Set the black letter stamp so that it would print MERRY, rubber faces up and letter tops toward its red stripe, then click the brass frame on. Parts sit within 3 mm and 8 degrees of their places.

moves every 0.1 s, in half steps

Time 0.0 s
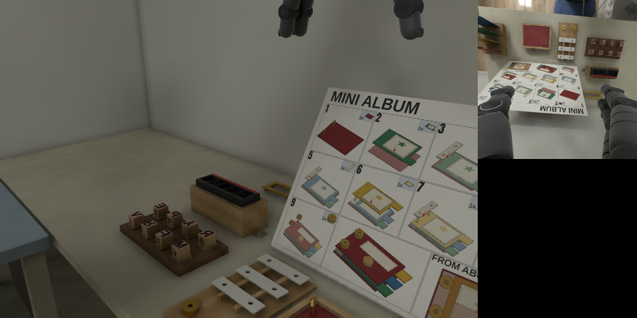C520 R536507394500600500434500575152t500408677i515590678m485590678e516414283

R496498501t500501500i500499500m500499500
R484502503500494500500t500509500i500491500m500491500
R464510504500484500500t500512500i500488500m500488500
R444522508500472500500t500511499i500489499m500489499
R428530511501462502500t500508499i500490499m500490499
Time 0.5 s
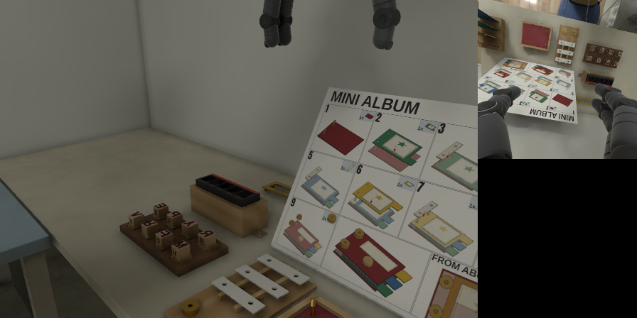C520 R527510395500600500423500564133t500421677i515577678m485577678e517414284

R418536512501458502500t500507500i500489500m500489500e508506504
R415540511501456502500t500506500i500488500m500488500e506506508
R414546513500456503500t500506500i500488500m500488500e530524517
R415548514501456504500t500507500i500488500m500488500e545536522
R421552512501458504500t500508500i500488500m500488500e538530526
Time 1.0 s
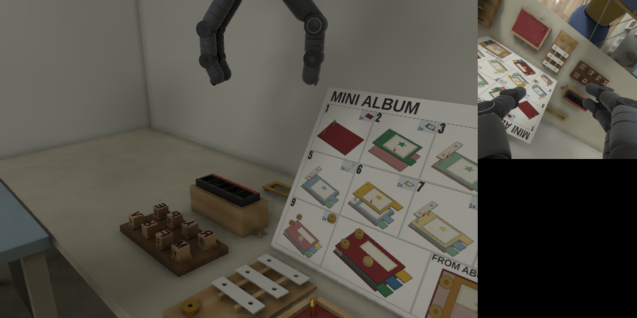C520 R506523398499600499404499529105t500431677i515559678m485559678e521418288

R422554511500460503500t500508500i500488500m500488500e522518529
R422558511500460503500t500509500i500488500m500488500e517516535
R424562512500462503500t500509500i500488500m500488500e517518538
R431566511501466504500t500510500i500488500m500488500e519520541
R438570510503468503500t500510500i500488500m500488500
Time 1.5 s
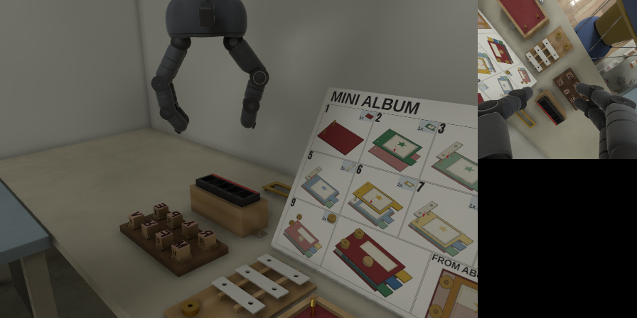C520 R487540401498600498400498495073t500445677i515541678m485541678e524421299

R444574508501470502500t500510500i500488500m500488500
R447580505500472503500t500512500i500488500m500488500
R453582506500476503500t500512500i500488500m500488500e518530558
R460584508501480502500t500512500i500495500m500495500e518532558
R467586504501486502500t500512500i500496500m500496500e521538559
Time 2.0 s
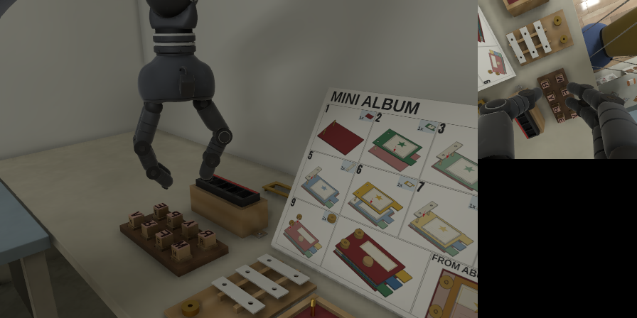C520 R475562403497600497404497473041t500463677i515526678m485526678e527427316

R476588502501490502500t500512500i500498500m500498500e524544556
R484580500501492502500t500503499i500496499m500496499e523542549
R491568502t500511496i500489497m500489497e521540540
R496546501t500504499i500498499m500498499
R496524498t500513497i500493498m500493498
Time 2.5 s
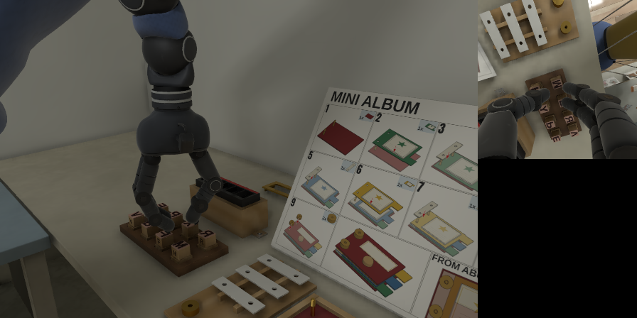C520 R473580403497600497405496468021t500476675i515519676m485519676e531437328

R496506498t500499502i500505502m500505502
Rt500501500i500499500m500499500
Rt500495503i500506502m500506502
Rt500497501
hold
Rt500499500
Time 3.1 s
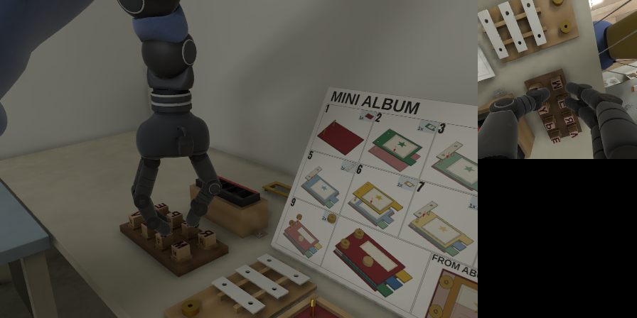C520 R473580403497600498405496468027t500474676i515524678m485524678e532437329

hold
R494496500
hold
hold
R498500501
R497510503499498498500
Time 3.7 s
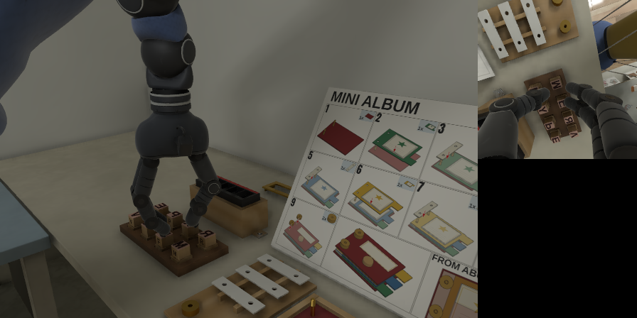C520 R473581403497600498405496468027t500474676i515524678m485524678e531437329

R497520503
R496528501
R497530500
R497528500
R497524500
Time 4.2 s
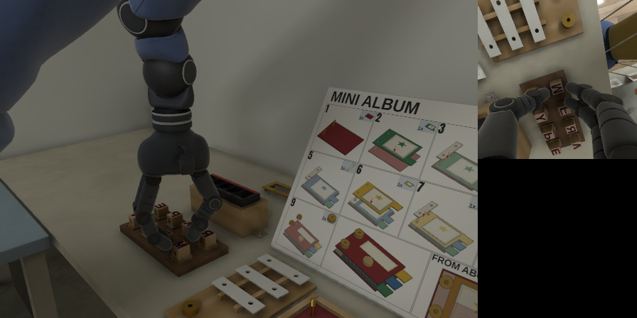C520 R473588403497600497405496468027t500474676i515524678m485524678e533442334

R497518500
R496512501e504508505
Re501502502
R497500500
hold
hold
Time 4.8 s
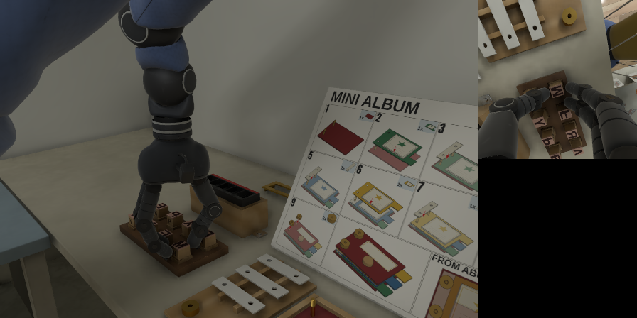C520 R472591403497600497405496468027t500474676i515524678m485524678e533444336

Rt500504500i500495500m500495500
hold
Rt500504500i500494500m500494500
Rt500504500
Rt500508498i500494498m500494498
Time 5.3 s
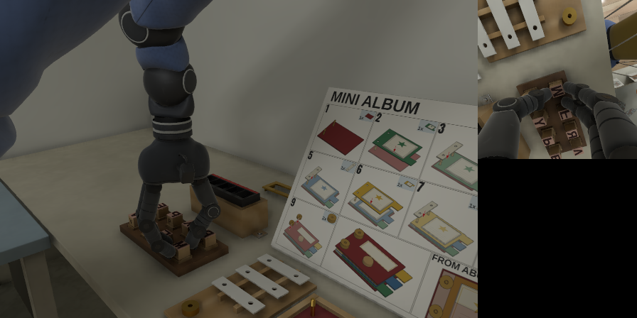C520 R472591403497600497405496468017t500479677i515519679m485518678e533443336

Rt500518492i500486494m500487494
R497494500t500523489i500480491m500483492
R497478500t500517492i500482493m500490496
R498456501t500514494i500480492
R509436514501500502500t500511496i500482494m500501502e493472461
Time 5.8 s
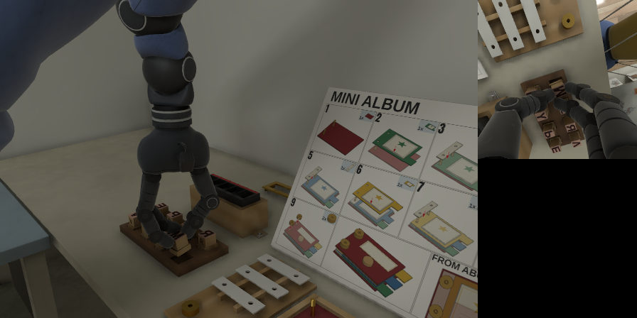C520 R473585403497600497405496468005t500485674i515521679m485503672e533441333

R522426529501500504500t500509497i500483494m500502502e495472457
R540436547501500507500t500508497i500484494m500503501e503486466
R553454563499500508500t500506498i500486495m500503501e508504485
R562470571501500510500t500504499i500487496m500504502e512514498
R565478574501500510500t500504499i500488496m500504502e512518508
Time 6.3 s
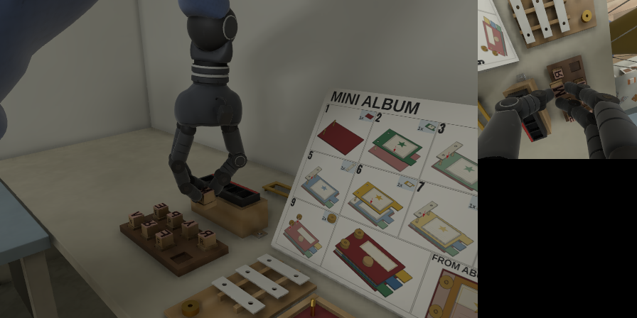C520 R486572418489599498406489467009t500483676i515520679m485508675e533438327

R563484572501500510500t500504499i500489497e511522517
R559490570502500509500t500503499i500491497m500503501e509524523
R549500558502500506500t500502499i500492497m500504501
R533508543501500504500t500501499
R517510523i500493498m500503501
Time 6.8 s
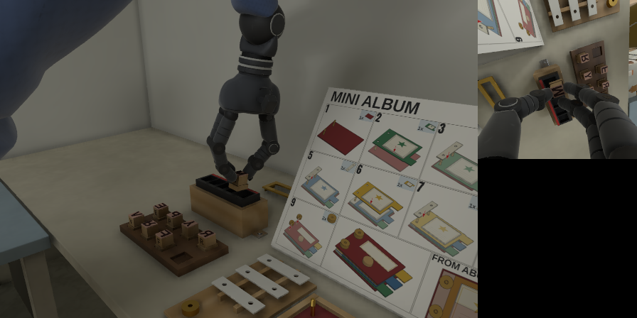C520 R499572433482598497407482467013t500480676i515519678m485512676e535443332

R504508507t500505498i500491497m500500501
Rt500510497i500489497m500496499
Rt500512496i500488496m500494498
Ri500487496
Rt500509497i500488496m500498499
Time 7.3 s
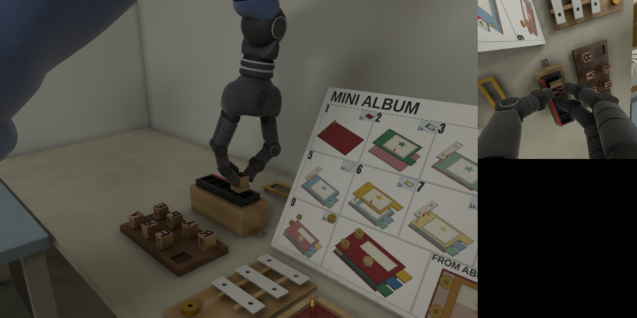C520 R499573434482598498407482467009t500482676i515519679m485508675e535444333

R498498501502502499500t500505499i500490497m500503501
R503502500503506500500t500503499i500492497m500504501
R507504499501510502500t500502500i500493498m500505502
R510506499t500501499i500494498
R506506500m500503501
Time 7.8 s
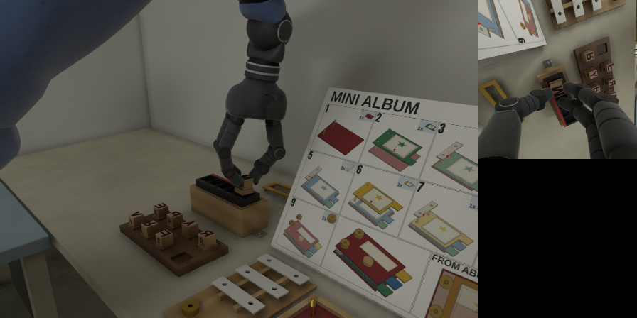C520 R501574434481598500406482472013t500480677i515519679m485513677e537446332

R501506502500500497500i500495499m500503501
R500504500500500494500t500503499i500494498m500501500
R494504500500500487500t500506498i500492497m500498499
R487506500499500480500t500508498i500490497m500496499
R486510502499500480500t500509497i500490497m500496499
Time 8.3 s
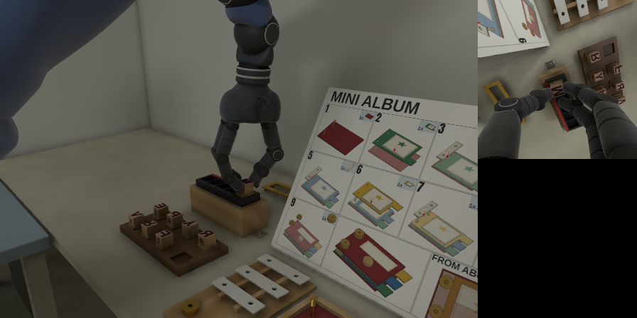C520 R501576434492600499404492472012t500481676i515519678m485512676e534444335

R490510501498500486500t500508497
R494506500499500493500t500506498i500491497m500499500
Rt500503499i500492498m500502501
Rt500502500i500493498m500503501
Rt500501500i500494498m500504501
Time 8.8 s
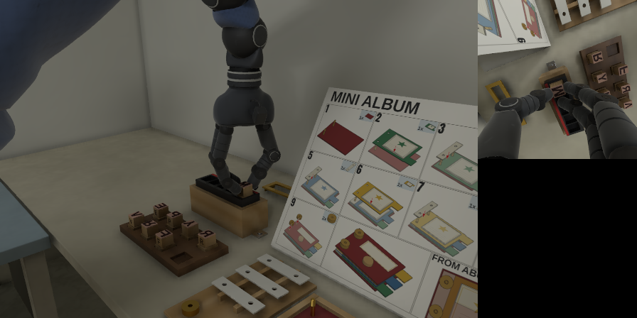C520 R500577434496600499404496472013t500481677i515519679m485512677e531442338

Rt500501500i500496499m500502501
Rt500501500i500499500m500499500
R498498501t500500499i500501500
Rt500498499i500502500m500500499
R497492500t500497500i500503500m500503500
R496476498t500496500i500504500m500505500e492488494
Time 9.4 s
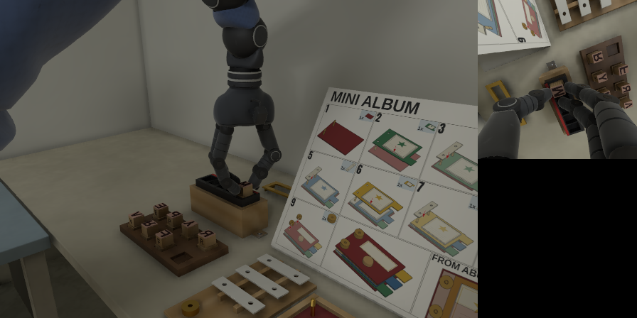C520 R500577434496600499404496472016t500479676i515522679m485513677e531442338

R490462501t500496500i500504499m500509500e486480493
R457468508i500502499m500508501e481484511
R424486515499498498500m500507501e476492533
R403500519499496498500e473500549
R401504519e472504550
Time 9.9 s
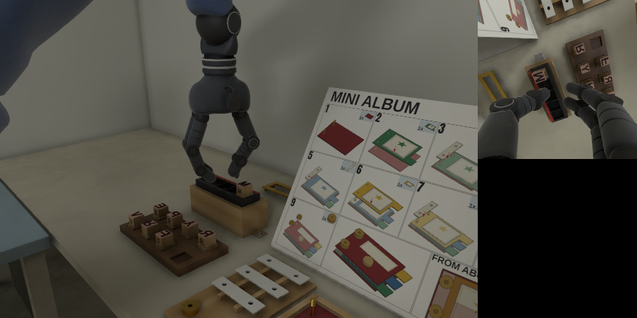C520 R487572436497600499404497471027t500475676i515525678m485523678e525438343

R402508517498496501500e471506553
R404514516i500499500e471510556
R405522518500498500500
R411530515500498500500
R432538513
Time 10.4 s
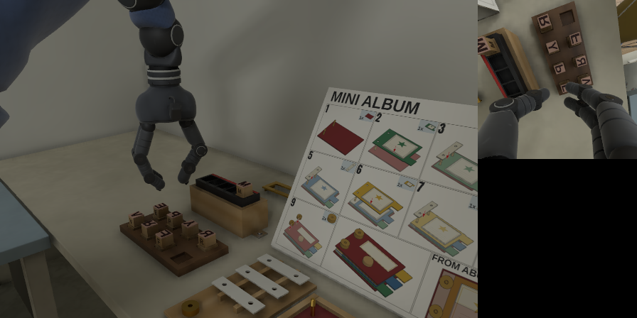C520 R463577440498600498405497468027t500475676i515524678m485524678e516440358

R457542508
R480530504
R493514501500498500500
hold
R497498500
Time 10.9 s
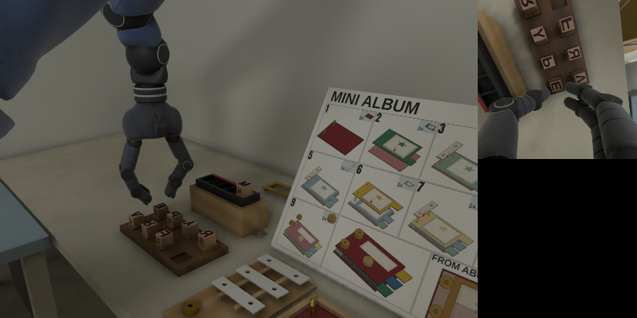C520 R457584441497600497406497467027t500475676i515524678m485524678e515444364

R497498500
hold
R497500500
R500510500e503506503
R503522500e506514508
R500526500e509518511
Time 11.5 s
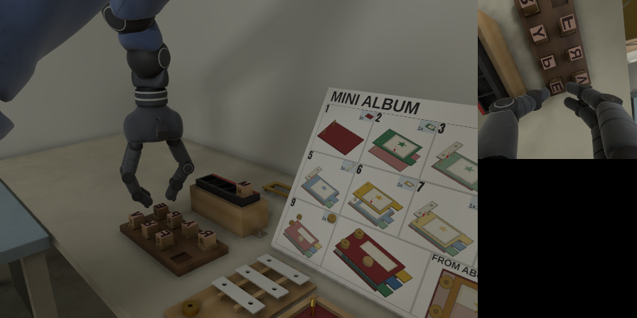C520 R458586441497600497406497467027t500475676i515524678m485524678e515446365

R498522501e508518512
R497518500e505514509
R497512500e504510505
Re504506502
hold
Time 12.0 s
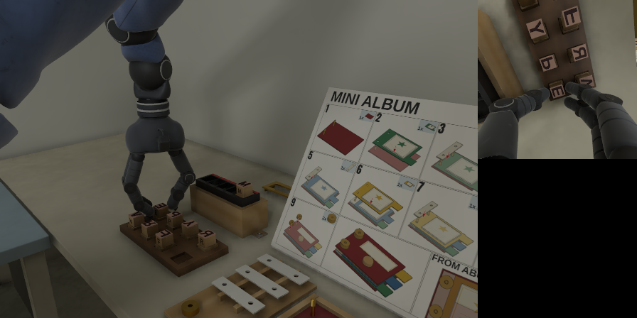C520 R458591441497600497406496467027t500475676i515524678m485524678e516448367

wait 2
Rt500504500i500495500m500496500
hold
Rt500504500i500495500m500496500
Rt500504500i500496500m500496500
Rt500510496i500492497m500493497
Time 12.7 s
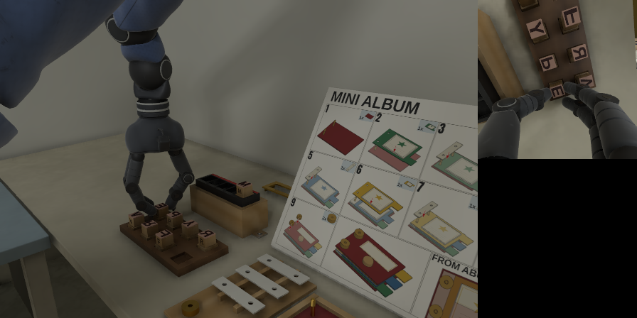C520 R458591441497600497406497467018t500479677i515519678m485519678e516448367

Rt500520491i500484493m500485494
R497488500t500525488i500479491m500483493
R497468500t500520490m500489495
R504444499500500503500t500518492i500476490m500494498e501472470
R520426499t500514494i500478492m500500501e507464455
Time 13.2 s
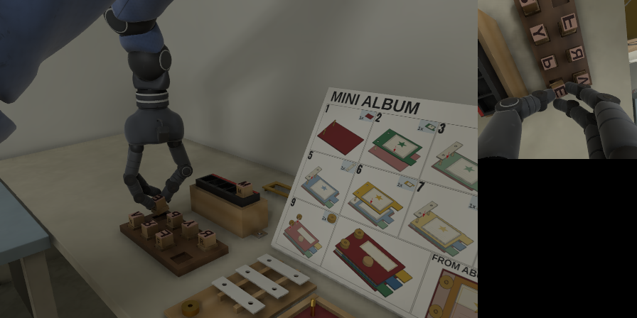C520 R458585441497600497406496467004t500486674i515522679m485503671e516445363

R544424497501500504500t500512496i500479493m500502502e521468441
R566436494501500507500t500511496i500481493e535482433
R586454493501502510500t500509497i500482494m500503502e545496433
R594468494499502511500t500506498i500484495m500505502e548506439
R596480492499500511500t500503499i500486495m500506502e546512446
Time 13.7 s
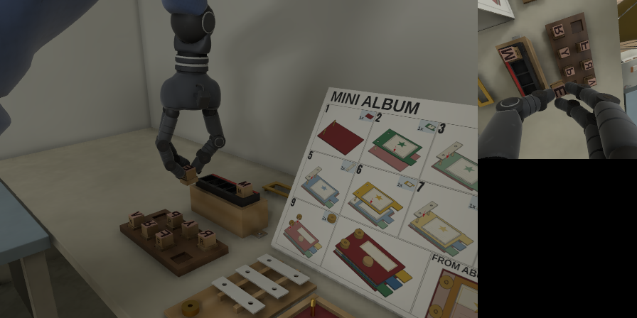C520 R477570440489599498406489468007t500485675i515522679m485506674e525440346

R596486492501500510500t500502499i500488496m500506502e543516448
R580500493501500507500t500501500i500490497m500506502e537520463
R553518495500500506500t500502499i500489496e528524484
R524524498t500506498i500489496m500501500
R507516502
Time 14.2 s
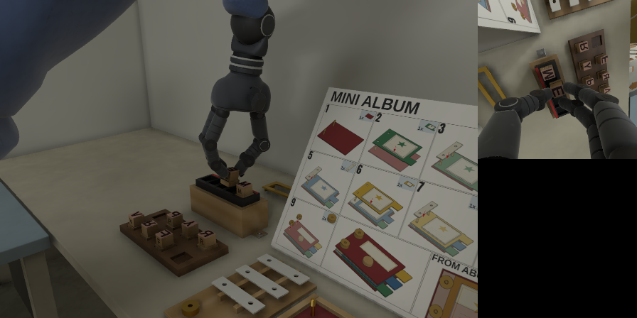C520 R495572439481598498407482468013t500481676i515519678m485513676e533445338

R498504501t500509496i500489496m500498499
Rt500510496m500497499
R497498500i500487495
Rt500511496i500486495m500497499
hold
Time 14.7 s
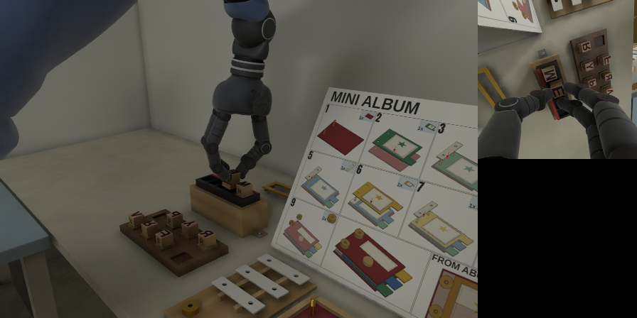C520 R495573439482598498407482468010t500482676i515519678m485510675e533445338

Rt500510496
R497498500t500509497
R501502502501506502500t500508497i500488496m500501501
R507504502504510502500
R508506501t500508497
R506504500500502500500t500507497m500501500
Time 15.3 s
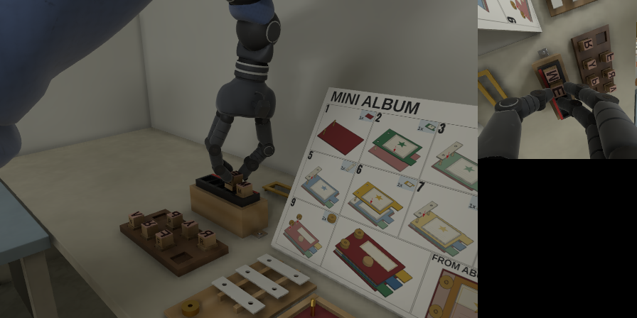C520 R497574439481598501406482472010t500482676i515519678m485510675e536447337

R500504500499500498500t500506498i500489497
R498504501500500494500
R494504500500500487500i500489496m500501501
R490506501499500480500
R487508503499500480500
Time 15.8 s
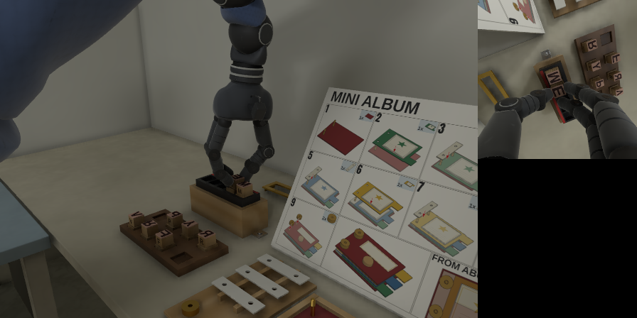C520 R497576439489599500405489472011t500482676i515519678m485512676e532445340

R488510502498500486500t500505498i500490497m500501500
R494506500498500491500i500491497
Rm500501500
Ri500490496
Rt500507498i500489496m500499500
Rt500505498i500491497
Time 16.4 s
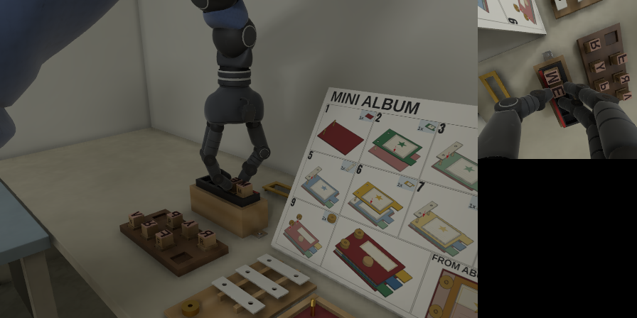C520 R496578439496600499404496472012t500481676i515519678m485512676e528443344

Rt500502500i500497500m500499500
R497498500t500499500i500501500m500501500
R497496500t500498500i500502500m500503500
R497492500t500497500i500503500m500505500
R497478500t500496500i500504500m500506500
R495464494e494482484
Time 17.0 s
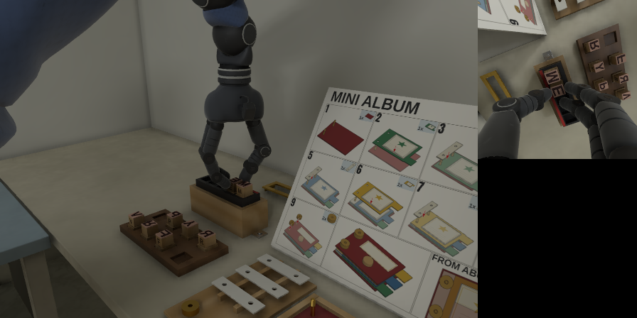C520 R496576439496600499404496472019t500478676i515523679m485516676e528442343

R481466469500498500500m500506501e497478469
R466482437t500498500m500505502e506482458
R458498420499496498500m500505502e512488456
R457510418497494500500e516496460
R457526421497494500500e518506472
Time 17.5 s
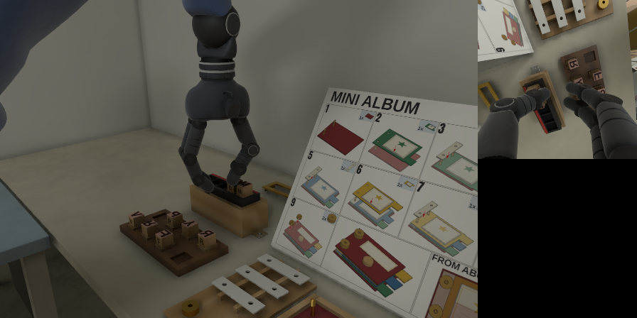C520 R488573423497600499405496469027t500475676i515525679m485523678e529437333

R462538430497496500500m500501500e521512482
R470546449e520520499
R482546473498498501500e518526509
R491532489
R497514497
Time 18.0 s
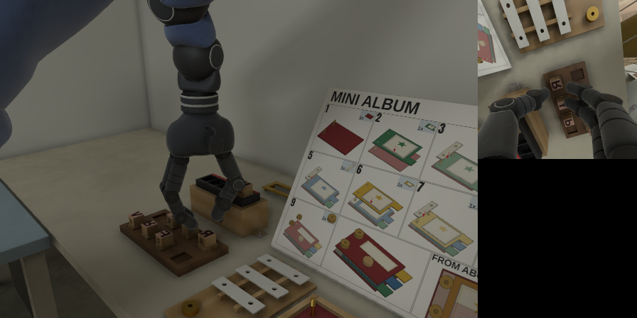C520 R482584412497600498406496467027t500475676i515525679m485524678e533441332

hold
R497498500
hold
hold
R499510498
R499522498
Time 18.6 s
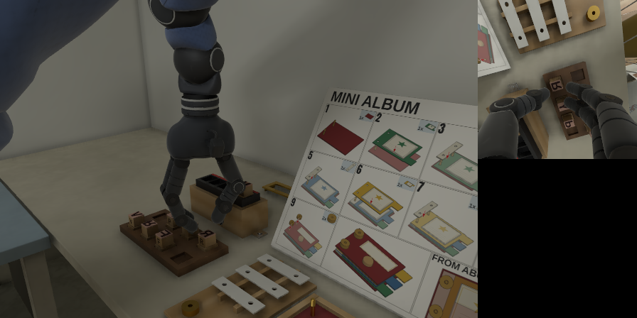C520 R483585412497600498406496467027t500475676i515525679m485524678e534442333

R500526500
R498522501
R497516500
R497510500
R497504500
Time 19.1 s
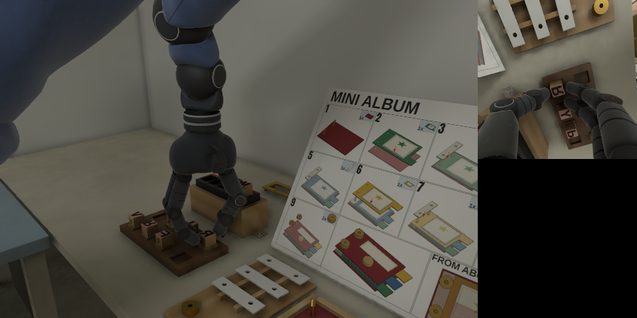C520 R483591412497600497406496467027t500475676i515525679m485524678e535446335

hold
hold
Rt500504500i500495499m500496500
Rt500505500i500494499m500495500
Ri500494500
Rt500501500i500499500m500499500
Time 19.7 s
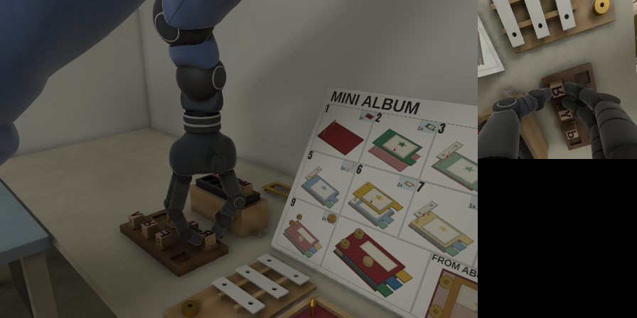C520 R483591412497600498406496467019t500479677i515520678m485520678e535446336

Rt500508497i500494498m500494498
Rt500519492i500486494m500486495
R497494500t500526488i500479492m500481492
R497472500t500521490m500486494e491484489
R497446503t500518492i500477491m500493497e486470478
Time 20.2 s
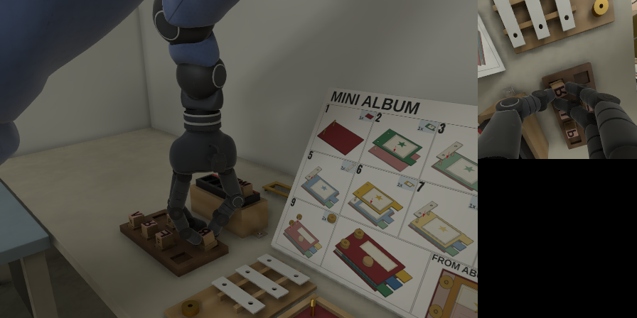C520 R483589412497600497406496467004t500486674i515522679m485503671e535444335

R501422523500502503500t500513494i500480492m500501501e484466475
R509414545500502506500t500510497i500482494m500504503e485472482
R517426572499500508500t500507497i500484494m500506503e488488502
R522448594500500513500t500505499i500485495e494506526
R525468607500500513500t500503499i500487496m500505502
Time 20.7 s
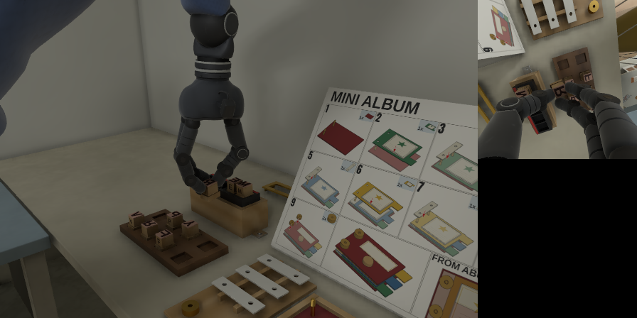C520 R486571426490599498406490468007t500485675i515522679m485507674e530438333

R525484604500500513500t500502499i500489496m500505502
R517506580501500510500t500502499i500490497m500505502
R511520551502500506500t500502499i500492497
R504520523t500504499i500490497
R498512507t500507498i500489496m500499500
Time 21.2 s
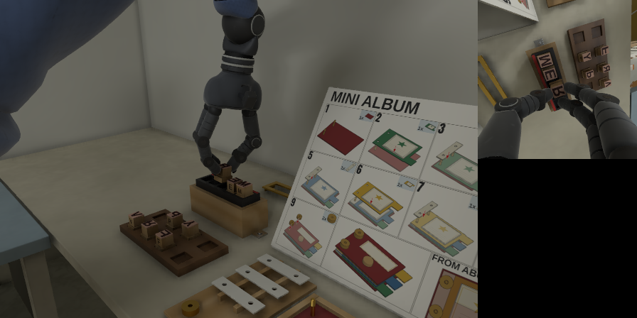C520 R491572444482598497407482468012t500481676i515520678m485512676e530445344

Rt500508497m500498499
hold
Ri500490497m500499500
Rt500507498
R497498500501502502500t500506498
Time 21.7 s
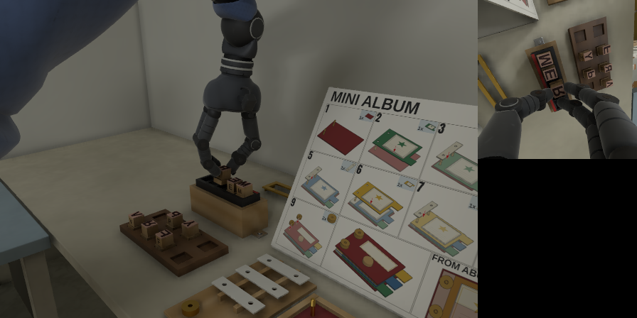C520 R490573444483598498407483467011t500482676i515520678m485511676e531446344

R503502500503506503500i500490497
R508504501502508506500t500505498i500491497m500501500
R508506501502506506500t500504499i500492497m500502501e515514490
R506506500t500503499
R500504500500500497500
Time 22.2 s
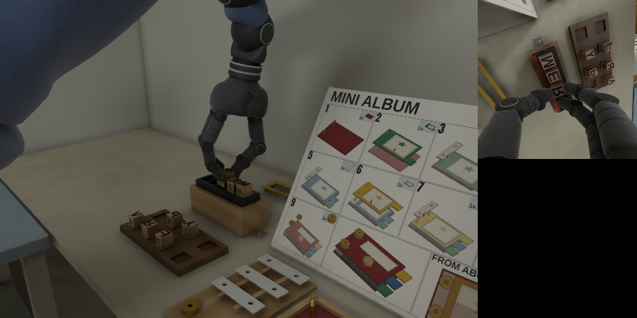C520 R492575444479598500406480471012t500481677i515520678m485512676e534448342

R498504501499500493500i500493498m500502500
R493506501500500487500t500503499
R490506501499500480500
R490508501499500480500t500505498i500492497m500499500
R490510501498500486500t500506498i500491497
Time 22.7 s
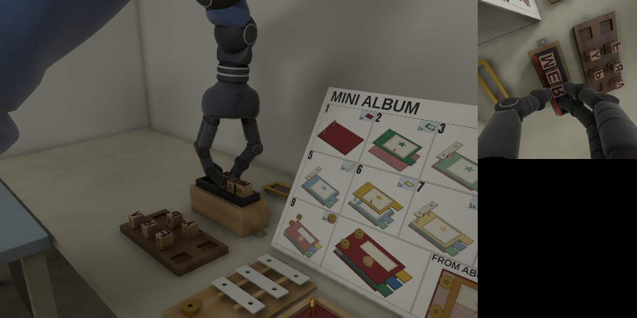C520 R492577445491600500405491471013t500481677i515519678m485514677e528444347

R494506500t500507498m500498500
R497500500500500497500
Rt500506498
Rt500504499i500492498m500501500
Rt500502499i500494498
Rt500501500i500498500m500501500
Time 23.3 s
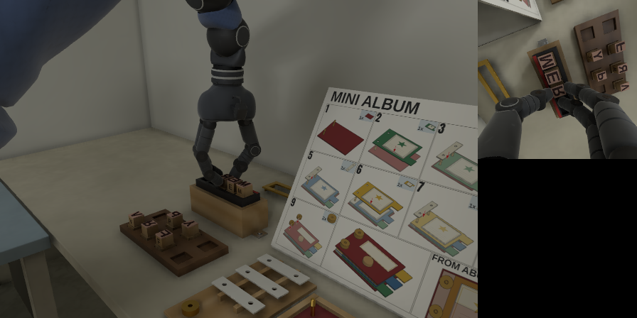C520 R491577445494600500404494471012t500482677i515520678m485512677e526444348

R496498501t500499500i500501500
R496496501t500498500i500502500m500502500
R497492500t500497500i500503500m500503500
R496476498500498500500t500496499i500504499m500505500
R492462496500488500500t500495500i500504500m500508501
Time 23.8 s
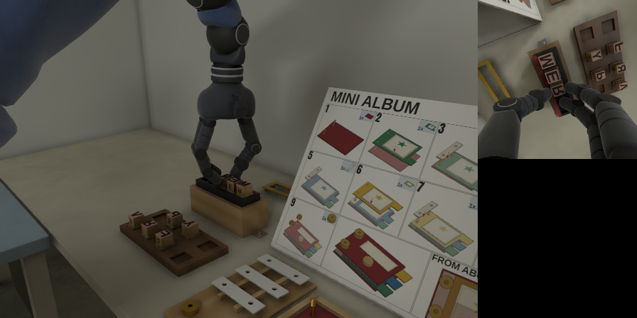C520 R491576445494600500405494471019t500478677i515523678m485515677e526443347

R480468488499454498500i500501500m500508501
R466486479499420498500m500506501e458460506
R458496475499404498500e451458510
R457498474500400497500e452460509
R458500472502400499500e453462506
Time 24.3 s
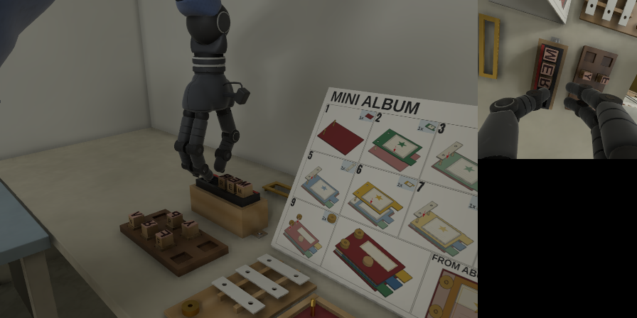C520 R484572439497600496444495417027t500474677i515524678m485523678e515432348

R460500471500400500500e453462506
R460502471500400500500e451464504
R460502474502400499500
R457504474502400499500
R457504471500400500500e456470501
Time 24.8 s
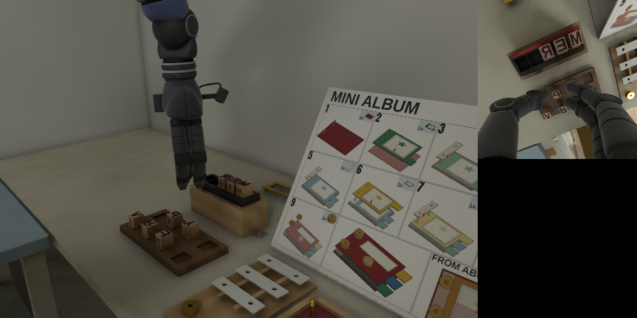C520 R474573432502600496533495406027t500474677i515524678m485523678e502422348

R460506471500400500500e456470498
R458506472502400499500e462474495
R458508472501400502500e468478496
R458512472501400502500e471480496
R461516473501400502500e476486499
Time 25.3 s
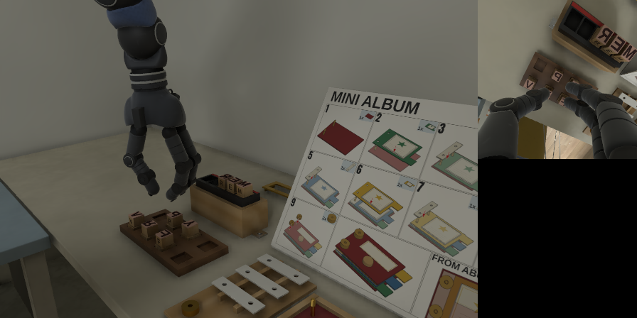C520 R463576424505600500595496469027t500474677i515524678m485523678e491414347

R461522473501404502500e480492504
R468530477500420500500
R475536482500442500500
R485528492501468502500
R495514497
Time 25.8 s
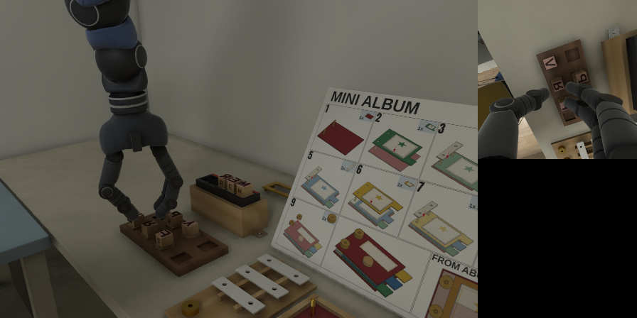C520 R456583419503600503595496532027t500474677i515524678m485523678e487414350

hold
R497498500500500500500
hold
hold
R501510502
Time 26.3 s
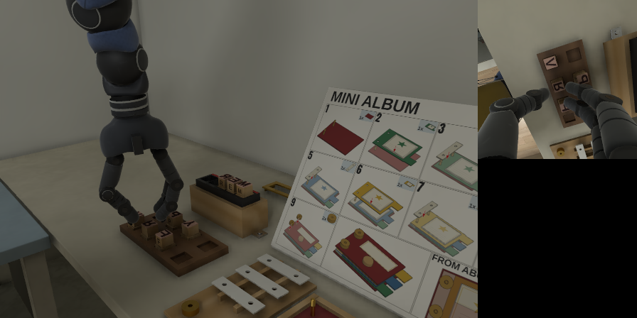C520 R456584419503600503594496533027t500474677i515524678m485523678e487415350

R503522500
R500526500
R498522501e500514521
R497516500e499510517
R497510500e502510512
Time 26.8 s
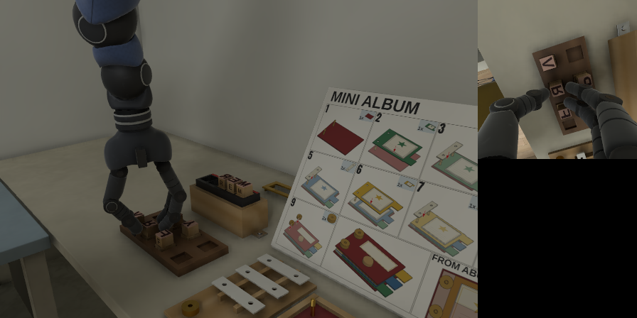C520 R457590419503600503594496533027t500474677i515524678m485523678e488418355

R497504500
hold
hold
Rt500505500i500494500m500496501
hold
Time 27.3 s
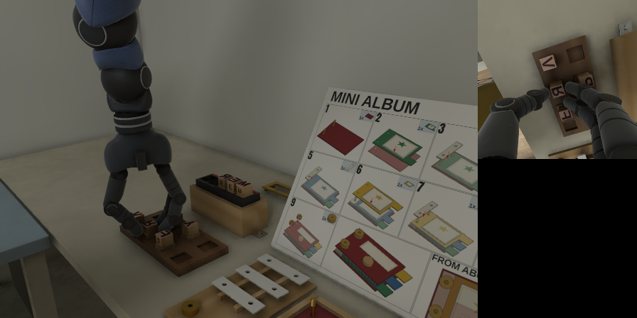C520 R457591419503600503594496533023t500477677i515522678m485522678e488418356

Rt500505500i500494500m500495500
Rt500503499i500497499m500497499
Rt500512495i500491496m500491496
Rt500519491i500485493m500486494
R497486500t500519492i500484494m500487495
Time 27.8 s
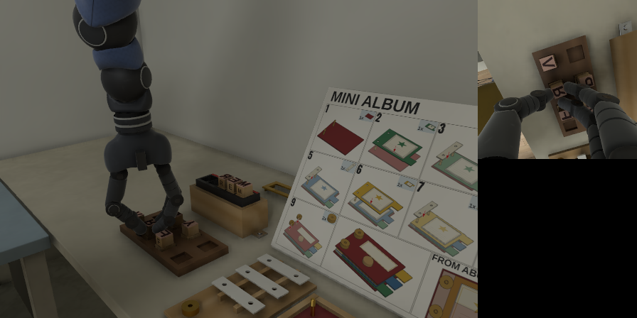C520 R457591419503600503594496533009t500484675i515520678m485509674e488418356

R497462500i500481493
R505438506499520498500i500479492m500496499
R514428517497554497500t500512495i500481493m500499500e492474462
R522434529497582497500t500510496i500482494m500501501e495486478
R527452535496596495500t500508498i500484495m500503502e506502498
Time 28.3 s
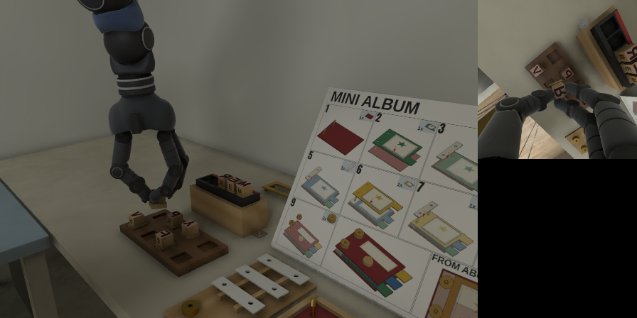C520 R461575423505600500599495489006t500485675i515521679m485505673e487413347

R531470537496602495500t500507498i500485495m500504502e517516514
R531480537496602495500t500506498i500486496m500504502e522524520
R531482537495602497500t500504498i500488496m500505501e528528524
R530484535495604497500t500502499i500490497m500505502e535534523
R530486535493604498500t500501500i500491497m500505502e545540522
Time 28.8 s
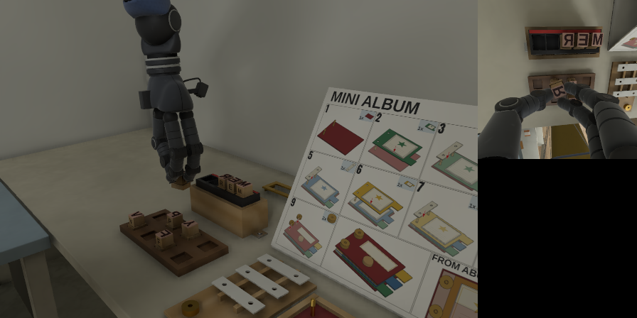C520 R470570433504600491549490413011t500482676i515520679m485511676e494418351

R533490535494604500500t500503499i500490496m500503501e552544519
R533490535494604500500t500505498i500490496m500501500
R533492535496604501500t500507498i500490497m500499500
R531494534496602501500t500508497i500490497m500498499
R534494534497602503500t500509497i500489496m500497499e571558495
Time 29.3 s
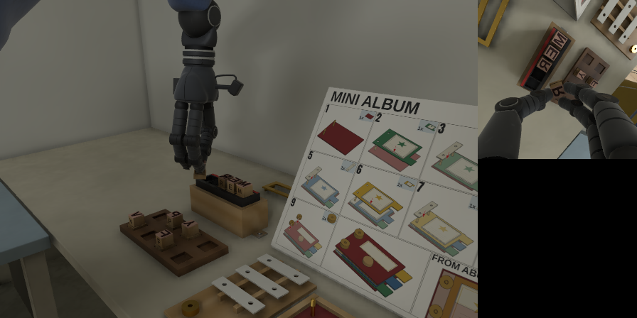C520 R479569442491599488458486410012t500482676i515519678m485512676e511432353

R531496534497604503500t500508497e571558487
R531498531498604504500i500489496m500499500e574562482
R526506528498590504500t500506498i500490497m500501500
R520518520500564503500i500491497m500501501
R509524514501536502500t500505498
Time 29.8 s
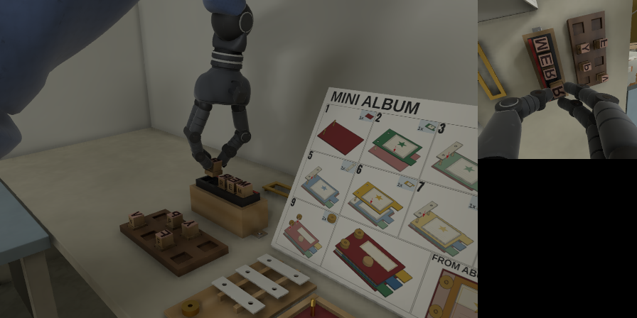C520 R486571449482598498408482465011t500482676i515519678m485512676e528446349

R501516504500514500500m500501500
R497506500i500492497m500501500
Rt500504499
Ri500491497
R497498500t500505498i500490497
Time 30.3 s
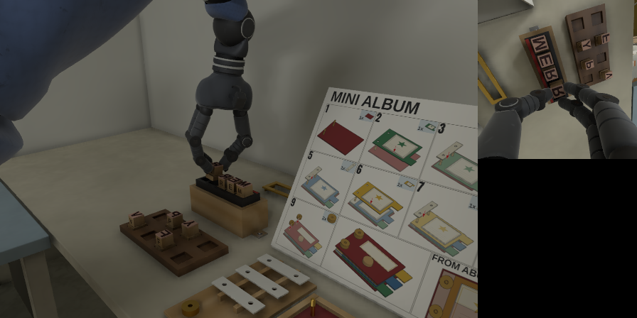C520 R486573450482598498407482468012t500481677i515519678m485512676e530449349

Rt500506498
R498500501500502500500i500491497
R503504500500506500500
R507506499501506502500t500505498i500492497
R506506498
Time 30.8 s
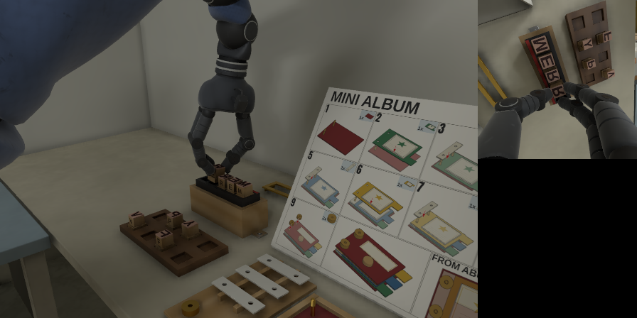C520 R488574450481598499406482471012t500481676i515519678m485512676e531450349

R504504499500502497500
R500504500i500491497
R496504501499500490500
R490506501499500483500t500507498i500490497m500499500
R488508502499500480500
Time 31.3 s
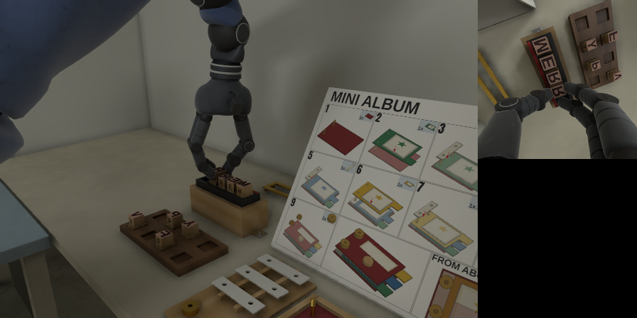C520 R487576450490599499405490472012t500481676i515519678m485512676e529448351

R488510502499500483500
R493508501498500488500t500505498i500491497e476490521
Rt500504498i500492497m500502500e486494512
Rt500503499i500492498m500502501
Rt500503499i500493498m500503501
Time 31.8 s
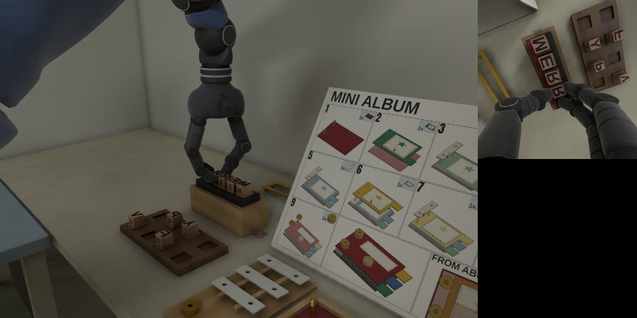C520 R487578450496600498404496472013t500481676i515520678m485513676e523446355

Rt500505498i500491497m500501500
Rt500502499i500495498m500500499
R497498500t500501500i500499500
R497496500t500498500i500502500m500501500
Rt500497500i500503500m500503501
R497486500500498500500t500496500i500504500m500504501
R496466498500494500500t500495500i500504500m500507501
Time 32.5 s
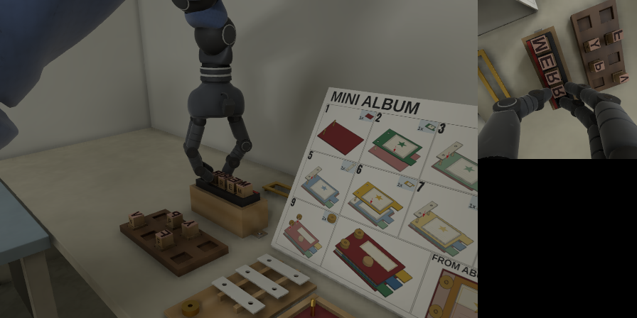C520 R487577450496600498404496471019t500478677i515523679m485515677e523445355

R492462491500472500500i500502500m500507501
R488478479502436499500t500498500m500506501e477464488
R484492469502412499500m500504501e468460490
R483496467500402500500e467460489
R484500466500400500500e467464492
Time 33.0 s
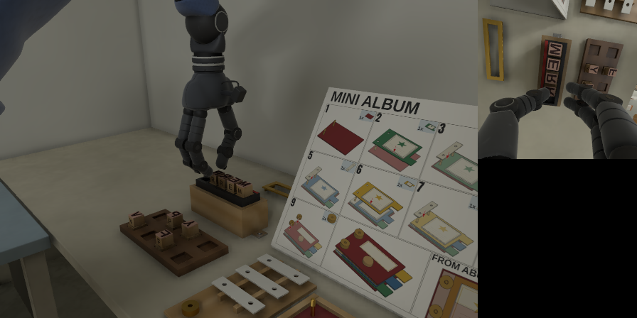C520 R485572444498600497436496423027t500475677i515525679m485523678e516435351

R484500466500400500500
R484500466500400500500
R483500465499400498500e467466489
R483504465499400498500e464466488
R482504466500400500500e467468486
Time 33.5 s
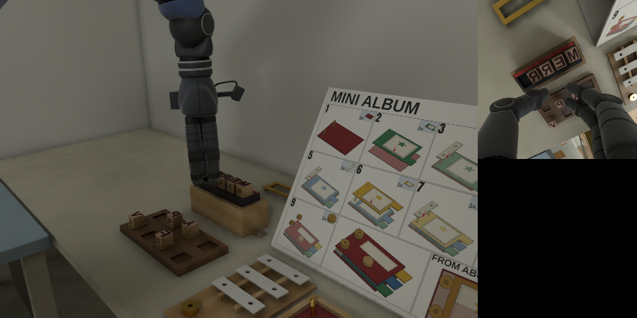C520 R481573434502600496523496403027t500475677i515525679m485523678e507425347

R484504466500402500500e473470484
R486506465500402500500e476472484
R486508465500400500500e479476484
R484510466500400500500e481480484
R484514466500402500500e486482486
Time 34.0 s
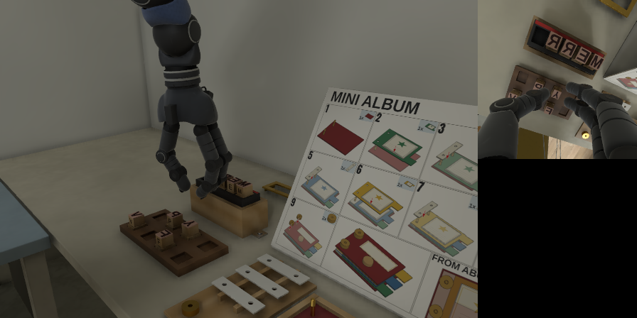C520 R478575425505600499591496460027t500475677i515525679m485523678e499417343

R484518466501400502500e488486489
R484526469501410502500e512504492
R488536473500430500500e552534500
R494532484500454500500e566548504
R498520494e554540505
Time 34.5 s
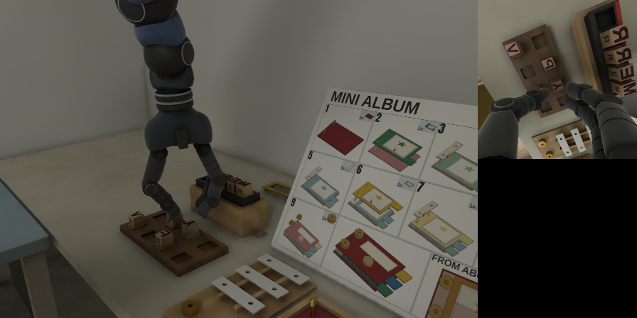C520 R475583418503600503596496529027t500475677i515525679m485523678e505421342

R494508500500496500500e531526505
Re514512504
hold
hold
hold
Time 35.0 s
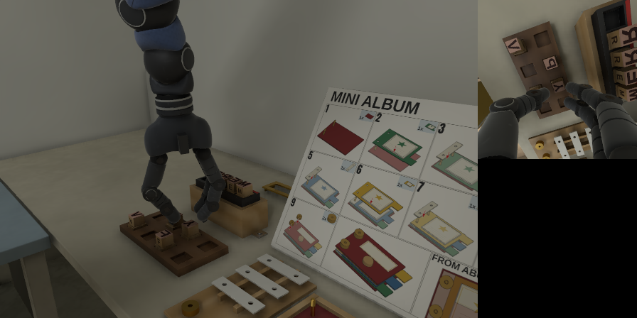C520 R475584418503600503595496531027t500475677i515525679m485523678e509423342

R503510500
R503520500500498500500
R503524500
R500522500
R497518500
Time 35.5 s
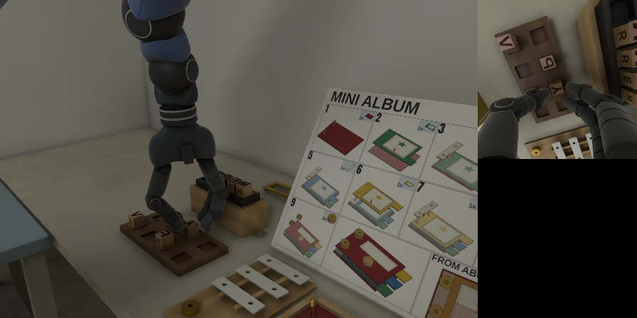C520 R476589418503600503595497532027t500475677i515525679m485523678e511426345

R497510500
R497504500
hold
hold
hold
Rt500505500i500494499m500495500
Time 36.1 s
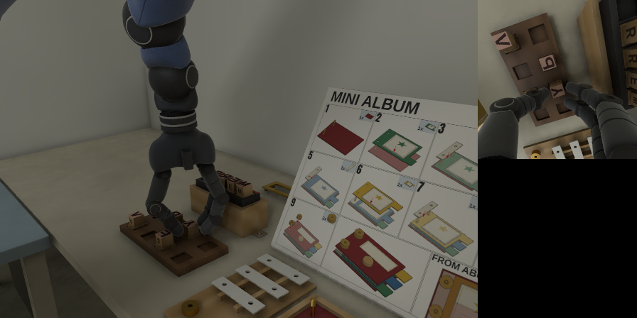C520 R476591418503600503595496532027t500475677i515525679m485523678e511427346

hold
Rt500505500i500494500m500495500
Rt500503499i500497499m500498499
Rt500513495i500490497m500491497
Rt500522490i500482493m500484494
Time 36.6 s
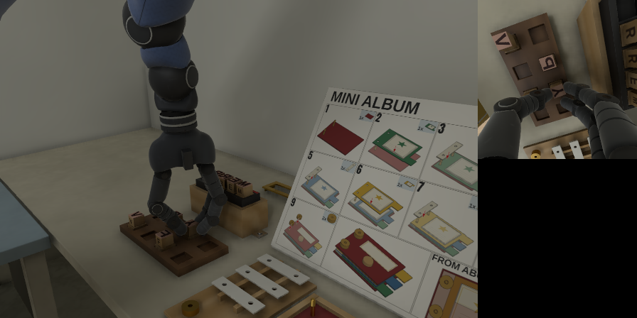C520 R476591418503600503595496532013t500482676i515520678m485514676e511427346

R497484500t500522490i500481492m500484494
R497460500t500519492i500480492m500490496
R499438508500518497500t500513495i500482494m500498500e481470471
R500426521499552496500t500509497i500483495m500503502e475470479
R500432534497580497500t500507497i500485495m500505502e479484497
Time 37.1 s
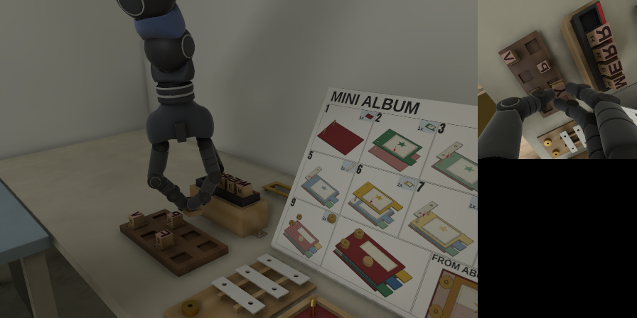C520 R476578421505600502600495508006t500485675i515522679m485504673e508422341

R502450543497596497500t500503499i500487496m500507503e489500517
R503468544496602495500t500501500i500489497m500507503e494514534
R503476544495604497500t500501500i500491497m500506502e501522538
R503480544495604497500t500501499m500504501e507528539
R505482543495604497500t500501499i500493497m500504501e514534538
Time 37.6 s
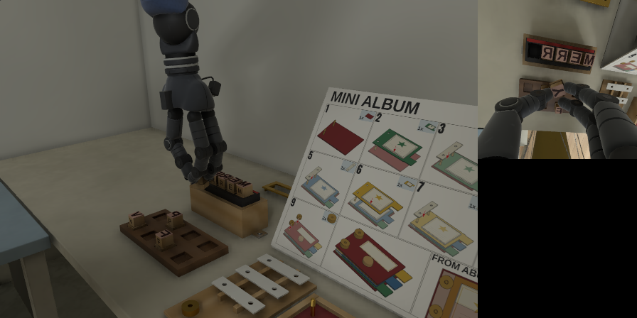C520 R478570432505600493564491424013t500481676i515520678m485513676e507425347

R505488543496602498500t500502499e523540536
R505488543494602500500t500506498i500492497m500499500e530544532
R505490543496604501500t500511496i500489496m500495498e537550529
R505492543496604501500t500514494i500487495m500493497e544556521
R506494542496604501500t500513495e550560516
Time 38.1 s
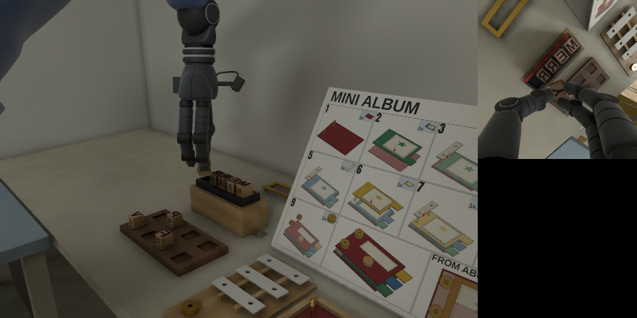C520 R480568443494599488475487404009t500483675i515520678m485509675e515436354

R506496542497604503500t500511496m500498499e553562510
R505498540498602504500t500509497e557564502
R505500540498602504500e560568497
R504508536498590504500m500501501e553564497
R502522524500564503500t500508497i500487496e541554499
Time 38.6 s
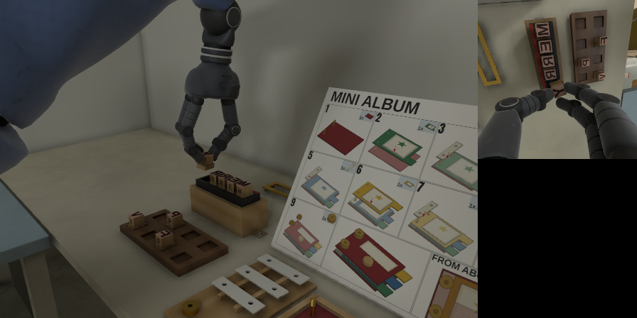C520 R481569454483599496411483458009t500483676i515520678m485509675e529452355

R499526514501536502500
R497516505501514502500t500507498i500488497m500501501
R497504500t500506498i500489496
R497502500m500502500
R497500500t500504499i500491497m500502501
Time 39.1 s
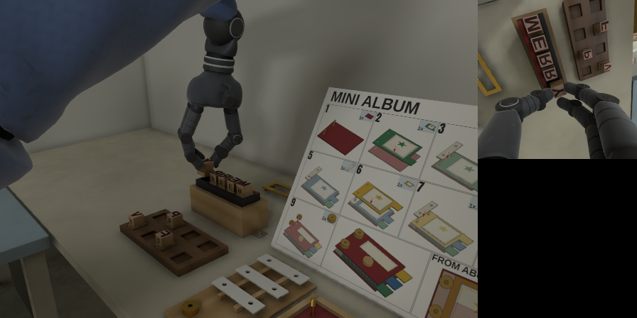C520 R481573455482598498407483467010t500482676i515520678m485510675e533458355

Rt500503499i500492497m500503501
Rm500503501
R500500500498502501500t500503499i500493498
R505504503496508501500i500493498
R507508505496508501500t500505498i500492497
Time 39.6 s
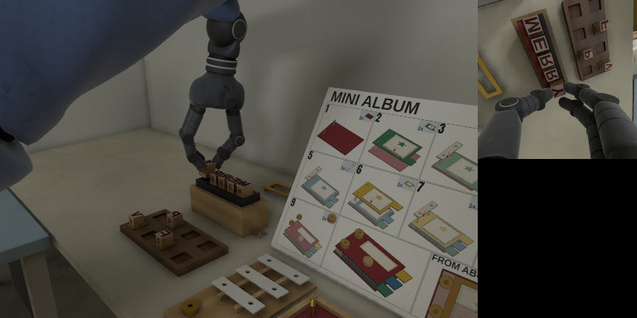C520 R483574455481598497406481471013t500481677i515520678m485513677e533459356

R504508502i500491497m500499500
R503504500499502498500
R502502499499500496500t500506498i500490497
R497504500499500490500m500499500
R490506501499500483500
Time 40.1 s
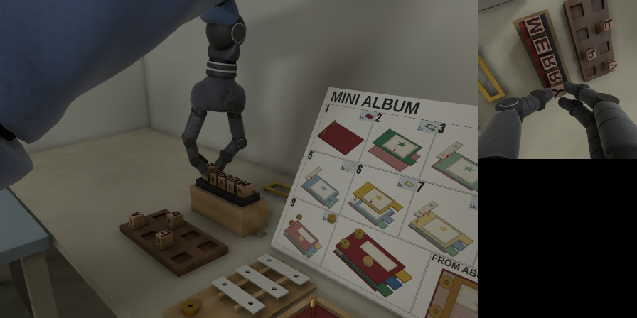C520 R483576455486599496405485472012t500482676i515520678m485512677e532459357

R488508502499500480500i500491497
R488510502499500483500t500504499
R493508501499500490500i500492498m500501500
R497504500500500494500t500503499
Ri500493498m500502500
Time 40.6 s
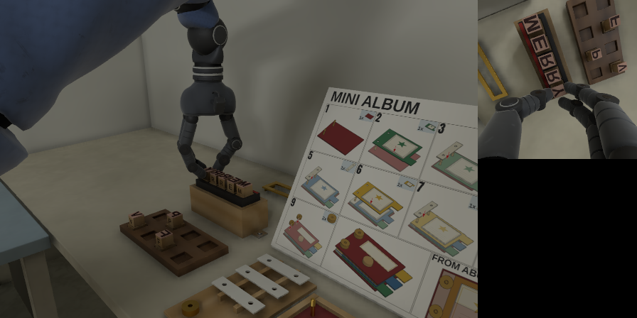C520 R482578455496600496404495472012t500482676i515520678m485513677e526456362

Rt500502500i500493498
hold
R497494500t500502499
R497486500
R500478500501500510500i500494498m500501501
R503474500502500524500i500494498
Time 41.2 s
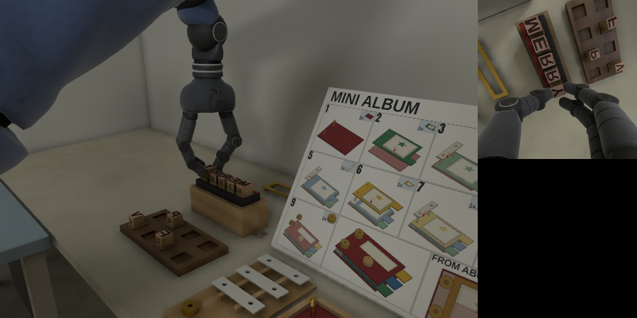C520 R482575455494600496404493472014t500480677i515519678m485514677e527455361

R504476499502500527500t500506498i500492497m500499500
R497478500m500498499e520510480
R488484502e500496497
Re498498501
hold
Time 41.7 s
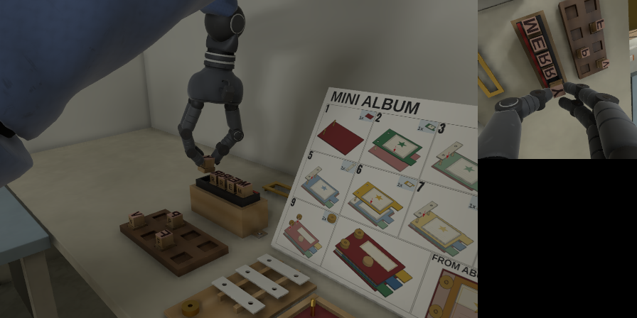C520 R482571456482598497406482472013t500481677i515519678m485513676e532457356

hold
hold
R497500500
hold
hold
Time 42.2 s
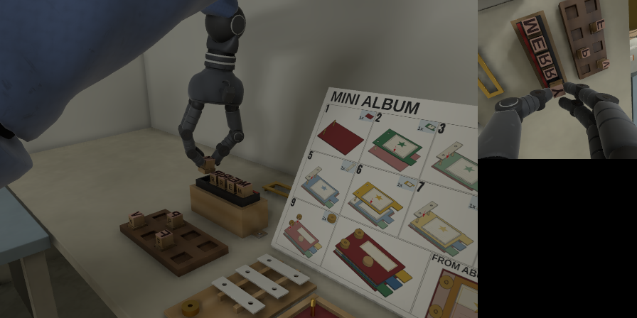C520 R482571455482598497406482472013t500481677i515519678m485513676e532458356

R497508500
R499518498500498497500
R502516499
R503508500500500497500
R503504500502500496500
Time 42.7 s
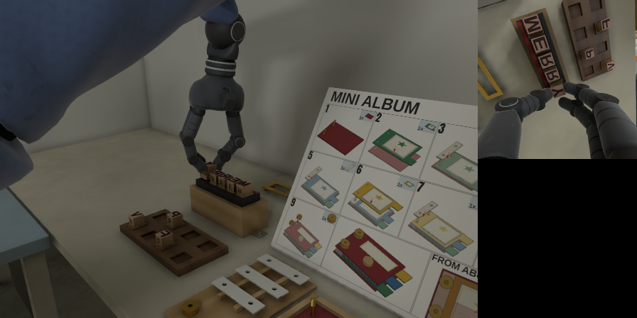C520 R483575455483599497406483471013t500481677i515519678m485513676e532459357

R500504500500500494500
R493504501500500487500
R488506502499500480500
R486510502499500480500
R490510501498500486500
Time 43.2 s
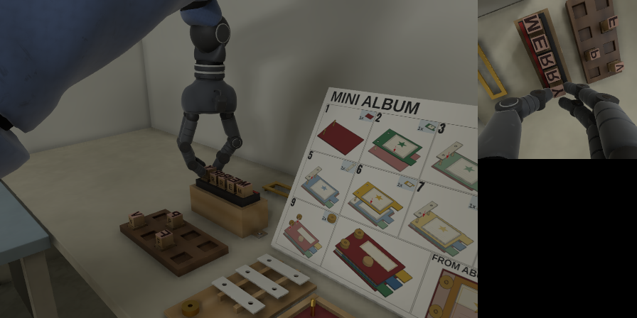C520 R482577456495600496404494471013t500481677i515519678m485513676e526456362

hold
R497500500
hold
hold
R496490501
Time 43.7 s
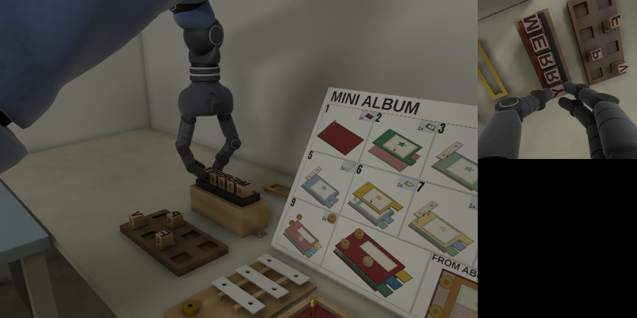C520 R482578455498600496404497471013t500481677i515519678m485513676e525455363

R497482500501500502500
R502476499502500514500
R503476497502500527500e549526462
R502476499501500523500e537520469
R494478502e512506487
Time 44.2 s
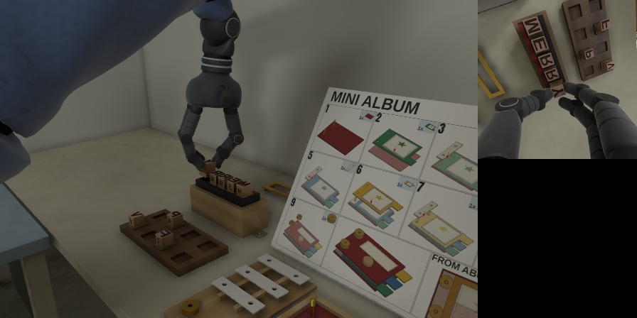C520 R482573455485599497406484471013t500481677i515519678m485513676e531457357

R490486503500500503500e500502500
R491496502
hold
hold
hold
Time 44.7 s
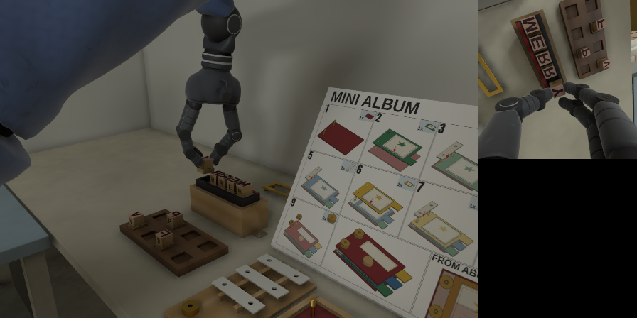C520 R481571456483599497406483471013t500481677i515519678m485513676e531457357

hold
R497500497502500493500
R500502494502502487500
R503502495
R505504496499500496500
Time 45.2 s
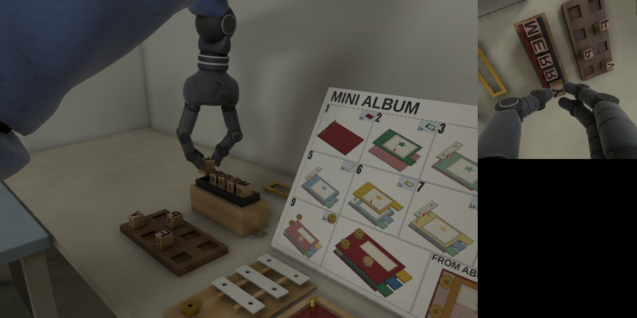C520 R482572455488599498405488472013t500481677i515519678m485513676e530455357

R506506498
R503506500
R501504502500500497500
R500504500500500494500
R493506501500500487500
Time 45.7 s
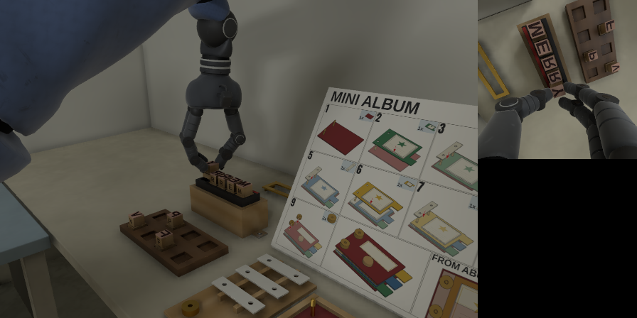C520 R484574455491600498405491472013t500481677i515519678m485513676e529456357

R487506500499500480500
R486508502499500480500
R487510500498500486500
hold
hold
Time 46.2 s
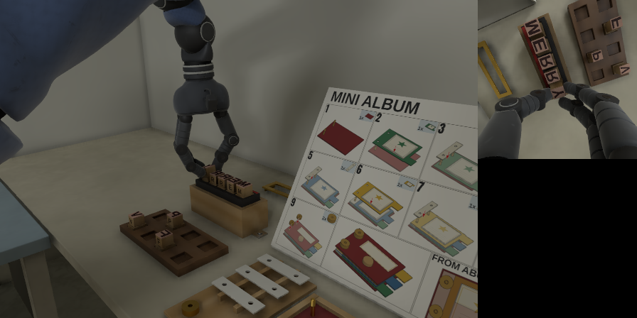C520 R482576455504600497404503471013t500481677i515519678m485513676e522452363

hold
hold
R497490500
R497482500501500502500
R500476500502500514500
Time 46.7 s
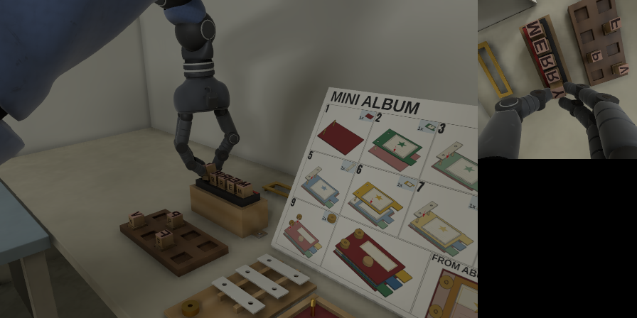C520 R482575455503600497404502471013t500481677i515519678m485513676e522452362

R504476499502500527500
R504476499501500523500e538518468
R496478501e512502487
R488486502500500503500e500498500
R491498502
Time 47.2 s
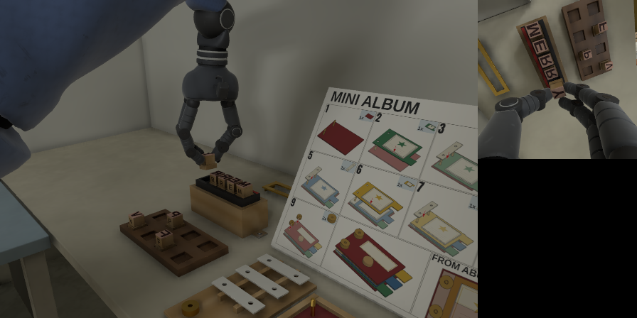C520 R482570455489599498405489471013t500481677i515519678m485513676e529453357

R497502500
hold
hold
hold
R499500498509500508500
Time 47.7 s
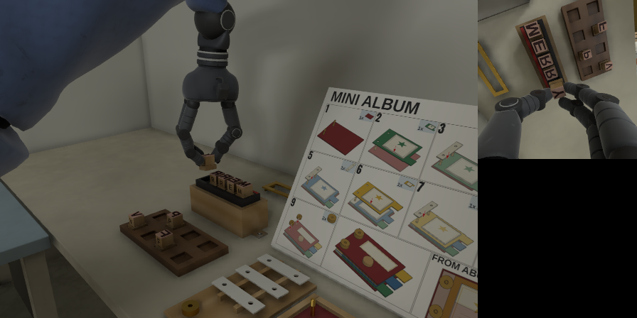C520 R482570455489599498405489472013t500481677i515519678m485513676e529454356

R500502497520500517500
R505506493524500522500
R503508495524498522500
R500508500514500514500
R497506503
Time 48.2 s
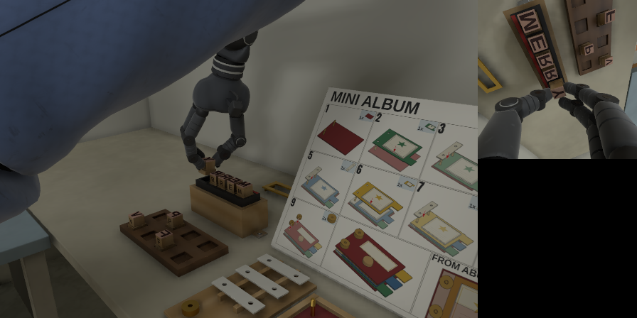C520 R482572454474595514407479468013t500481677i515519678m485513676e545465342

R493502504501500502500
R496504501
hold
hold
hold
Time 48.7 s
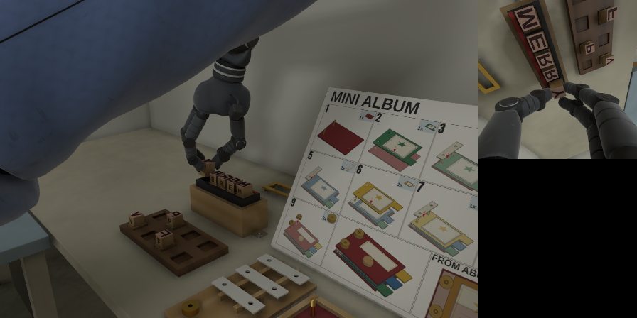C520 R482573454473595514408478468013t500481677i515519678m485513676e546467342

hold
hold
hold
R499500498
R502504499502498499500
R503506500
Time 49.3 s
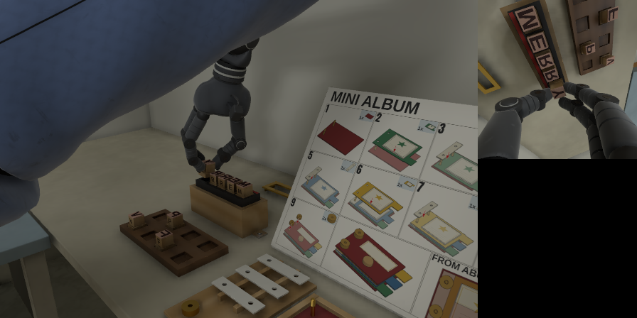C520 R482574454473595515408479468013t500481677i515519678m485513676e546467342

R503506500
R503504500
R500504500500500494500
R494504500500500487500
R487506500497500481500t500506498i500491497m500499500
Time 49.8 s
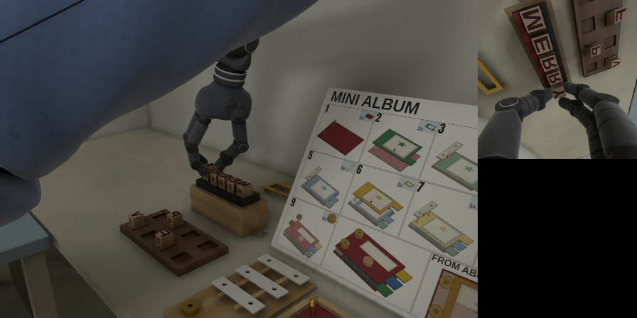C520 R483576454477596515407483467013t500481677i515519678m485513676e545466343

R486508502497502481500e467472533
R490508501500500484500
R496504501501500492500
hold
Rt500505498i500492498
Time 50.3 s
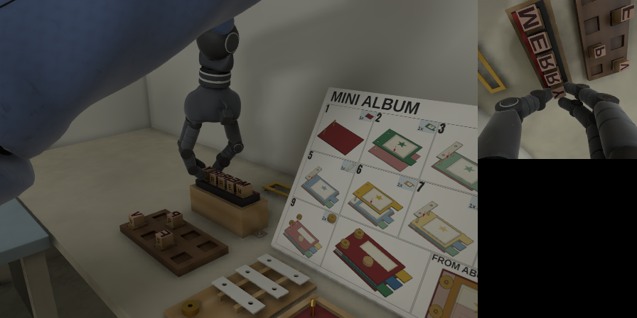C520 R482578454487598514406492468012t500481676i515519678m485512676e540461348

hold
Rt500503499i500494498
Rt500501500i500498499
R497498500t500499500i500501500m500501500
R497496500t500498500i500502500m500503500
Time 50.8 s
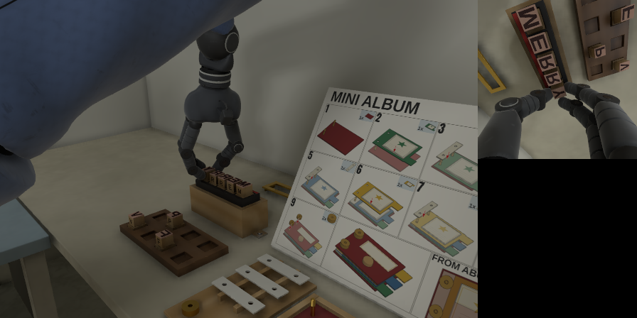C520 R482578454487598514406492468013t500481676i515521678m485512676e540461348

R497492500t500496500i500503500m500504500
R498476501t500495500i500504499m500505500
R507462502499498498500t500488500i500511500m500515501
R542468509496488495500t500484500i500515500m500521502
R578486518494480492500i500512500e482480510
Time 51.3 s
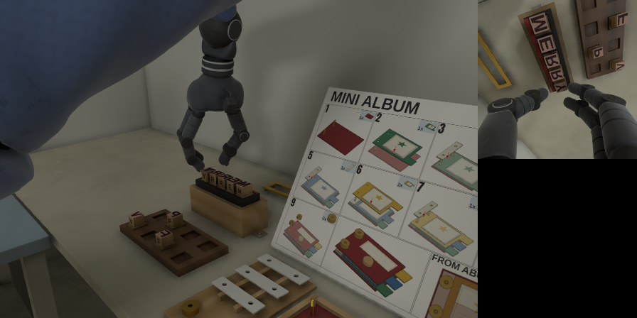C520 R486572455488598513407493464038t500469677i515531678m485527677e538458347

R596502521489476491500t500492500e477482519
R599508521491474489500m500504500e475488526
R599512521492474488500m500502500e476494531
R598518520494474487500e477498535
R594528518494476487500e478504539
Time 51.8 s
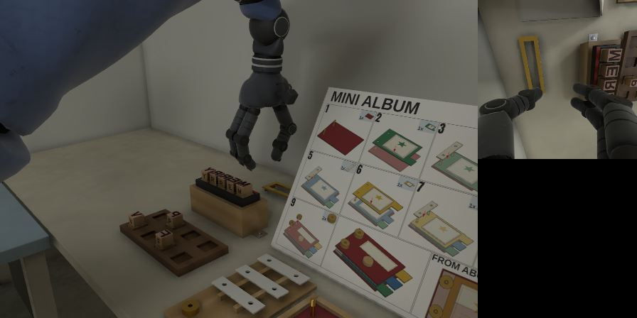C520 R513575461494600503417497444054t500461677i515538678m485537678e532455353

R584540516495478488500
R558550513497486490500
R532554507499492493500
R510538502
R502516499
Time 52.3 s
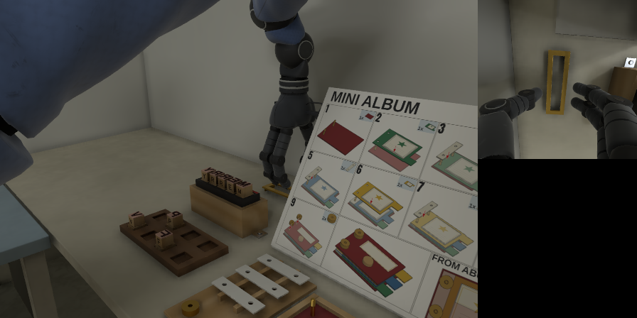C520 R527587463500600500425500434054t500461677i515538678m485537678e531460359

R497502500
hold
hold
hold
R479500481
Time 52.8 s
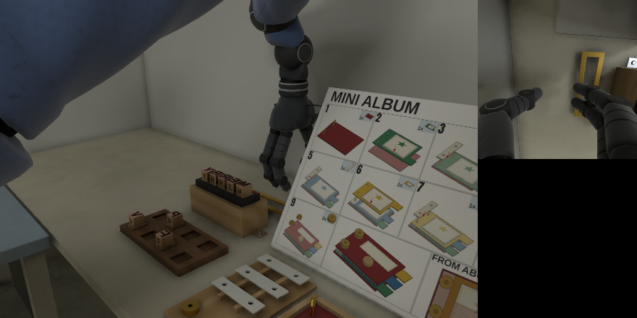C520 R527588463500600500424500435054t500461677i515538678m485537678e531460359

R459502464500498500500
R449504452e511490475
R450504453500498500500
R467504470498498501500
R487506490
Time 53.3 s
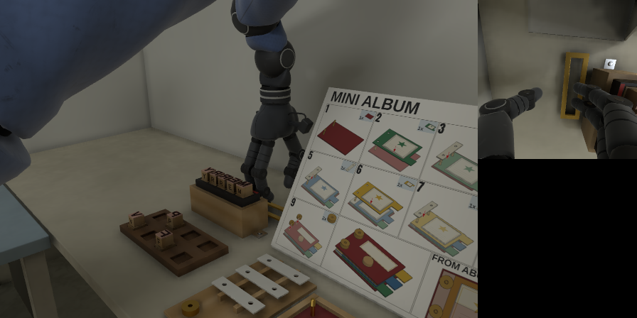C520 R517589453501600501425501433054t500461677i515538678m485537678e534458353

hold
hold
hold
hold
hold
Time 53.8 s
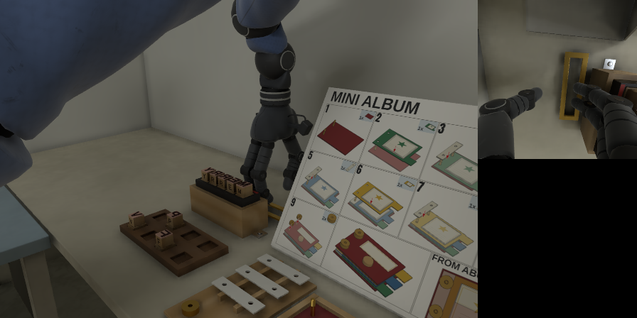C520 R517590453500600500426500433054t500461677i515538678m485537678e534458353

R498500501
R500502503
R501506504
R503512503
R501516502
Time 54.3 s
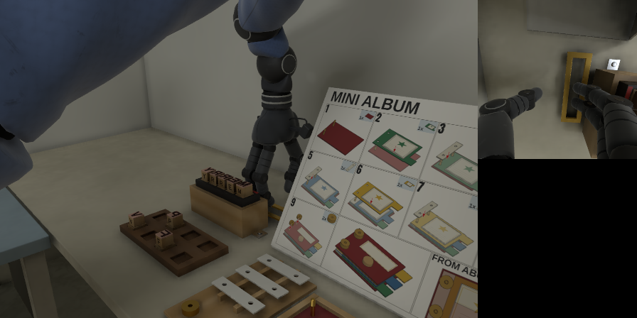C520 R518592454500600500426500433054t500461677i515538678m485537678e534459354

R498516501
R497512500
R497506500
R501502502
R505498506
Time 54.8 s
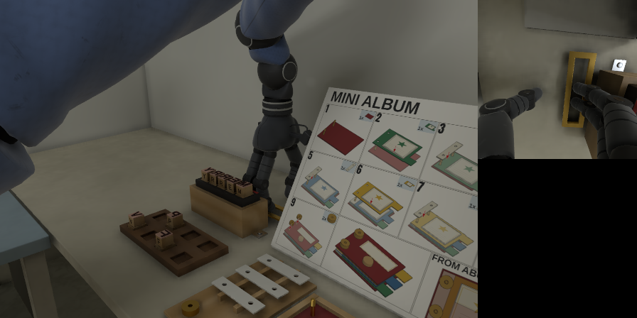C520 R518595454500600500426500433054t500461677i515538678m485537678e535462355

R510498512
R513498515
R517498517
R520498517
R517498517
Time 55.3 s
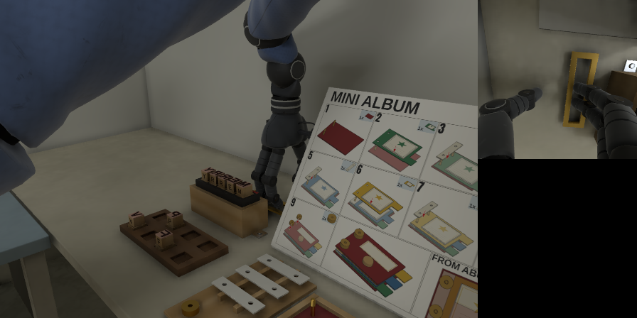C520 R523595458499600500426499433055t500461677i515538678m485538678e534463358

R516498516
R510498512
R505496509
R501492504i500499500
R497486500
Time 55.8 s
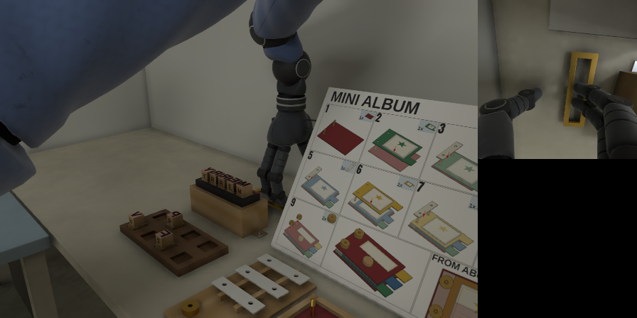C520 R525594461500600500426500433054t500461677i515538678m485538678e534464359

R492478496
R488474492e492484496
R480476486
R471480478
R467488473
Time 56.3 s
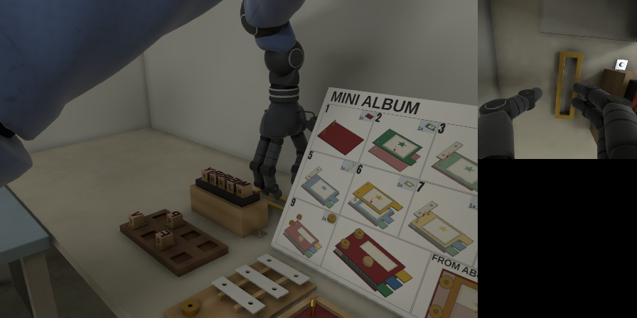C520 R521589457500600500426500433054t500461677i515537678m485538678e533459356

R471496475
R480502483
R489504493
R494502500
hold
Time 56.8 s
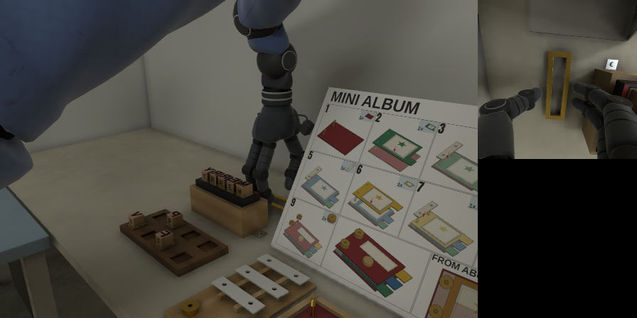C520 R518590454500600500426500433054t500461677i515537678m485538678e534459354

hold
R496508498
R494520500
R496524501
R498520501
R497514500
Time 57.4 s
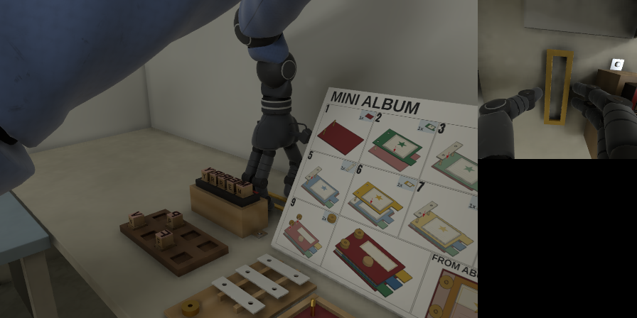C520 R517595454500600500426500433054t500461677i515537678m485538678e535462355

R497508500
R497502500
hold
hold
Rt500505500i500495500m500495500
hold
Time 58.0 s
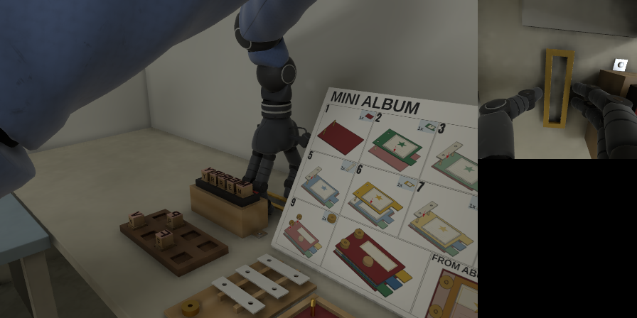C520 R517596454500600500426500433053t500462677i515537678m485537678e536463355

Rt500505500i500495500m500495500
Rt500505500i500495500m500495500
R497498500t500500499i500495500m500495500
Rt500499500i500499500m500499500
Rt500510497i500494498m500494498
Rt500520494i500488496m500488496
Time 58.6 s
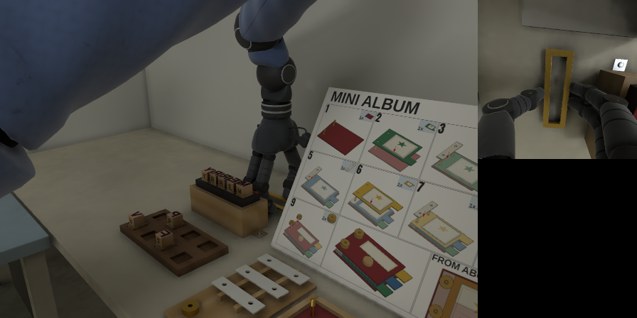C520 R517596454500600500426500433042t500466676i515531678m485530678e536463355

Rt500527491i500482494m500482494
Rt500525492
R497484500i500482495
R497460500m500482495
R493430498502502499500e484460487
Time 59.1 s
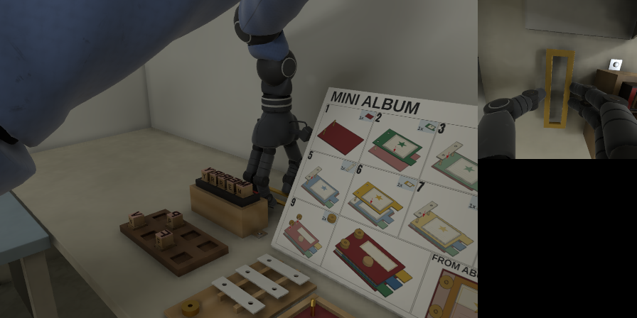C520 R517591454500600500425500433040t500468676i515531678m485530678e535461354

R485406494
R463404484502500496500
R437420472505500493500
R417442463508500491500e481454471
R404462458508502488500e481460477
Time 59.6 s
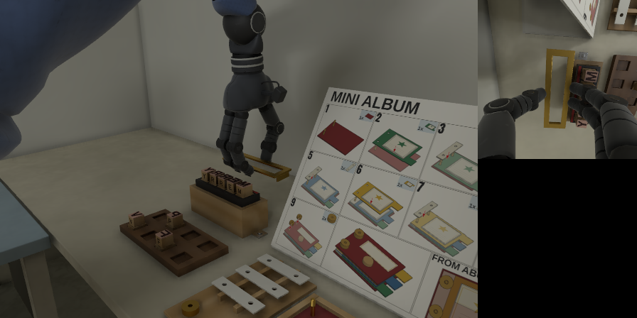C520 R504572447506600505425508434040t500468676i515531678m485530678e530446346

R408486460507502489500e485476492
R427510470505500493500e493494504
R456518482503500497500
R481514493
R493506498
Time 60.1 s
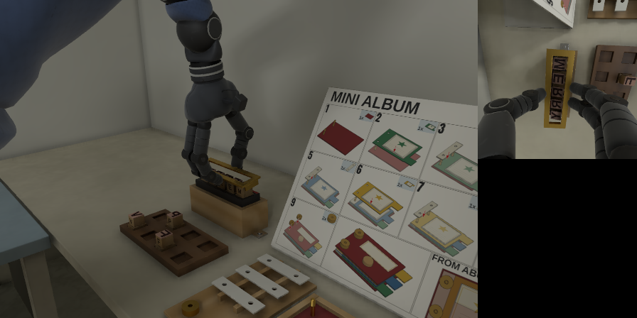C520 R491574442511599509425514435040t500468676i515531678m485530678e528443345

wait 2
R497496500
hold
R497500500
R497504503500498500500
R495506504
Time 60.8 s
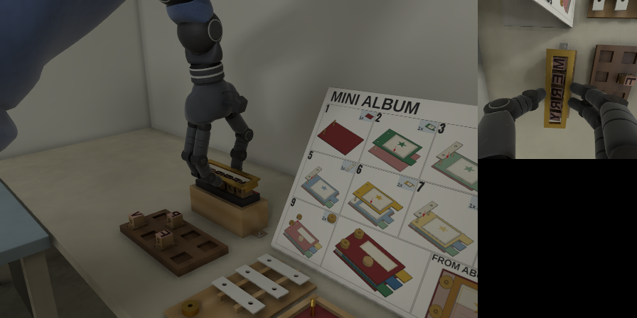C520 R491575442510599509425514435040t500468676i515531678m485530678e528444346

R496504501
R497502500
R501500502
R501500504497500503500
R500500503491500508500
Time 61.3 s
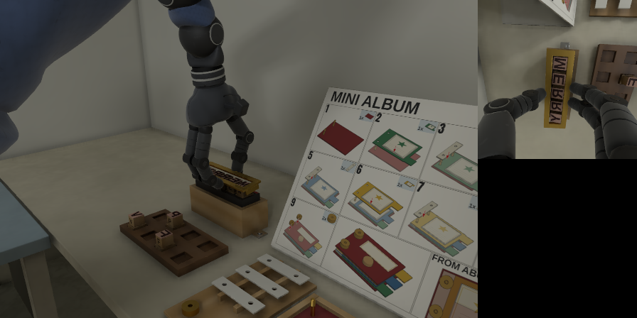C520 R491576442510599508426513434040t500468676i515531678m485530678e528445347

R500500503489500512500
R500500503489500515500
R498500501491500511500
hold
R496496501498500501500
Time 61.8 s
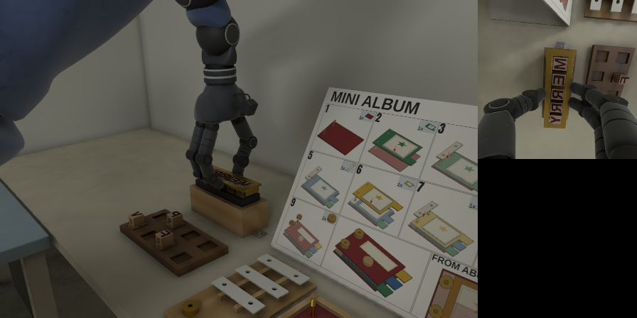C520 R491577442500600500425500434040t500468676i515531678m485530678e530448348

hold
hold
R499498498503500503500
R499500496505500506500
R500502494
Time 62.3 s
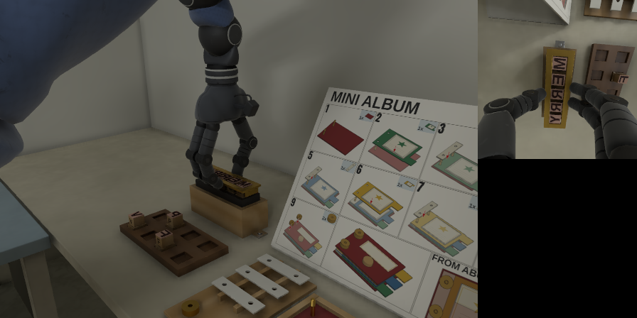C520 R491577442498600502425499434040t500468676i515531678m485530678e532449346

R499504498
R495502504
R494502505
R494502502e495500507
R496504501499500498500
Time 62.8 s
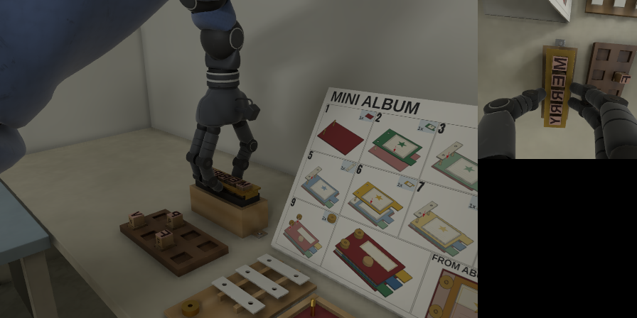C520 R491579442497600502425499434040t500468676i515531678m485530678e533450347

R496506501497500497500t500523492i500481494m500481494
R497508500496500495500
hold
hold
hold
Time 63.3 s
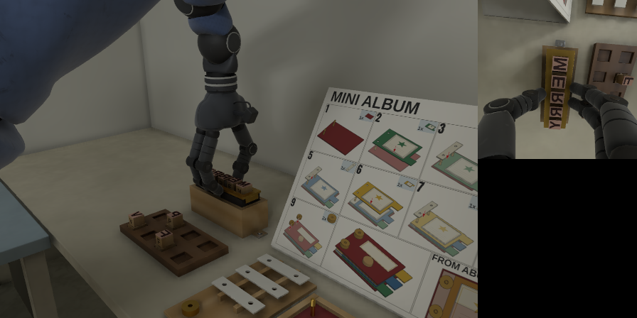C520 R491580442499600500425499434040t500468676i515531678m485530678e531450349

Rt500517495i500486496m500485496
Rt500506499i500495499m500495499
R497496500t500499500i500501500m500501500
R497492500t500498500i500502500m500502500
R497486500t500497500i500503500m500503500
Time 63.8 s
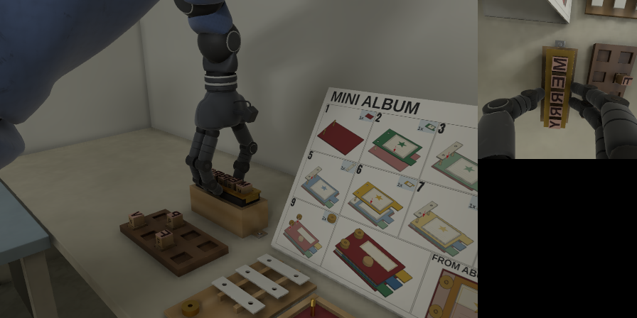C520 R491580442499600500425500434045t500465676i515533678m485532678e531449349

R497480500i500503500m500503500
R497478500i500503500m500504500
R497482500t500498500
R497490500500500497500
Ri500501500
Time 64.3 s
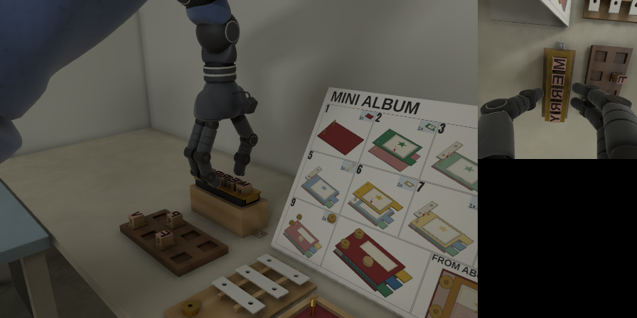C520 R491576442501600500425500434051t500463676i515536678m485536678e530447348

R496498501500500500500
hold
Rt500504500i500496500m500496500
Rt500512500i500488500m500488500
Rt500508500i500493500m500492500
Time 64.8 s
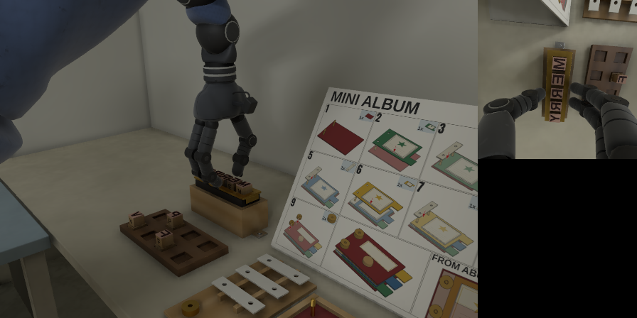C520 R491576442500600500425500434038t500470676i515530678m485530678e530447348

Rt500506499i500495499m500495499
Rt500502500i500497500m500497500
Rt500506499i500496499m500495499
Rt500514496i500489497m500489497
Rt500501500i500499500m500498500
Rt500507498i500494499m500494499
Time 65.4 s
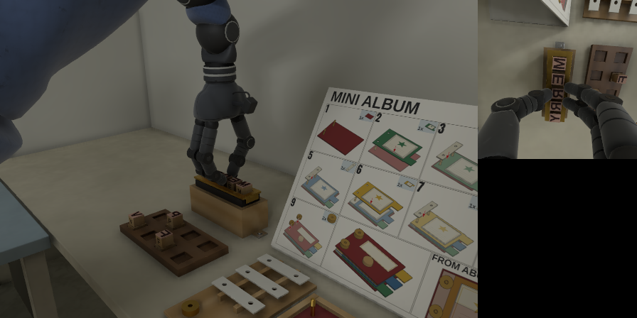C520 R491576442500600500425500434019t500480674i515521676m485520676e530447348

R497502500t500494502i500503502m500504502
R497506500t500494502
R497512500t500493503i500504502
R497516500t500497501
R497520500t500501500
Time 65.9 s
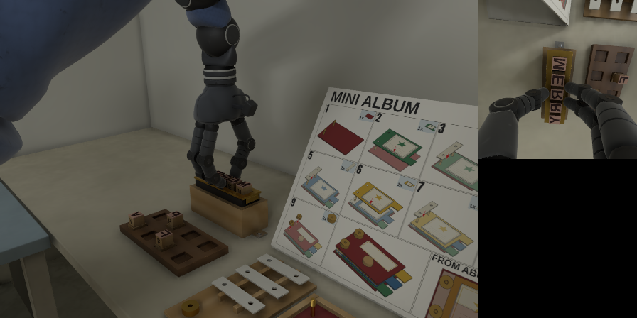C520 R491577442500600500425500434027t500473677i515522677m485523677e530448348

R498524501i500502501
R498524501i500503502
R498524501i500504502m500503502
R498524501i500504503m500504503
Rt500502499
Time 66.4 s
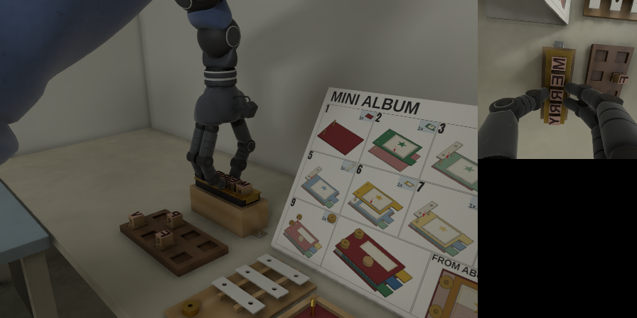C520 R491578442499600499425499434027t500473677i515522676m485522676e531449349

Rt500503499i500504502m500504502
Rt500506498i500500501m500500501
R497522500t500507498i500499500m500499500
R497502500t500500499i500504501m500503501
R497476500t500488501i500513502m500513502e494482490
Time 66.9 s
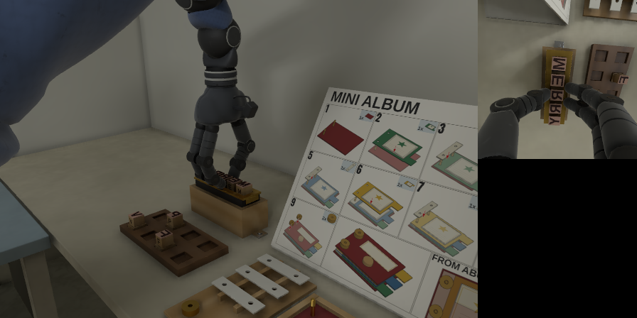C520 R491578442499600499425499434024t500477675i515523676m485523676e530449349

R497438500t500480501i500519502m500519502e485462479
R495406497t500482501i500516501m500516501e479450468
R495396497e476450468
R496402498e475454474
R498420501e479464481
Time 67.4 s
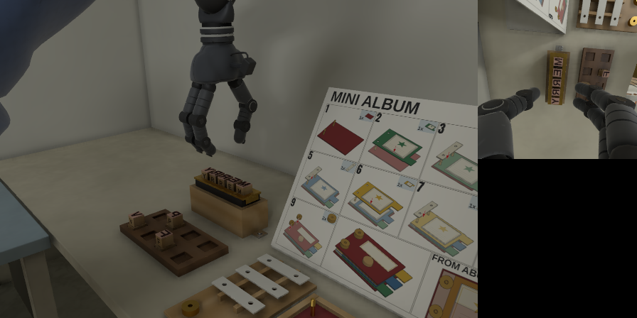C520 R491557442500600501425500434063t500457677i515542678m485542678e525437341

R497442503
R498468501
hold
hold
hold
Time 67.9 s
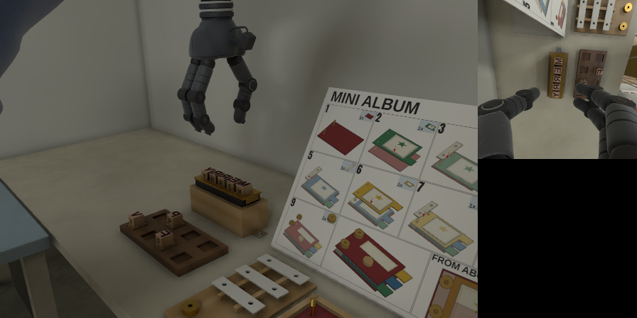C520 R491549442500600500425500434063t500456677i515542678m485542678e522433339

hold
hold
hold
hold
hold
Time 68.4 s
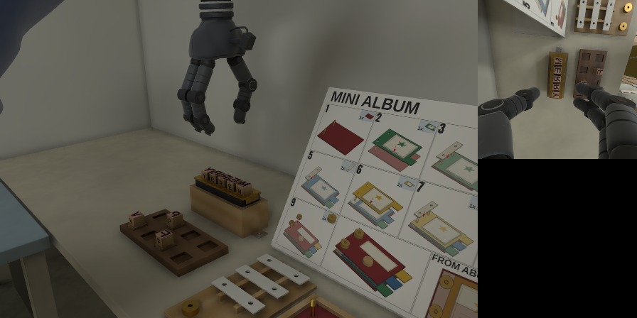C520 R491549442500600500425500434063t500456677i515542678m485542678e522433339

done
